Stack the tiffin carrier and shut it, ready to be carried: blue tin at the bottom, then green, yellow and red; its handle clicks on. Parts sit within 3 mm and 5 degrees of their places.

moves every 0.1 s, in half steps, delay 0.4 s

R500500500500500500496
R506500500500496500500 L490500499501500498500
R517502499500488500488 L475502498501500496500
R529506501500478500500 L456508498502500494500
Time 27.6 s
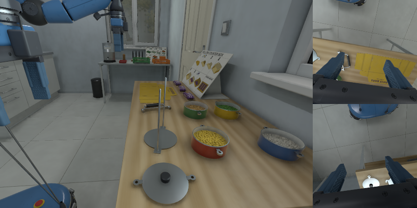C523 R439526305500600500490500600094e363483287 L451509437500600500490500600094e381474407

R540508501500470500491 L437510498504500495500
R546508501500464500500 L431510498503500497500
R548508501500462500492 L434510497501500496500
R550508502500464500500 L446510497
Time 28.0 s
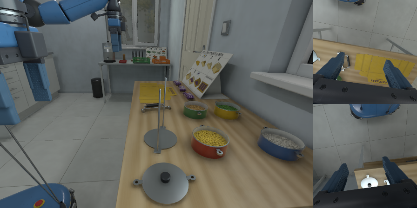C523 R443527306500600500481500598082e366483287 L446509437503600501490499600094e375477406

R551508500501464498491 L463508498
R551510500501464498500 L479504499
R551510500500464500492
R551508500500464500500
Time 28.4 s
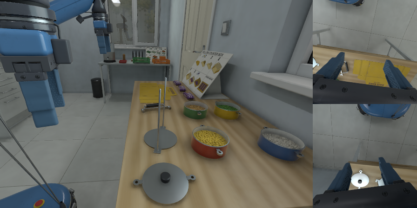C523 R453529306499600500455500589065e377481289 L432512436506600503490498599094e362481401

R550508502501464498491 L500500500
R550510502501462498500
R550508502500462500492
R550508502498464499500
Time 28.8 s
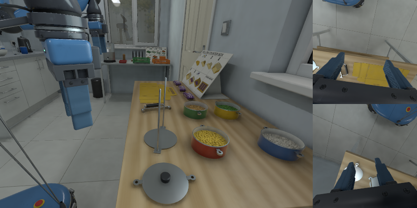C523 R465532306499600500431499573048e387477291 L429512436506600503490498599094e360482400

R549508500499464497492
R547508499501464498500
R546508501500466500497
R537506502500472500500
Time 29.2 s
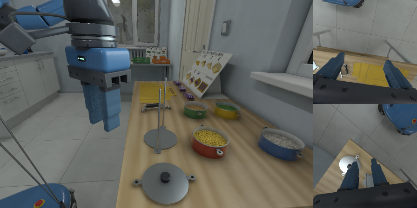C523 R476534306499600500413500550031e398472292 L429512436505600503490498599094e360482400

R527502501501480498500
R515500499501490498500
R504500499
hold
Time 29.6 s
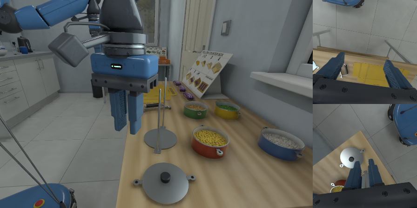C523 R486536306499600500404499527020e408464293 L429512436505600503490498599094e360482400

R499498502500500500500
hold
R500500500
B501500500
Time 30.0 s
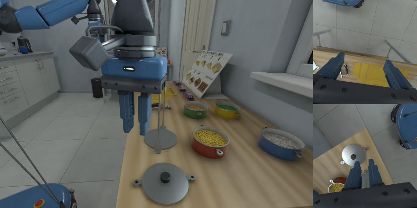C523 R488536306500600500403500522020e410463293 L429512436505600503490498599094e360482400

B503501500
B506502500
B508503500
B511503500
B514504500
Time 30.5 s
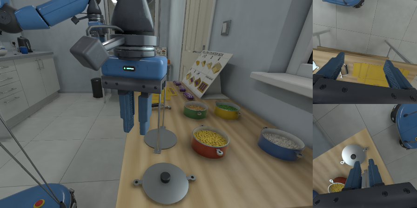C523 R488536306500600500402500522020e411463294 L429512436505600503490498599094e360482400

B517505500
B519506500
B522506500
B524507500
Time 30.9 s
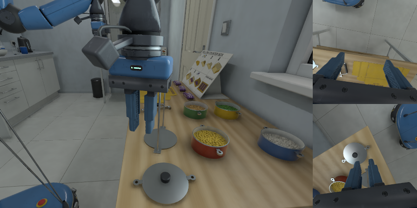C523 R492536308500600500402500522020e416463296 L433512438506600503490498599094e365482402

B526508500
B527509500
B529509500
B531509500
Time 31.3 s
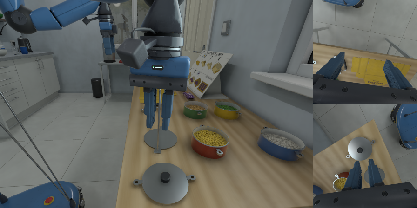C523 R501536312500600500402500522020e425463299 L442512441506600503490498599094e374482406

B533510500
B533510499
B534510499
B535510500
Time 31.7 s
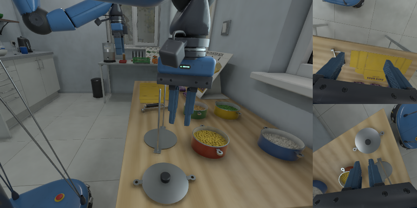C523 R513536317500600500402500522020e437463305 L454512447505600503490498599094e386482411

B536511500
B536511500
B536511500
B535511500
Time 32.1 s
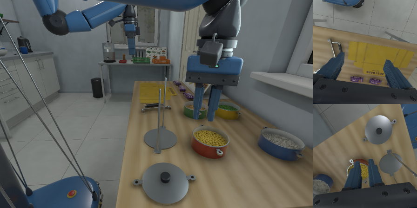C523 R528536322500600500403500522020e452463310 L469512452505600503490498600094e401482417

B535511500
B534510500
B534510500
B533510500
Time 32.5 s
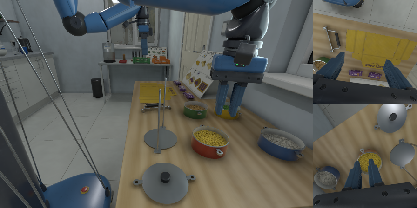C523 R543536329500600500403500522020e467463317 L485512459505600503490498600094e417482424

B531509500
B529509500
B528508500
B526508500
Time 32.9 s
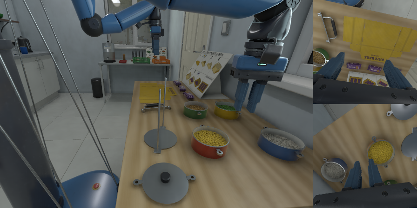C523 R558536335500600500403500522020e482463323 L499512465505600503490498600094e431482430

B524507500
B522507500
B520506500
B517505500
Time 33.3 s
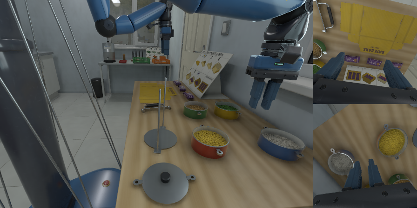C523 R570536340500600500403500522020e494463328 L512512470505600502490498600094e443482434

B514504500
B512504500
B509503500
B506502500
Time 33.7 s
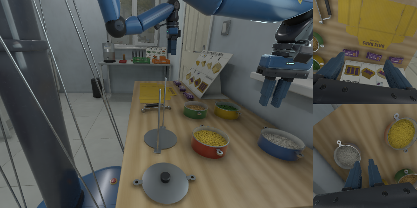C523 R580536344500600500403500522020e503463331 L521512474505600502490498600094e452482438

B503501500
hold
hold
R494508498 L475498498501500498500
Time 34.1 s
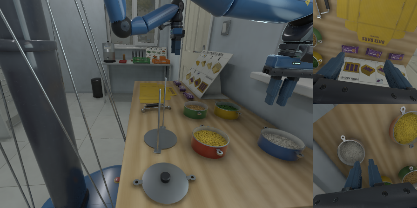C523 R584536346500600500403500522020e507463333 L526512476505600502490498600094e456482440

R491516497 L457498496501500496500
R492512497 L453498497
L460498499503500499500
L477500499
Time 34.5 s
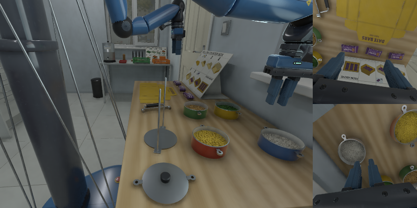C523 R584536346500600500403500522020e507463333 L525512476506600503490498600094e454482439

L494500500500500500500
R500500500
hold
L500502500
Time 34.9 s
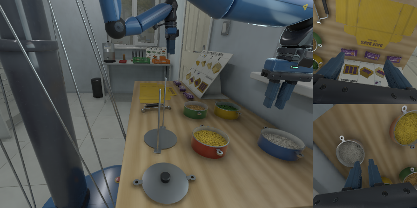C523 R583538345500600500403500522020e506464333 L516512475508600504490497599094e447483436

R500508500e500510500 L498510499e500510500
R500524500e500526500 L498524499e500526500
R500540500e500538500 L500538500e500538500
R500548500e500540500 L502548501e498542499
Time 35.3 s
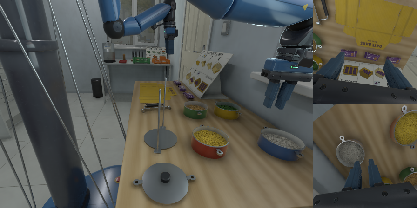C523 R583539345500600500403500522020e506464333 L516512475507600504490497599094e447483436

R500550500e502540501 L500552500e496542499
R500544500e500540500 L500546500e498542499
R500540500e500542500 L500538500e500540500
R498532499e498544499 L498530499e504540501
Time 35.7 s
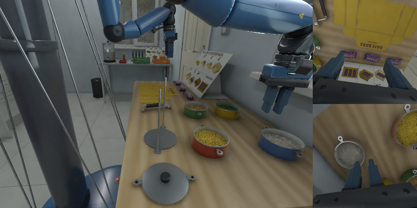C523 R583545345500600500403500522020e506471333 L516519475508600504490497599094e447491436

R500516500e496534501 L498516499e504530501
hold
hold
hold
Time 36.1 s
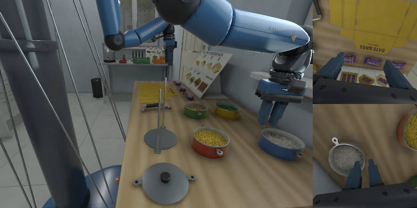C523 R583555345500600500403500522020e506480333 L516529475507600504490497599094e447500435

hold
R502514501
R504528501
R504534501500498500500
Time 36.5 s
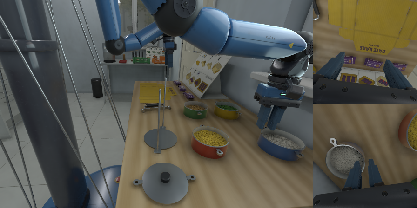C523 R583556345500600500403500522020e506482333 L516530475508600504490497599094e447501436

R504534501
R502528501
R500520500
R500510500
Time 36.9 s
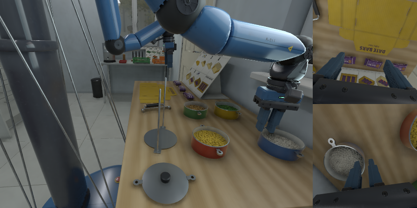C523 R584561346500600500402500522020e509479333 L516530475507600504490497599094e447501436

hold
hold
R500500500500500500480
hold
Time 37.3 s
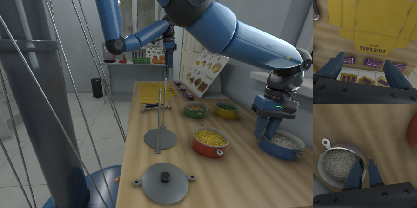C523 R584566346500600500402500521020e512477334 L516530475507600504490497599094e447501436

hold
hold
hold
hold
hold
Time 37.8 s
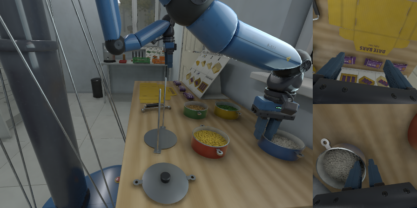C523 R584566346500600500402500521011e512477334 L516530475507600504490497599094e447501436

hold
R498496499e498496499 L500494500
R498484499e498484499 L500482500e500482500
R500464500e498468499 L500466500e500468500
R502450501e496464501 L498454499e502458501
R500444500e490468499 L498448499e504458501
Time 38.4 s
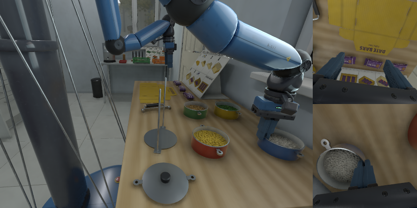C523 R584566346500600500402500521004e511476334 L516530475507600504490497599094e447501436

R497452501e492468499 L498454499e502460501
R500458500e498462499 L500460500e500460500
R500462500e502458501 L500464500e498460499
R502470501e506452502 L500472500e496460499
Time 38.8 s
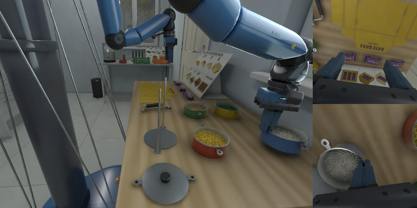C523 R584558346500600500402500521004e511471334 L516522475507600504490497599094e448495436

Re506470502 Le496476499
R500496500 L498498499
hold
hold
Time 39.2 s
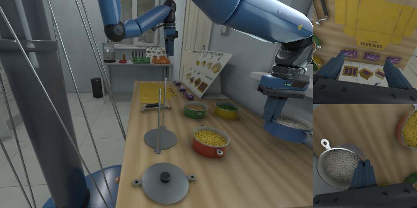C523 R584549346500600500402499521004e511460334 L516512475507600504490497599094e448484436

hold
R480490502501502498500
R456482504
R434474507498504499500
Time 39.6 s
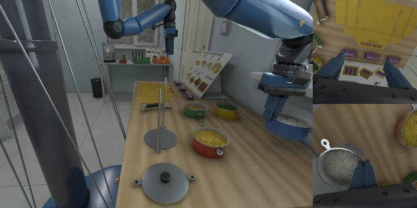C523 R584549346500600500402499521004e512459334 L516512475507600504490497599094e447483436

R421468509498504499500
R410466512500504500500
R405464512500504500500
R403462512500506500500
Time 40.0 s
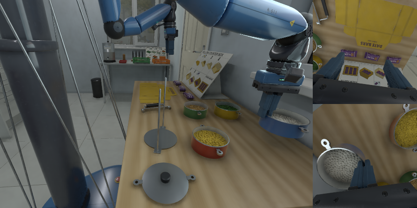C523 R576545347500600500403500523004e499469333 L516512475507600504490497599094e447483436

R403464513
R403464513500504500500
R403464512500506500500
R401462511499506502500
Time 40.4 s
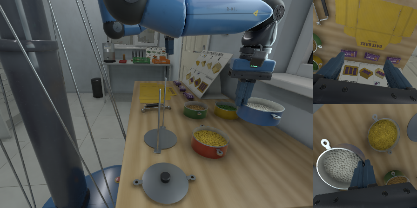C523 R555537349501600500404501527004e477479330 L516512475507600504490497599094e447483436

R403462512499504502500
R403464512500504500500
R403466513502506501500
R401472513502506501500
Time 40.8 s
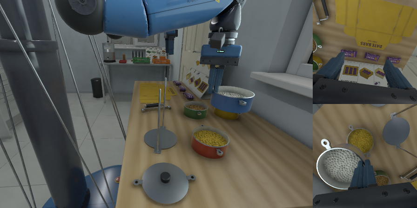C523 R534529352501600500405501531004e459483327 L516512475507600504490497599094e447483436

R399480512499504502500
R401492513499504502500
R408504511500506500500
R428510507
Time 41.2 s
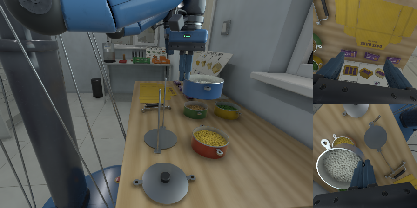C523 R512522355502600500406501534004e442483320 L516512475507600504490497599094e447483436

R451512507
R475508504
hold
R501500503500502500500
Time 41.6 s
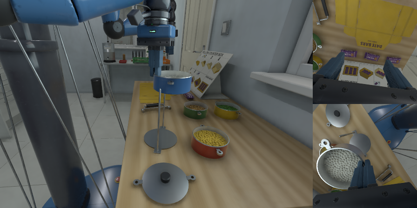C523 R493521357502600499407502537004e431481309 L516512475507600504490497599094e447483436

hold
hold
R501504498500498500500
R501512498
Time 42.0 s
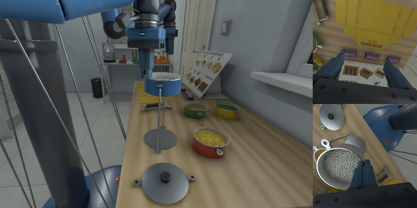C523 R490523358501600500408501538004e430480307 L516512475507600504490497599094e447483436

R501516498
R501518498
R500532500
R500550500
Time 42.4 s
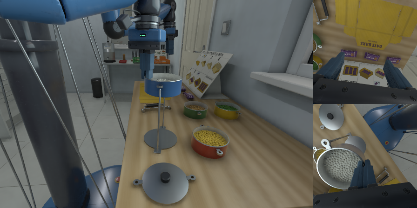C523 R490524358500600500407500537004e430480307 L516512475507600504490497599094e447483436

R500560500
R498566499
R498568499
R500566500
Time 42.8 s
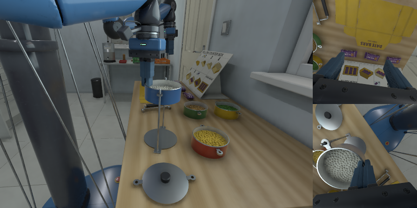C523 R490532358500600500407500537004e429480306 L516512475507600504490497599094e447483436

R500566500
R500566500
R500562500
R500554500
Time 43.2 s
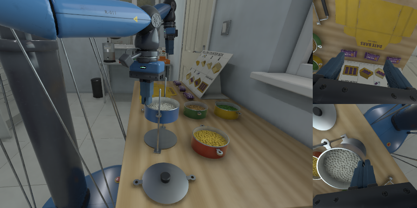C523 R490548358500600500407500537004e429480306 L516512475507600504490497599094e447483436

R500538500
R500522500
R500510500
R500504500500498500515
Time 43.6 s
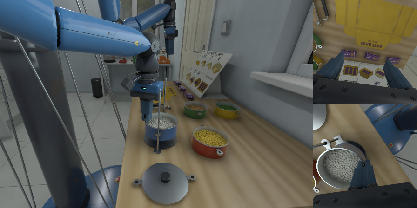C523 R490562358500600500407500537004e431481308 L516512475507600504490497599094e447483436

R500502500500498500512
hold
hold
hold
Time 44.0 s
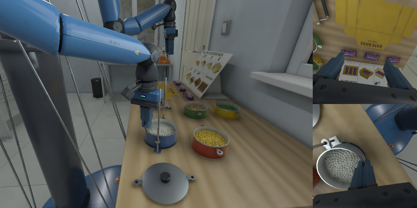C523 R490565358500600500407500537004e432481309 L516512475507600504490497599094e447483436

hold
hold
hold
R500478500
R500456500
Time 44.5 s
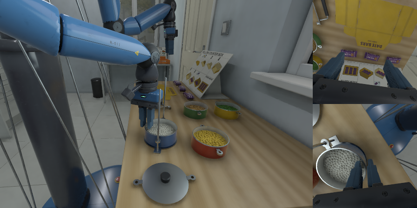C523 R490566358500600500407500537016e432481309 L516512475507600504490497599094e447483436

R500436500500498500500
R500422500500494500500
R500410500500490500500
R501404503500488500500
R504402506497488501500
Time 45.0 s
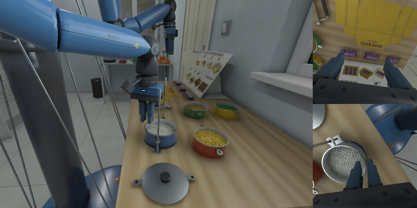C523 R490557358501600500407501536016e430480307 L516512475507600504490497599094e447483436

R509404511497488501504
R523412525500486500500
R540422539500484500500
R554444554500484500500
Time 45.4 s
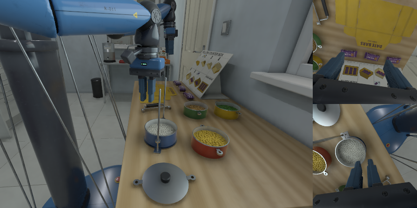C523 R490536358501600500404501528016e429480306 L516512475507600504490497599094e447483436

R564466566501484498500
R569484572501486498500
R569494570500488500500
R569502570499488502500
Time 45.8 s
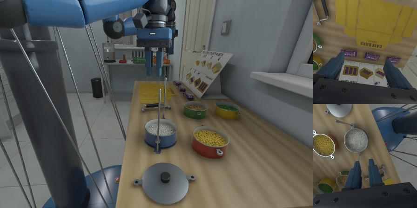C523 R498519366501600500402501517020e440483315 L516512475508600504490497599094e447483436

R567508569499488502503
R564522566499486502500
R561538563500484500500
R550558553501484498500
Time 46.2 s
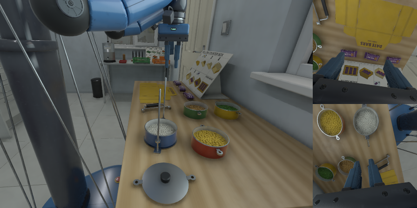C523 R514518382501600500400501507020e457483331 L516512475507600504490497599094e447483436

R538576538501484498500
R526590524503486499496
R513594513503486499500
R504592506501488498500
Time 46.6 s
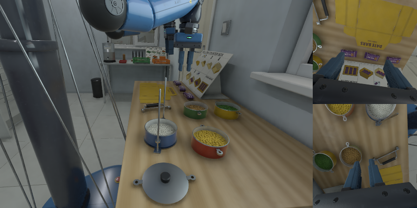C523 R526524394500600499400500497023e467481340 L516512475507600504490497599094e447483436

R501586503501490498506
R500566500503492499500
R498542499
R499522497500498500500
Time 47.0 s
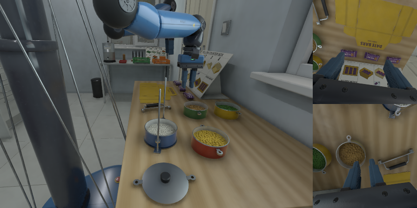C523 R531544399500600499401500486021e473478345 L516512475507600504490497599094e447483436

hold
hold
hold
hold
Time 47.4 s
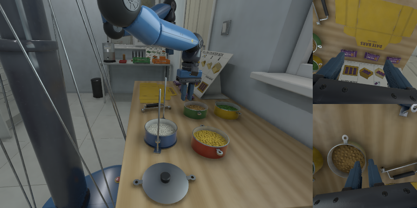C523 R531557400500600500402500481019e475477347 L516512475507600504490497599094e447483436

hold
R499514502
R497528501
R497534501
R499532502
R499526502
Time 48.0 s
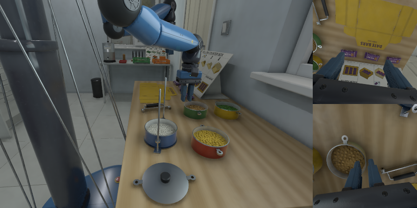C523 R531557400500600500402500481019e475477347 L516512475507600504490497599094e447483436

R500520500
R500512500
hold
hold
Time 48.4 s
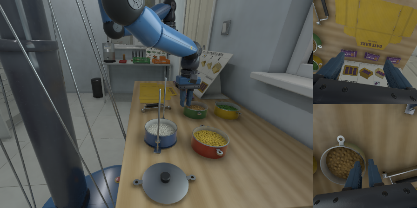C523 R531564400500600500402500481019e477476350 L516512475507600504490497599094e447483436

R500498500500498500481
hold
hold
hold
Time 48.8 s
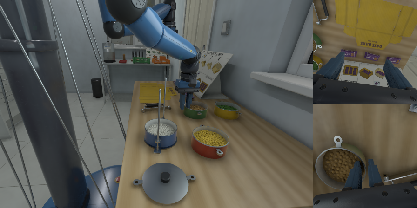C523 R531567400500600500402500481019e478475350 L516512475507600504490497599094e447483436

hold
hold
hold
hold
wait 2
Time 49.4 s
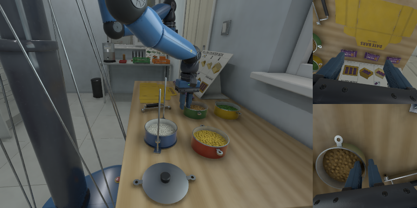C523 R531567400500600500402500480019e478475350 L516512475507600504490497599094e447483436

R500498500
R500484500
R500464500
R500446500
R498438499
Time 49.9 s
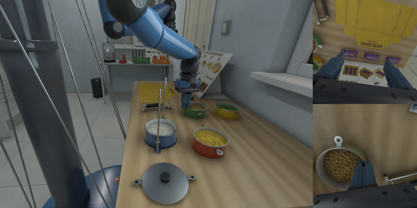C523 R531566400500600500402500480004e478475350 L516512475507600504490497599094e447483436

R500448500
R500466500
R500484500
hold
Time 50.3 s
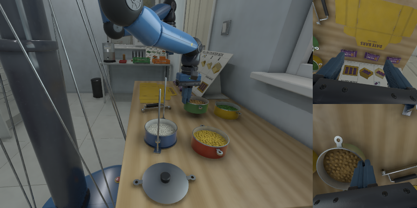C523 R531556400500600500402500480004e474477347 L516512475507600504490497599094e447483436

hold
R492482485501502498500
R484464467501504498500
R475448449501506498500 L498498499
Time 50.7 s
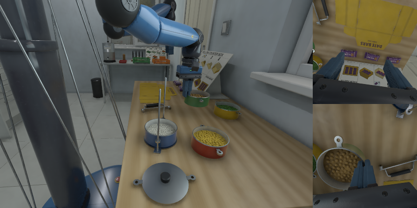C523 R531552400500600499402500480004e474478346 L516512475507600504490497599094e447483436

R471436435500506500500
R469430428500508500500
R467428428500508500500
R464430426500508500500
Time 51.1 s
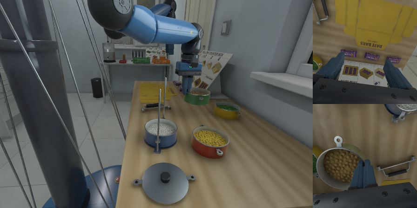C523 R528545394501600500401501483004e468480340 L516512475507600504490497599094e447483436

R462438424498508499500
R455452419498508499500
R447468414499508502500
R438484416499506502500
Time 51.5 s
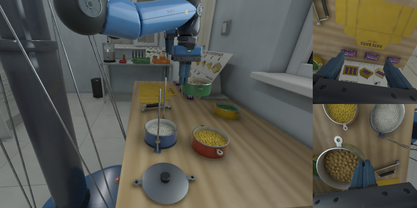C523 R520529377501600501401501489004e457483329 L516512475507600504490497599094e447483436

R429498423498506499500
R419504447
R414504473500502500500
R430504493500502500500
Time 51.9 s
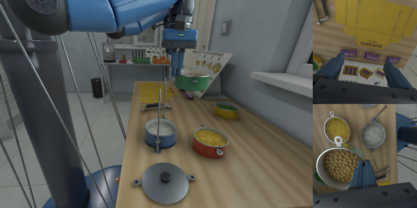C523 R509521359500600501400500495004e442483319 L516512475507600504490497599094e447483436

R453502501
R478500503
hold
R500500500
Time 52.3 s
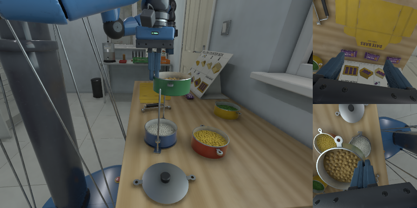C523 R492522352501600500400501497004e426479308 L516512475508600504490497599094e447483436

hold
hold
R500504500
R500512500498500499500
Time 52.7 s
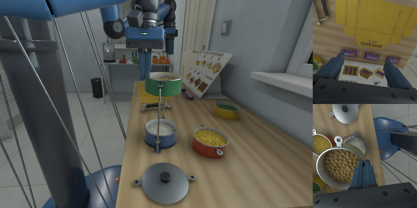C523 R489523352501600500400501497004e425479306 L516512475507600504490497599094e447483436

R502514501
R501516503
R500528500
R498542499
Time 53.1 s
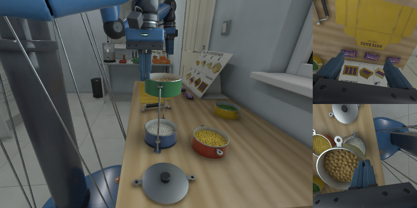C523 R489524352500600499400500497004e425479306 L516512475507600504490497599094e447483436

R498554499
R500562500
R500564500
R500562500
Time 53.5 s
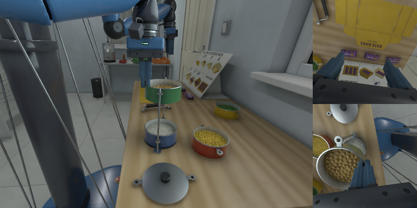C523 R489531352500600499400500497004e425478305 L516512475507600504490497599094e447483436

R500558500
R501550498
R501534498
R500520500
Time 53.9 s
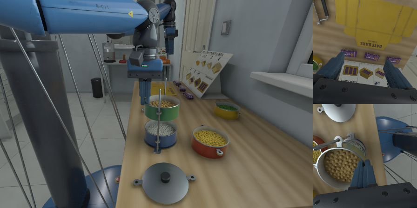C523 R489544352500600499400500497004e425478305 L516512475507600504490497599094e447483436

R500510500
R500504500500500500514
R500502500500500500512
hold
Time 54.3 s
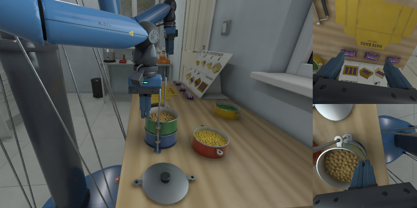C523 R489554352500600499400500497004e426479306 L516512475507600504490497599094e447483436

hold
hold
hold
hold
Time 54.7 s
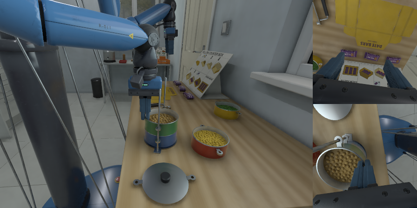C523 R489555352500600499400500497014e426479306 L516512475508600504490497599094e447483436

hold
R502480501
R508458503500498500500
R527450509500494500500
R551448517500490500500
R572452524500488500500
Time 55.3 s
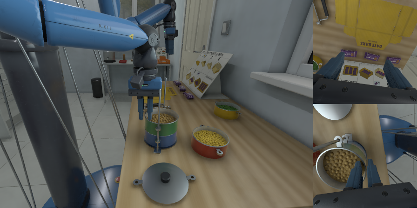C523 R489555352501600499400501497016e426479306 L516512475507600504490497599094e447483436

R582460526500486500504
R586462527499484502500
R587462529500484500500
R587462529500484500500
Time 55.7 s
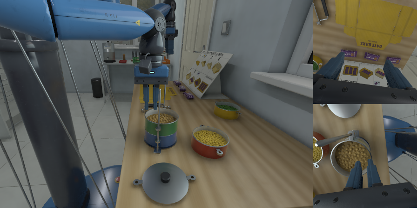C523 R497543355501600500400501492016e432481312 L516512475508600504490497599094e447483436

R585464531500484500500
R585470535500484500500
R585476541498484499500
R586482546500484500500
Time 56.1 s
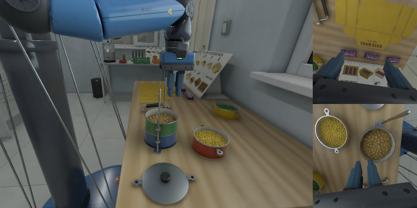C523 R516535361500600500402500480020e449484323 L516512475507600504490497599094e447483436

R583488549500484500503
R581492553501484498500
R578498558501484498500
R574506561501484498500
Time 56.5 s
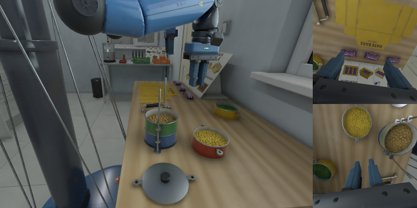C523 R535529370500600499405500468020e468481334 L516512475507600504490497599094e447483436

R574510563501484498503
R569510559500486500496
R562510555502486501497
R545508543503490499500
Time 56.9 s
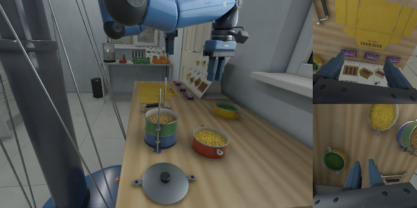C523 R553528382500600499410500456023e486474344 L516512475507600504490497599094e447483436

R529504527501494498500
R513502513501496498500
R503500503
hold
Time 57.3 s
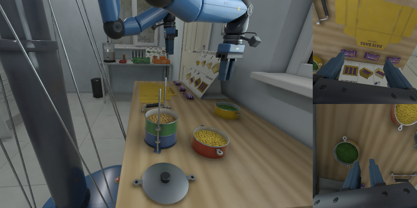C523 R568531394499600500416499446019e501461354 L516512475507600504490497599094e447483436

hold
hold
hold
R500504500 L500504500
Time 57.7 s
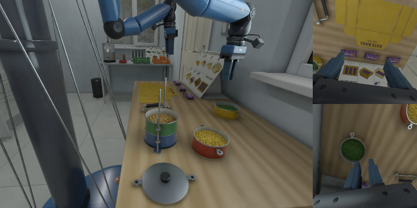C523 R571531397500600500417500444020e503459356 L516512475507600504490497599094e447483436

R500514500e500514500 L500514500e500514500
R500528500e498532499 L498528499e500532500
R498542499e498542499 L500542500e500542500
R500550500e502540501 L500552500e496542499
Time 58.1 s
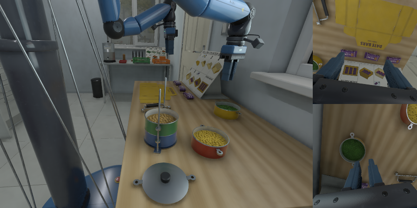C523 R571531397500600500417500445020e503459356 L516512475507600504490497599094e447483436

R500550500e502540501 L500550500e496542499
R500544500e500540500 L500542500e500542500
R500540500e500542500 L500540500e500540500
R500538500e500542500 L500538500e500540500
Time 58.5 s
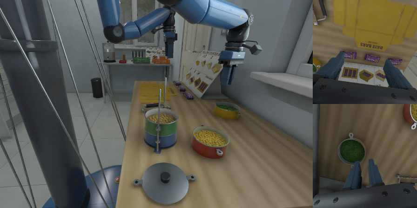C523 R571539397500600500417500445020e503467356 L516520475507600504490497599094e447491435

R500538500e498542499 L500536500e502540501
R500536500e498542499 L500536500e502540501
R500530500e496544499 L500530500e504540501
R498516499e496532499 L498516499e504528501
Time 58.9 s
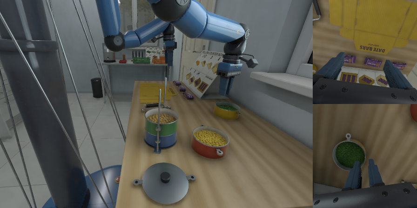C523 R571549397500600500417500445020e504476356 L516530475507600504490497599094e447501435

R498504499
hold
hold
hold
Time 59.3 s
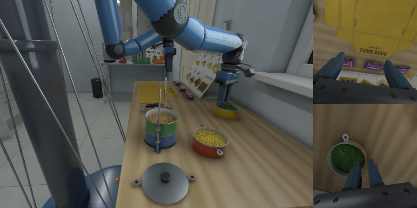C523 R571557397500600500417500445020e503485356 L516537475507600504490497599094e447509436

R500502500
R500516500
R501528498
R501532498 L500500500
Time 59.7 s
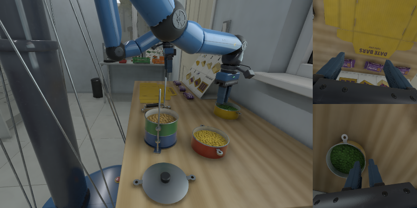C523 R571556397500600500417500445020e503484356 L516537475508600504490497599094e447509436

R500532500
R500528500
R500522500
hold
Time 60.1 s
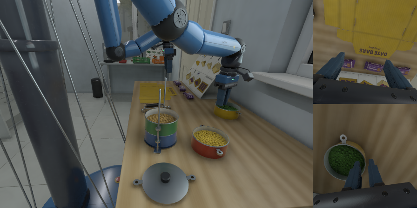C523 R571561396500600500417500445020e504483357 L516537475507600504490497599094e447509436

R500502500
hold
R500500500500502500480
hold
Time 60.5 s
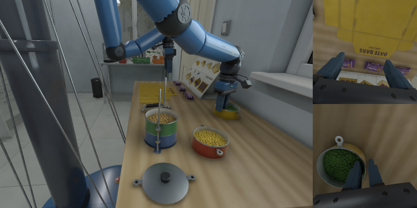C523 R571567396500600500417500445020e506481358 L516537475507600504490497599094e447509436

hold
hold
hold
hold
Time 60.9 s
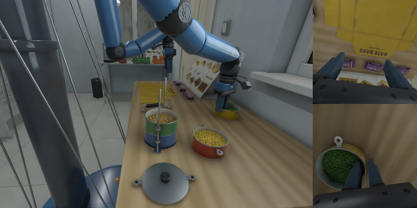C523 R571567396500600500416500445020e506481358 L516537475507600504490497599094e447509436

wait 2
R498496499 L500496500
R498484499e498488499 L500484500e500486500
R502468501e500468500 L500470500e500468500
R502454501e498462499 L498456499e500460500
R498444499e491470495 L498448499e504460501
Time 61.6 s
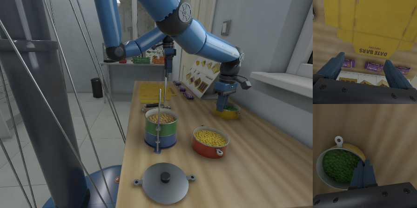C523 R571567396500600500416500445004e506481358 L516537475507600504490497599094e447509436

R500450500e495468496 L498452499e504460501
R500460500e498462499 L500460500e500462500
R500460500e498462499 L500462500e500460500
R500458500e498462499 L500460500e500460500
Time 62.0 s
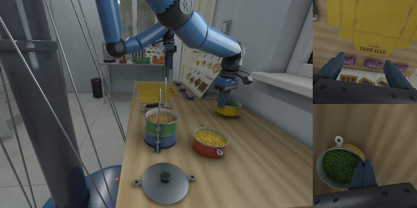C523 R571559396500600500416500445004e506474357 L516530475507600504490497599094e448501436

R500462500e500460500 L500462500e498460499
R500460500e500460500 L498462499e500460500
R500464500e500460500 L498466499e498460499
R500476500e503460503 L498478499e495466496
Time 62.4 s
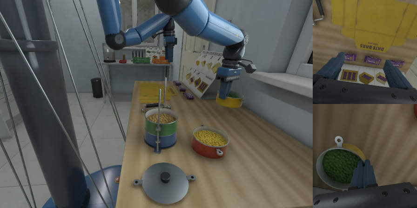C523 R571549396500600500416500445004e505465357 L516520475507600504490497599094e448492436

L500492500
R499498502501500498500
hold
hold
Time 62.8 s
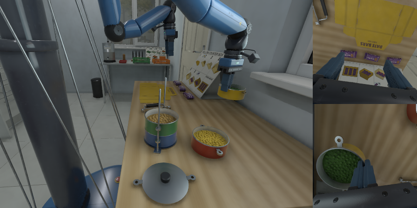C523 R571542396500600500416500445004e506456358 L516512475508600504490497599094e447484436

R502496501
R495494496
R480490485500504500500
R459488471500510500500
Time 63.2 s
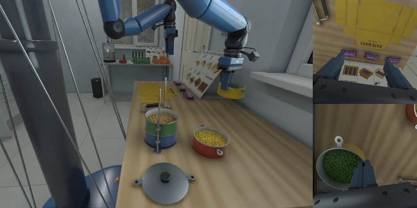C523 R571542396500600500416500445004e506456358 L516512475507600504490497599094e447483436

R442482459501512498500
R430478451501514498500
R424476445500518500500
R420476443499518502500
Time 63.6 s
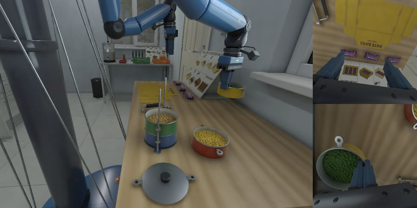C523 R568540394500600500415500447004e499463353 L516512475507600504490497599094e447483436

R420478443499518502500
R420478443500518500500
R420476443500518500500
R420476443499518502500
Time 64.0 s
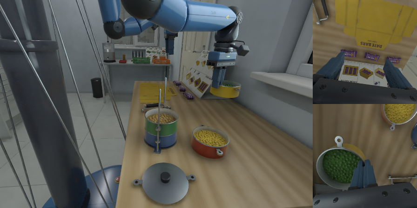C523 R554536385501600500410501456004e485474344 L516512475507600504490497599094e447483436

R418476443499518502500
R418476443500518500500
R420476443500520500500
R419476445500518500500
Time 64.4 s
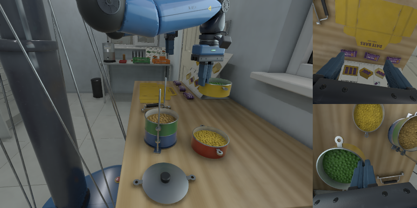C523 R534530371501600500404501471004e463483331 L516512475507600504490497599094e447483436

R415480452500516500500
R410484461499514502500
R408490477499510502500
R416496493500506500500
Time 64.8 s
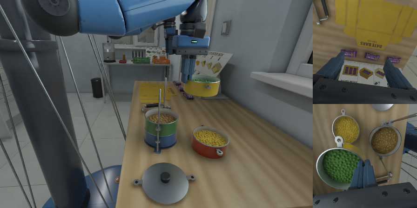C523 R516525358501600500401501485004e444484321 L516512475507600504490497599094e447483436

R439500500
R461502504
R482502502
hold
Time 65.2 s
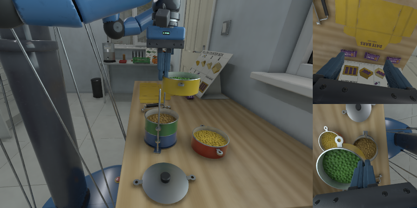C523 R497522351501600500400501494004e428480310 L516512475507600504490497599094e447483436

R500498500 L500500500
hold
R499500502
R499504502
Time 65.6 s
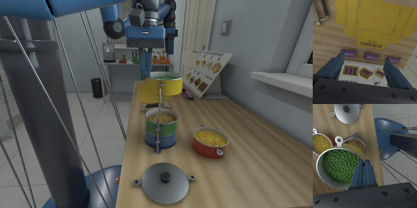C523 R489522352500600500400500495004e425479306 L516512475507600504490497599094e447483436

R497508503
R497512501500502500500
R500516500
R502522501
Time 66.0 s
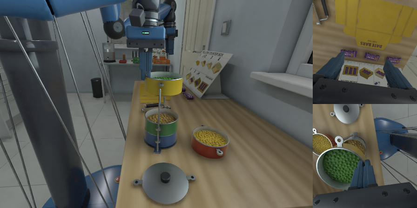C523 R489522352500600500400500495004e425479306 L516512475507600504490497599094e447483436

R500530500
R500544500
R498554499
R500554500
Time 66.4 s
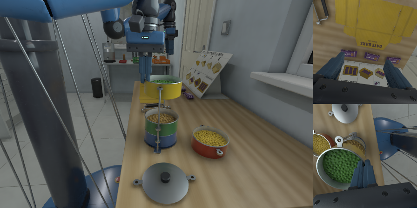C523 R489526352500600500400500496004e425479306 L516512475507600504490497599094e447483436

R500548500
R500534500
R500518500
R500508500
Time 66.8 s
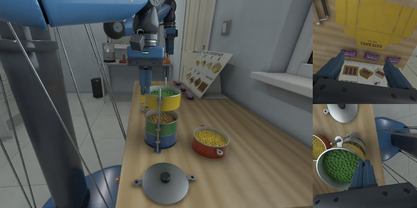C523 R489537352500600500400500496004e424478305 L516512475507600504490497599094e447483436

R500504500501500498515
R500500500500500500512
hold
R500500500500500500500
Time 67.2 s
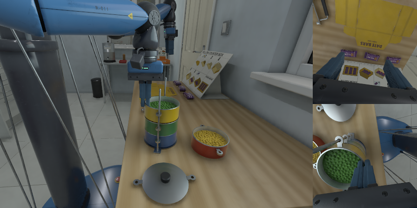C523 R489544352500600500400500496004e424478305 L516512475507600504490497599094e447483436

hold
hold
hold
hold
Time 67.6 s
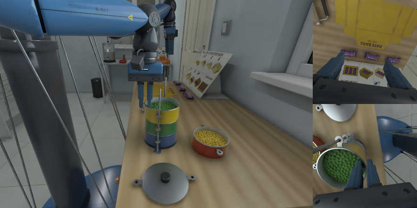C523 R489544352500600500400500496016e424478306 L516512475507600504490497599094e447483436

R500478500
R504458499500498500500
R527458490500492500500
R554466478500484500504
R576480469500476500500
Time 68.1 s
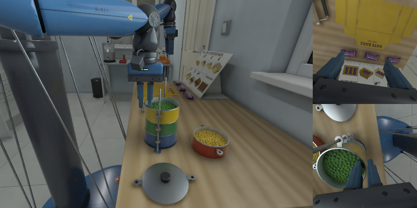C523 R489542352500600500400500496016e424478305 L516512475507600504490497599094e447483436

R593494464498472499500
R598504459498470499500
R596512459498468499500
R588532464498466499500
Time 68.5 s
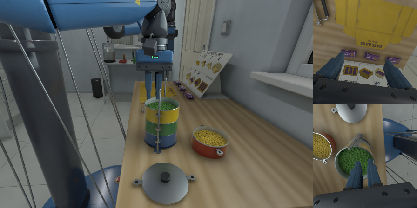C523 R499535348500600501401500484016e427481313 L516512475508600504490497599094e447483436

R576554469498464499500
R557572475498466499500
R537578485499470497500
R522564493501478498500
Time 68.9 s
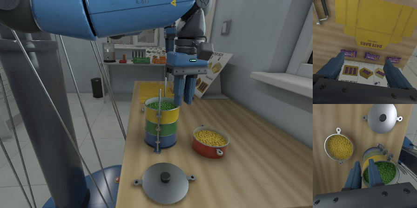C523 R520538339500600500408500461020e442484322 L516512475507600504490497599094e447483436

R510544497500486500500
R503524499
hold
hold
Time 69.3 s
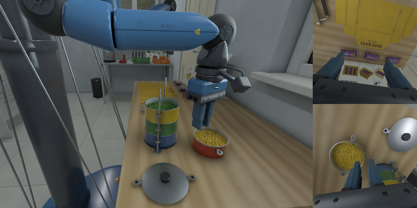C523 R530554335500600500419500441020e451484324 L516512475507600504490497599094e447483436

hold
R500512500
R501526498501500498500
R501532498
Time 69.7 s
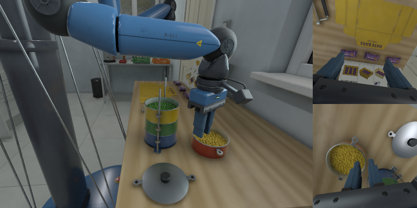C523 R530557335500600500421500439020e452484324 L516512475507600504490497599094e447483436

R500530500
R500526500
R498520499
R500510500
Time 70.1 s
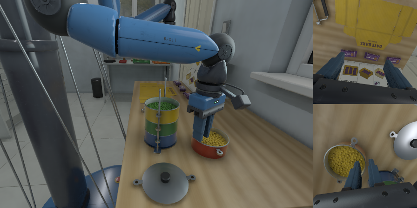C523 R530561335500600500421500439020e453484324 L516512475507600504490497599094e447483436

hold
hold
R498498499498500499480
hold
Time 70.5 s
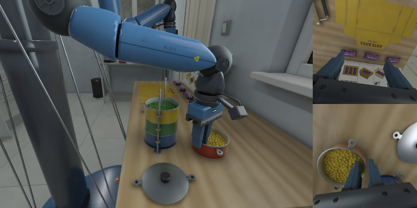C523 R530566335500600500421500439020e454484324 L516512475507600504490497599094e447483436

R500500500
hold
hold
hold
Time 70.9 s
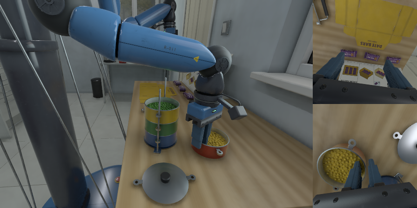C523 R530566335501600499421500439020e454484324 L516512475507600504490497599094e447483436

R500496500
R500482500
R500464500
R499448502
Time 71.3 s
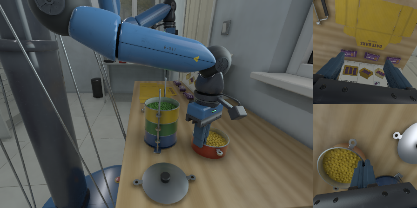C523 R530566335501600499421500439004e454484324 L516512475507600504490497599094e447483436

R497440501
R498448499
R500464500
R502482501
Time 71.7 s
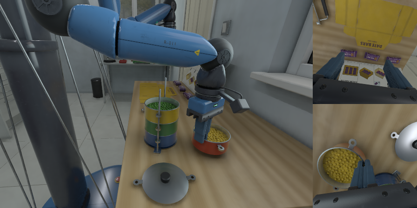C523 R530559335501600499421500439004e452484324 L516512475507600504490497599094e447483436

hold
hold
hold
R496478501503502499500
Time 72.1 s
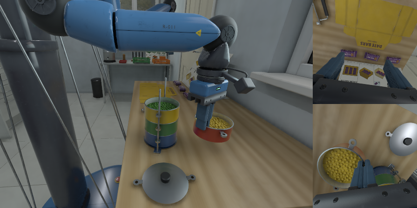C523 R530551335500600499421500439004e451484324 L516512475507600504490497599094e447483436

R491456501503504499500
R484434503500506500500
R479418506500508500500
R469414511500510500500
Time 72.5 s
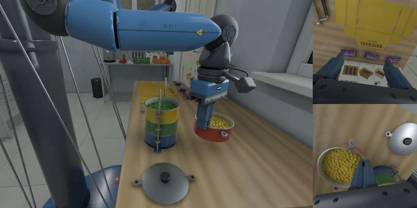C523 R530549335501600500420500440004e451484324 L516512475507600504490497599094e447483436

R455418514500510500500
R439430517502510501500
R425446523502512501500
R413468526500512500500
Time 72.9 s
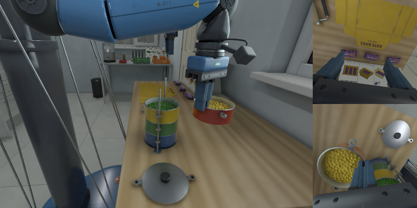C523 R525533336501600500417501445004e446484323 L516512475507600504490497599094e447483436

R409486526500510500500
R411498525502510501500
R420506524502508501500
R441508518502506501500
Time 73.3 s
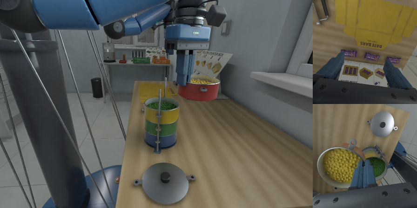C523 R509521341501600500412501452004e434483319 L516512475507600504490497599094e447483436

R462506512
R481502506
hold
hold
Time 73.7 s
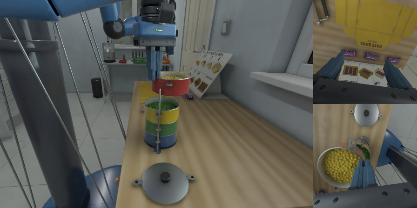C523 R493521346501600500410501457004e424480312 L516512475507600504490497599094e447483436

hold
R499504502
R501512504499502497500
R501514503
R500516500
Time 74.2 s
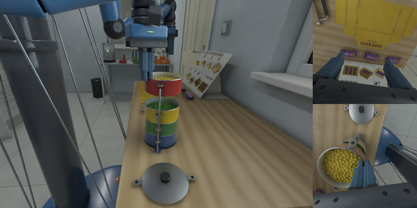C523 R490522347501600500409501458004e421478308 L516512475507600504490497599094e447483436

R500526500
R500534500
R500532500
R500522500
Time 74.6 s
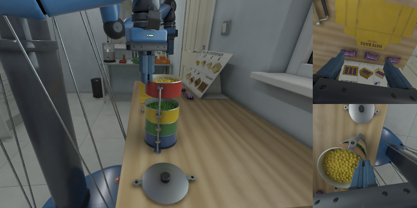C523 R490524347502600500409501458004e421478307 L516512475507600504490497599094e447483436

R500512500
R500506500500500500514
R500502500500500500512
hold
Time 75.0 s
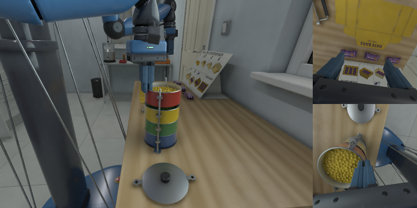C523 R490532347501600500409501458004e421478307 L516512475507600504490497599094e447483436

hold
hold
hold
hold
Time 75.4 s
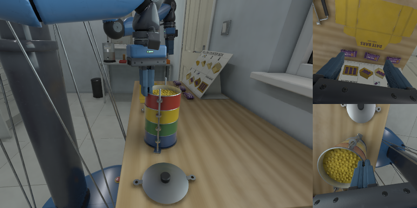C523 R490533347501600500409501458012e421478307 L516512475508600504490497599094e447483436

hold
R501478498
R503458492500502500504
R510450470500504500500
R519452445500506500509
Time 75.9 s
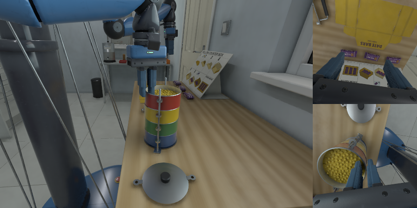C523 R490533347501600500409501458016e421478307 L516512475507600504490497599094e447483436

R527466427499512502500
R531488415499514502505
R528528423500514500500
R523564438500514500505
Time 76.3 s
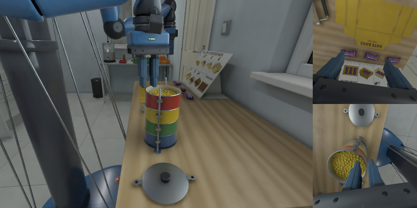C523 R493523341502600500408501461025e419478311 L516512475507600504490497599094e447483436

R519584451497514501500
R516592459497512501504
R513594460498512499500
R513592462501512498504
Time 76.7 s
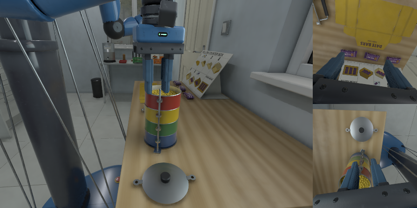C523 R498528325501600501404501471035e419479323 L516512475507600504490497599094e447483436

R514586465500512500500
R513578468498512499500
R508560475498508499500
R506540483498504499500
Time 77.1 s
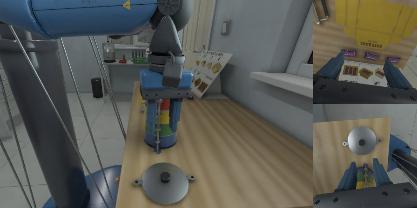C523 R501548316500600501402500481043e423480328 L516512475507600504490497599094e447483436

R503520492
R501506498500502500505
hold
R500498500
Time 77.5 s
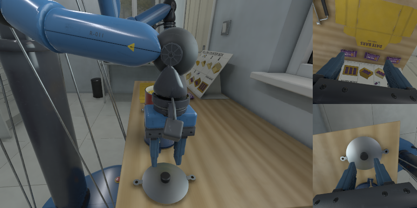C523 R504562310499600500401499487043e429481329 L516512475507600504490497599094e447483436

hold
hold
R500500500500500500497
hold
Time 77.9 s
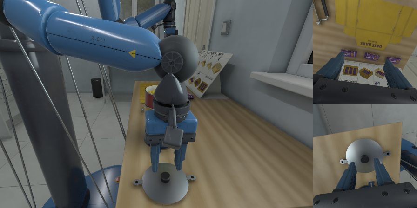C523 R504562310499600500401499488047e430482329 L516512475507600504490497599094e447483436

hold
R500514500501500498507
R500528500
R500534500
R500534500498500499500
R500528500
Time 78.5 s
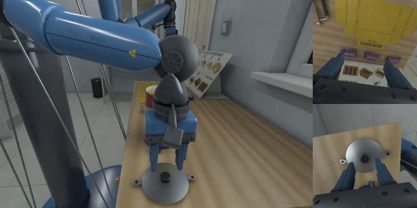C523 R504563310500600500401500488045e430482329 L516512475507600504490497599094e447483436

R500520500
R500510500
hold
hold
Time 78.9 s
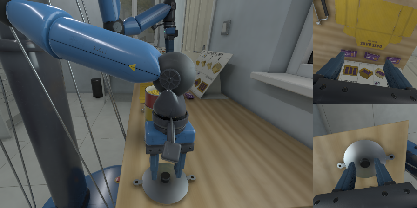C523 R504570310500600500401500488045e431482328 L516512475507600504490497599094e447483436

R500500500500500500460
R500500500500500500460
R500500500500500500460
hold
R500500500500500500460
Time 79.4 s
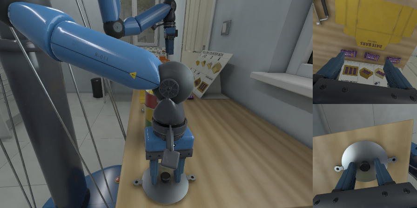C523 R504572310500600500401500488045e432482328 L516512475507600504490497599094e447483436

R500500500500500500471
hold
hold
R500496500
R500482500
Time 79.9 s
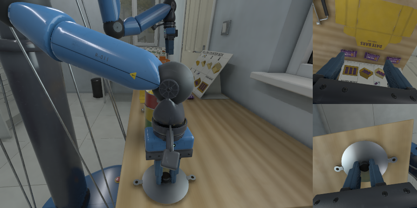C523 R504573310500600500401500488023e432482328 L516512475507600504490497599094e447483436

R500464500
R498450499
R498442499
R500450500
R500466500
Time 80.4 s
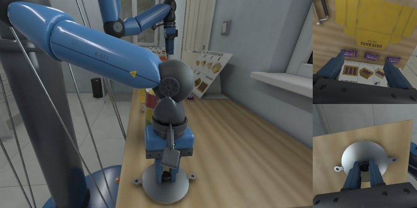C523 R504570310500600500401500488023e431482328 L516512475507600504490497599094e447483436

R500484500
hold
hold
hold
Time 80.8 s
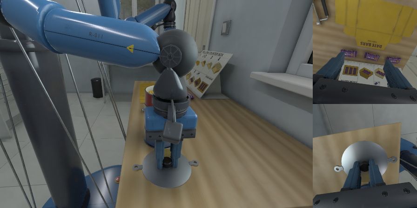C523 R504559310501600500401501488023e428481329 L516512475507600504490497599094e447483436

R507484504500492500500
R517468512500484500500
R528452518500476500500
R533440522500470500500
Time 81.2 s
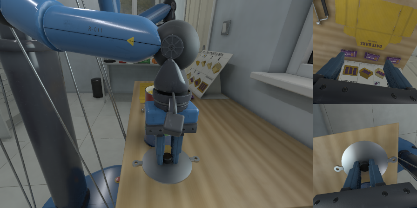C523 R504558310500600500401500488023e428481329 L516512475507600504490497599094e447483436

R538432524502468501500
R540430524502466501500
R540430524500466500500
R538432525500466500500
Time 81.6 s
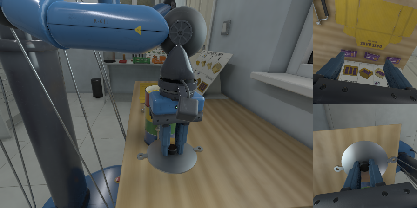C523 R508549313501600499404500473023e430482327 L516512475507600504490497599094e447483436

R531436527500466500500
R526440530500466500500
R516450533502466501500
R507460536502466501500
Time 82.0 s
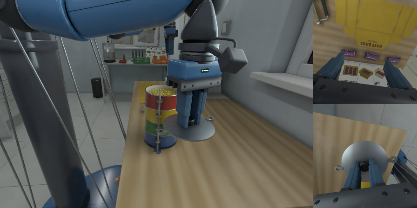C523 R517534318501600500414500449023e438483324 L516512475507600504490497599094e447483436

R497468541500466500500
R485476544501466498500
R473486548501466498500
R463494553500466500500
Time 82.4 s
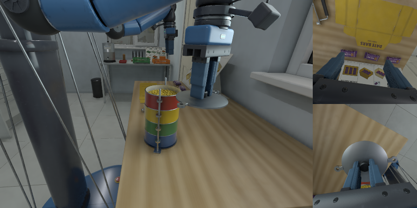C523 R522522325501600500430500428023e445484324 L516512475507600504490497599094e447483436

R454502556499466502500
R445510557501468503500
R445512555501468503500
R451512551502470501500
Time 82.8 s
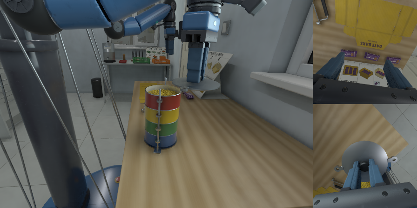C523 R518517336502600500451500413023e441484322 L516512475507600504490497599094e447483436

R462510538502478501500
R475506523502486501500
R489502513
hold
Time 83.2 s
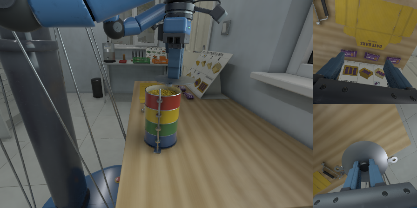C523 R506519348500600499475499403023e435483317 L516512475507600504490497599094e447483436

R500500500
hold
hold
R500504500498500499500
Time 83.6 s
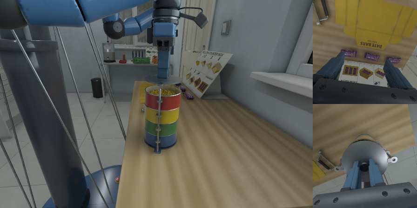C523 R502520353500600500484500401023e434482315 L516512475507600504490497599094e447483436

R500510500
R500514500
R501514498
R501518498
R500522500
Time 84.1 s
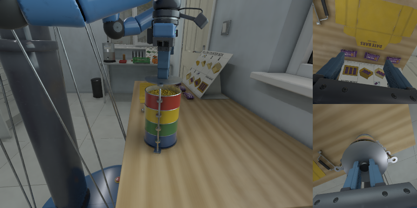C523 R502521353500600500484500401023e434482315 L516512475507600504490497599094e447483436

R500520500
R500516500
R500510500
R498506499500500500522
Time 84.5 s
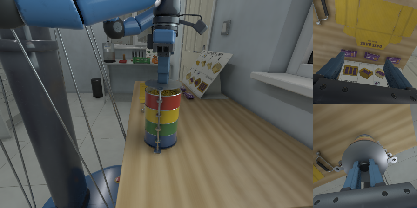C523 R502525353500600500484500401023e433482315 L516512475507600504490497599094e447483436

hold
hold
hold
hold
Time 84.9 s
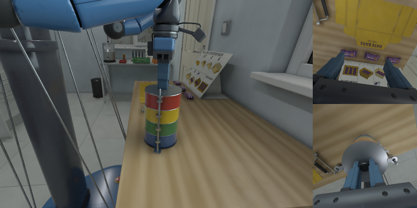C523 R502529353501600500484500401023e433482314 L516512475507600504490497599094e447483436

hold
hold
hold
R501482498 L495514484500498500496
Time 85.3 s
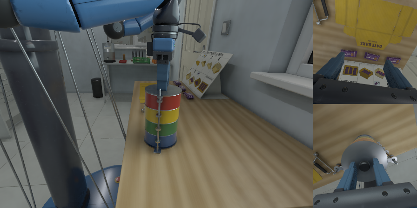C523 R502529353500600500484500401045e433482314 L516512475507600504490497599094e447483436

R503462492 L486532466499496502487
R510454472499500497500 L479548449499494502500
R516454446499500496500 L475560437497492501481
R521462427499500496500 L471566429497490501500
R524472417499500496500 L470568427499490502491
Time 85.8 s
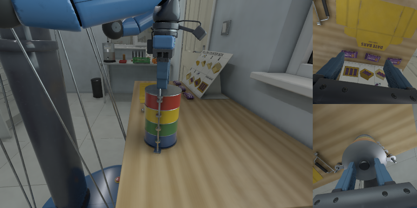C523 R502525352501600500484500401045e433482315 L515516472507600504489497599091e444484434

R524476417499500496500 L472568427499492504500
R524478424497500495500 L472568427497492503491
R519484443497500495500 L471568429497490501500
R512490464 L471570429497490501491
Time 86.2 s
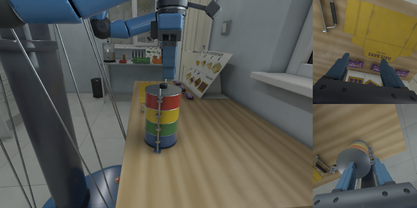C523 R507516337504600500484501401045e431482319 L508530456505600503482498598063e431484428

R504494482 L472570427497492503500
R502498494 L472568427495492503492
L473566430496490501500
L477560437497492501497
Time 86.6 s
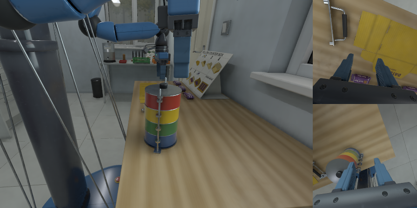C523 R510513324507600500484501401045e432482323 L502546440502600503475498597045e421482429

L483544452497494501500
L490528467497496501500
L495514484
hold
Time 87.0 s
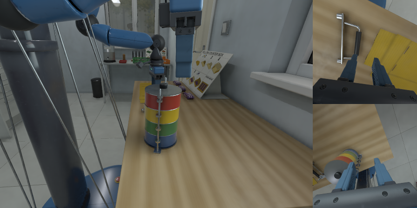C523 R511512324507600499484500401045e432482324 L496560425500600501469499595034e419482433

hold
L503498499
L503502499
L503514499
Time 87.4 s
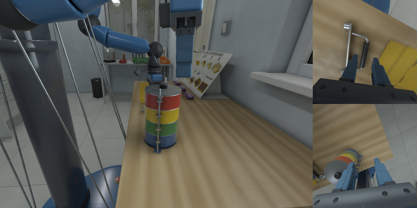C523 R511512324507600499484500401045e432482324 L494564421500600500467500594034e419482435

L503526499
L500534500
L500534500
L500528500
L500520500
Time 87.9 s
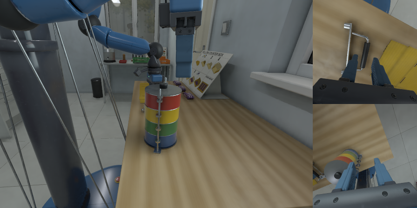C523 R511512324507600499484500401045e432482324 L495567421500600500467500594034e421482434

L500510500
hold
hold
L500500500501500498466
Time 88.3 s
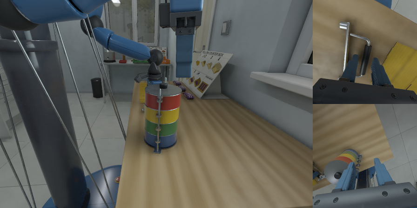C523 R511512324507600499484500401045e432482324 L495573421500600500467500594034e423482434

hold
hold
hold
hold
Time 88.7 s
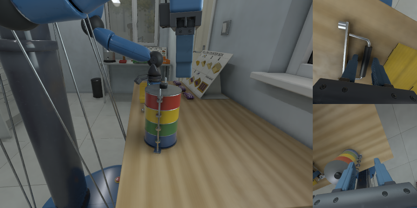C523 R511512324507600499484500401045e432482324 L495574421500600500467500594034e423482434

hold
hold
hold
L500490500
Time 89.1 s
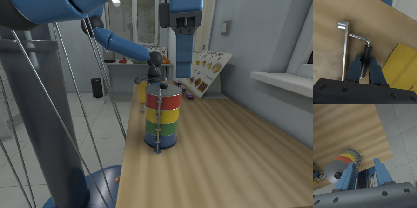C523 R511512324507600499484500401045e432482324 L495574421500600500467500594015e423482434

L500474500
L500456500
L500442500
L500444500
L498458499
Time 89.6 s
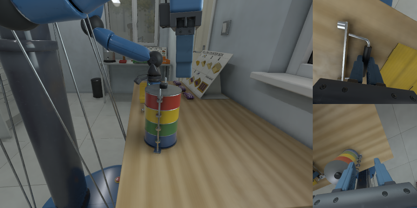C523 R511512324507600499484500401045e432482324 L495573421501600500467500594015e422482434

L500476500
L500490500
hold
L500500500
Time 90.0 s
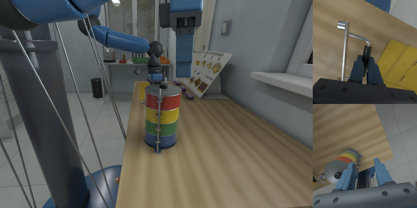C523 R511512324507600499484500401045e432482324 L495561421501600500467500594015e418481435

hold
B497500500
B487500500
B474500500
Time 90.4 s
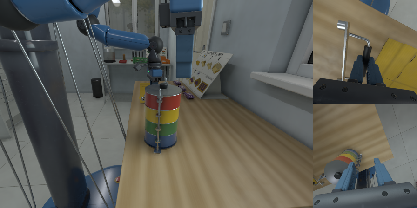C523 R511512324507600499484500401045e432482324 L495559421500600500467500594015e418481435

R490496499501500498500 B461500500
B451500500
B443500500
B440500500
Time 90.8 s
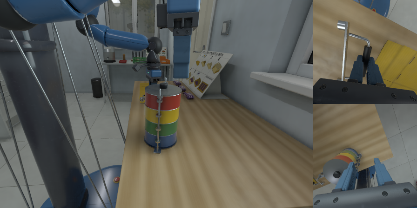C523 R507513323506600499484500401045e426482323 L491560420500600500467500594015e413481434

B441500500
B445500500
B451500500
B461500499
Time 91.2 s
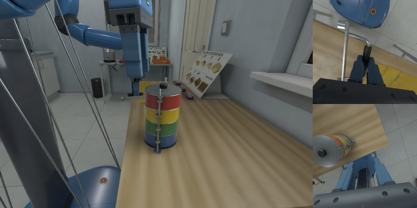C523 R480512321507600499484501401045e402482321 L465559418501600500467500594015e389481432

B473500499
B486500500
L506502500499500502500
hold
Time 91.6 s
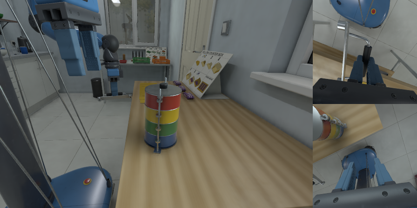C523 R458512319508600499484501401045e380482319 L443559416501600500467500595015e367481430

hold
L502500501
hold
hold
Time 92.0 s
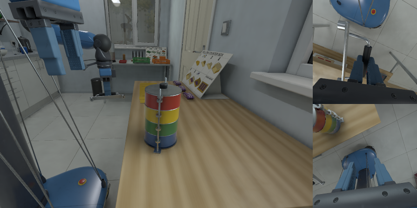C523 R455512318507600499484501401045e376482318 L440559415500600500467500595015e363481430

hold
hold
hold
L510494495505506497500
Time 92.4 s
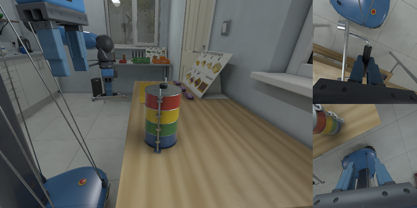C523 R455512318507600499484501401045e377482318 L440559415500600500467500594015e364481430

L517484487509512492500
L523476480515516486500
L529470476518520483500
L534466474521524482500
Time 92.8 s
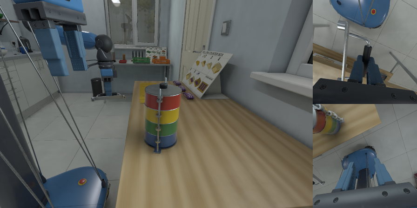C523 R456512318507600499484501401045e377482318 L441559415501600502469499595015e364481430

L537466472521524482500
L537466472521524482500
L537466472520524484500
L536466470520524484500
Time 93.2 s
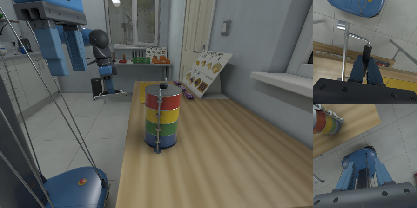C523 R455512318507600499484501401045e377482318 L446554411512599512481490598015e366482433

L534466469521524482500
L536466470521524482500
L536464470521524482500
L536464470521524482500
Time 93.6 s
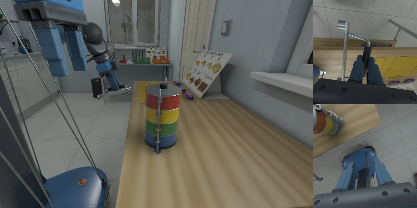C523 R456512318507600499484501401045e377482318 L455545403531592525499474596015e372483434

L537464470521524482500
L536464470521524482500
L536464468521524482500
L536464468521524482500
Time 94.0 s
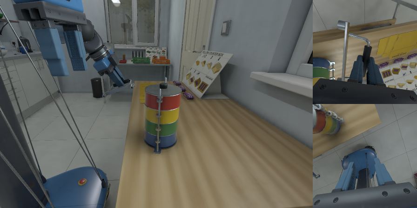C523 R456512318507600499484501401045e377482318 L463537397549581532511457590015e377483433

L534462467521524482500
L534462467521524482500
L535464465521526482500
L535464465521524482500
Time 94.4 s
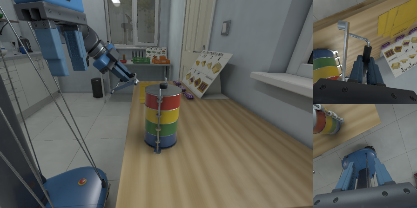C523 R456512318507600499484501401045e377482318 L471529390565568534520441579015e381484430

L535462465521524482500
L533462465521524482500
L533462465521524482500
L533462465521526482500
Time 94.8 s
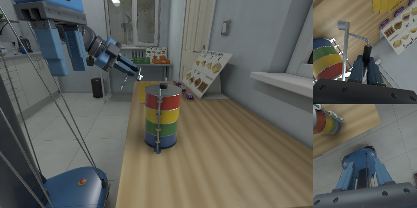C523 R456512318507600499484501401045e377482318 L479521382580552530524426563015e383484427

L533464465521526482500
L531466464521524482500
L531470464521524482500
L532476462522524480500
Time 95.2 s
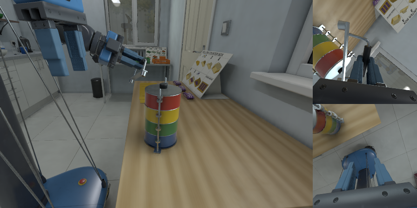C523 R456512318507600499484501401045e377482318 L487513374591536521523414545015e385484425

L532482462521524482500
L532490460521524482500
L532496460521524482500
L530504462518524483500
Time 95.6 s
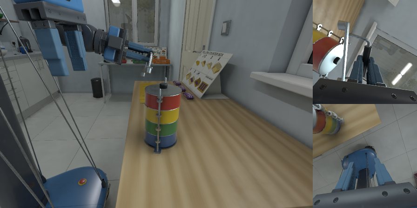C523 R456512318507600499484501401045e377482318 L493507367597522510518406529015e386484423

L529508465518522485500
L520508473515518488500
L512508483509512492500
L505504491506506496500
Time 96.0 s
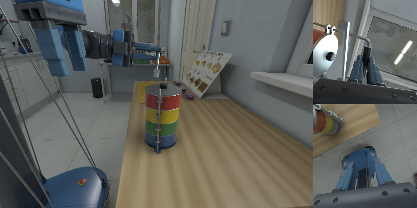C523 R456512318507600499484501401045e377482318 L501506357600506492507401509015e391483419

hold
hold
hold
hold
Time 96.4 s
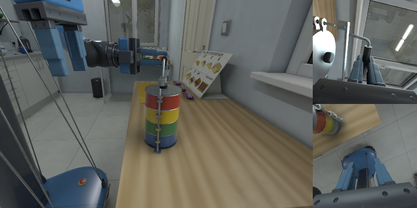C523 R456512318507600499484501401045e377482318 L505507352599501483501400501015e393483417

L498504499500498500500
L494510498
L495512496
L499512497
L500512500
L500510500
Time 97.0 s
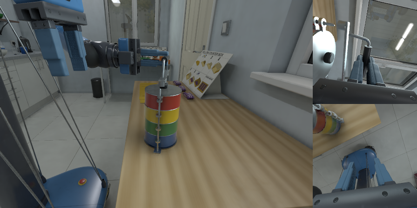C523 R456512318507600499484501401045e377482318 L504508352599500484500400500015e393483417

L500504500
hold
L500500500
hold
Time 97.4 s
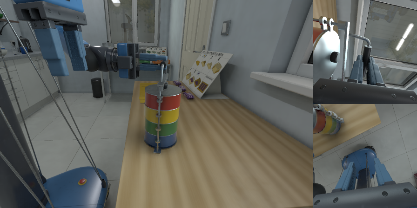C523 R456512318507600499484501401045e377482318 L504511352599500484500400500015e394483416

hold
L500504500
L500510500
L500512500
L500514500499500502500
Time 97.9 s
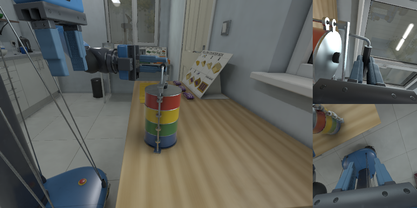C523 R456512318507600499484501401045e377482318 L504511352599500484500400500015e394483416

hold
hold
L502508501
L502502501
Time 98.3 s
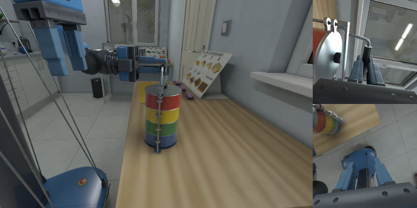C523 R455512318507600499484501401045e377482318 L504512352599499484499400500015e395483415

L500496500
L501492498
hold
L500492500
hold
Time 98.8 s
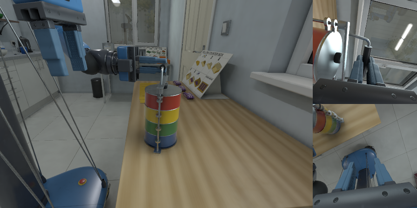C523 R455512318507600499484501401045e377482318 L504512352599500484500400500015e394483416

hold
L501496498
L500500500
hold
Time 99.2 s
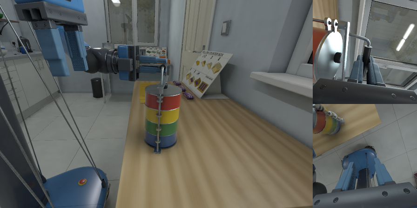C523 R456512318507600499484501401045e377482318 L504512352599501484501400500015e394483416

L500500500500500500519
L501500498500500500500
L500500500
hold
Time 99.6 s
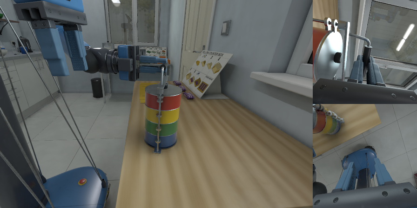C523 R456512318507600499484501401045e377482318 L504512352599501484501400500015e394483416

hold
hold
L496502501
L482502502
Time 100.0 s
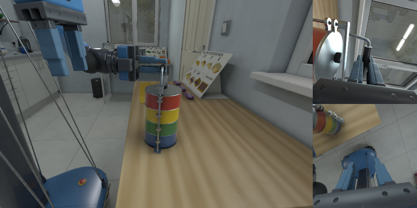C523 R456512318507600499484501401045e377482318 L504512352599501484501400500026e394483415

L466498506
L455488508
L451474509
L461454508
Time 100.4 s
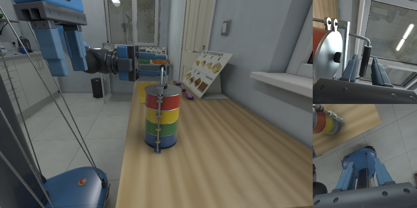C523 R456512318507600499484501401045e377482318 L502512352599501484501400500034e393483416

L475438504
L482432502
L487436502
L490452503
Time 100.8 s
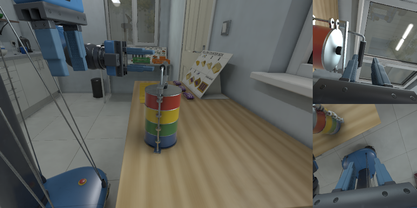C523 R455512318507600499484501401045e377482318 L493506354599501484501400500034e386484423

L493466502
L496482501
hold
hold
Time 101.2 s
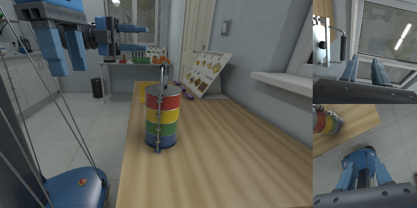C523 R456512318507600499484501401045e377482318 L490493354599501484501400500034e383484427

hold
hold
hold
hold
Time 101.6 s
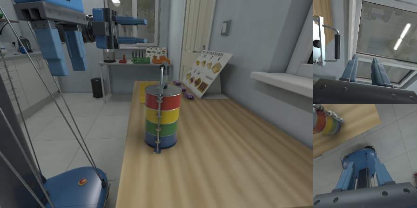C523 R456512318507600499484501401045e377482318 L489491355599501484501400500034e383484428

hold
hold
hold
hold
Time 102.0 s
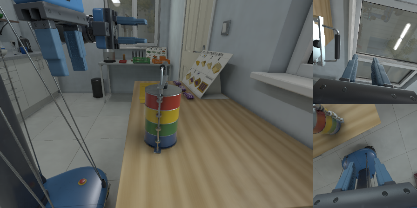C523 R456512318507600499484501401045e377482318 L489491355599501484501400500034e383484428

hold
hold
hold
hold
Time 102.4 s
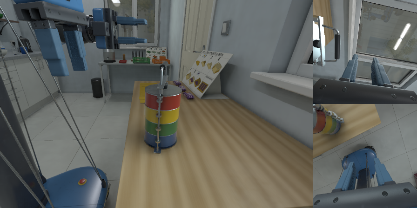C523 R456512318507600499484501401045e377482318 L489491355599501484501400500034e383484428

done
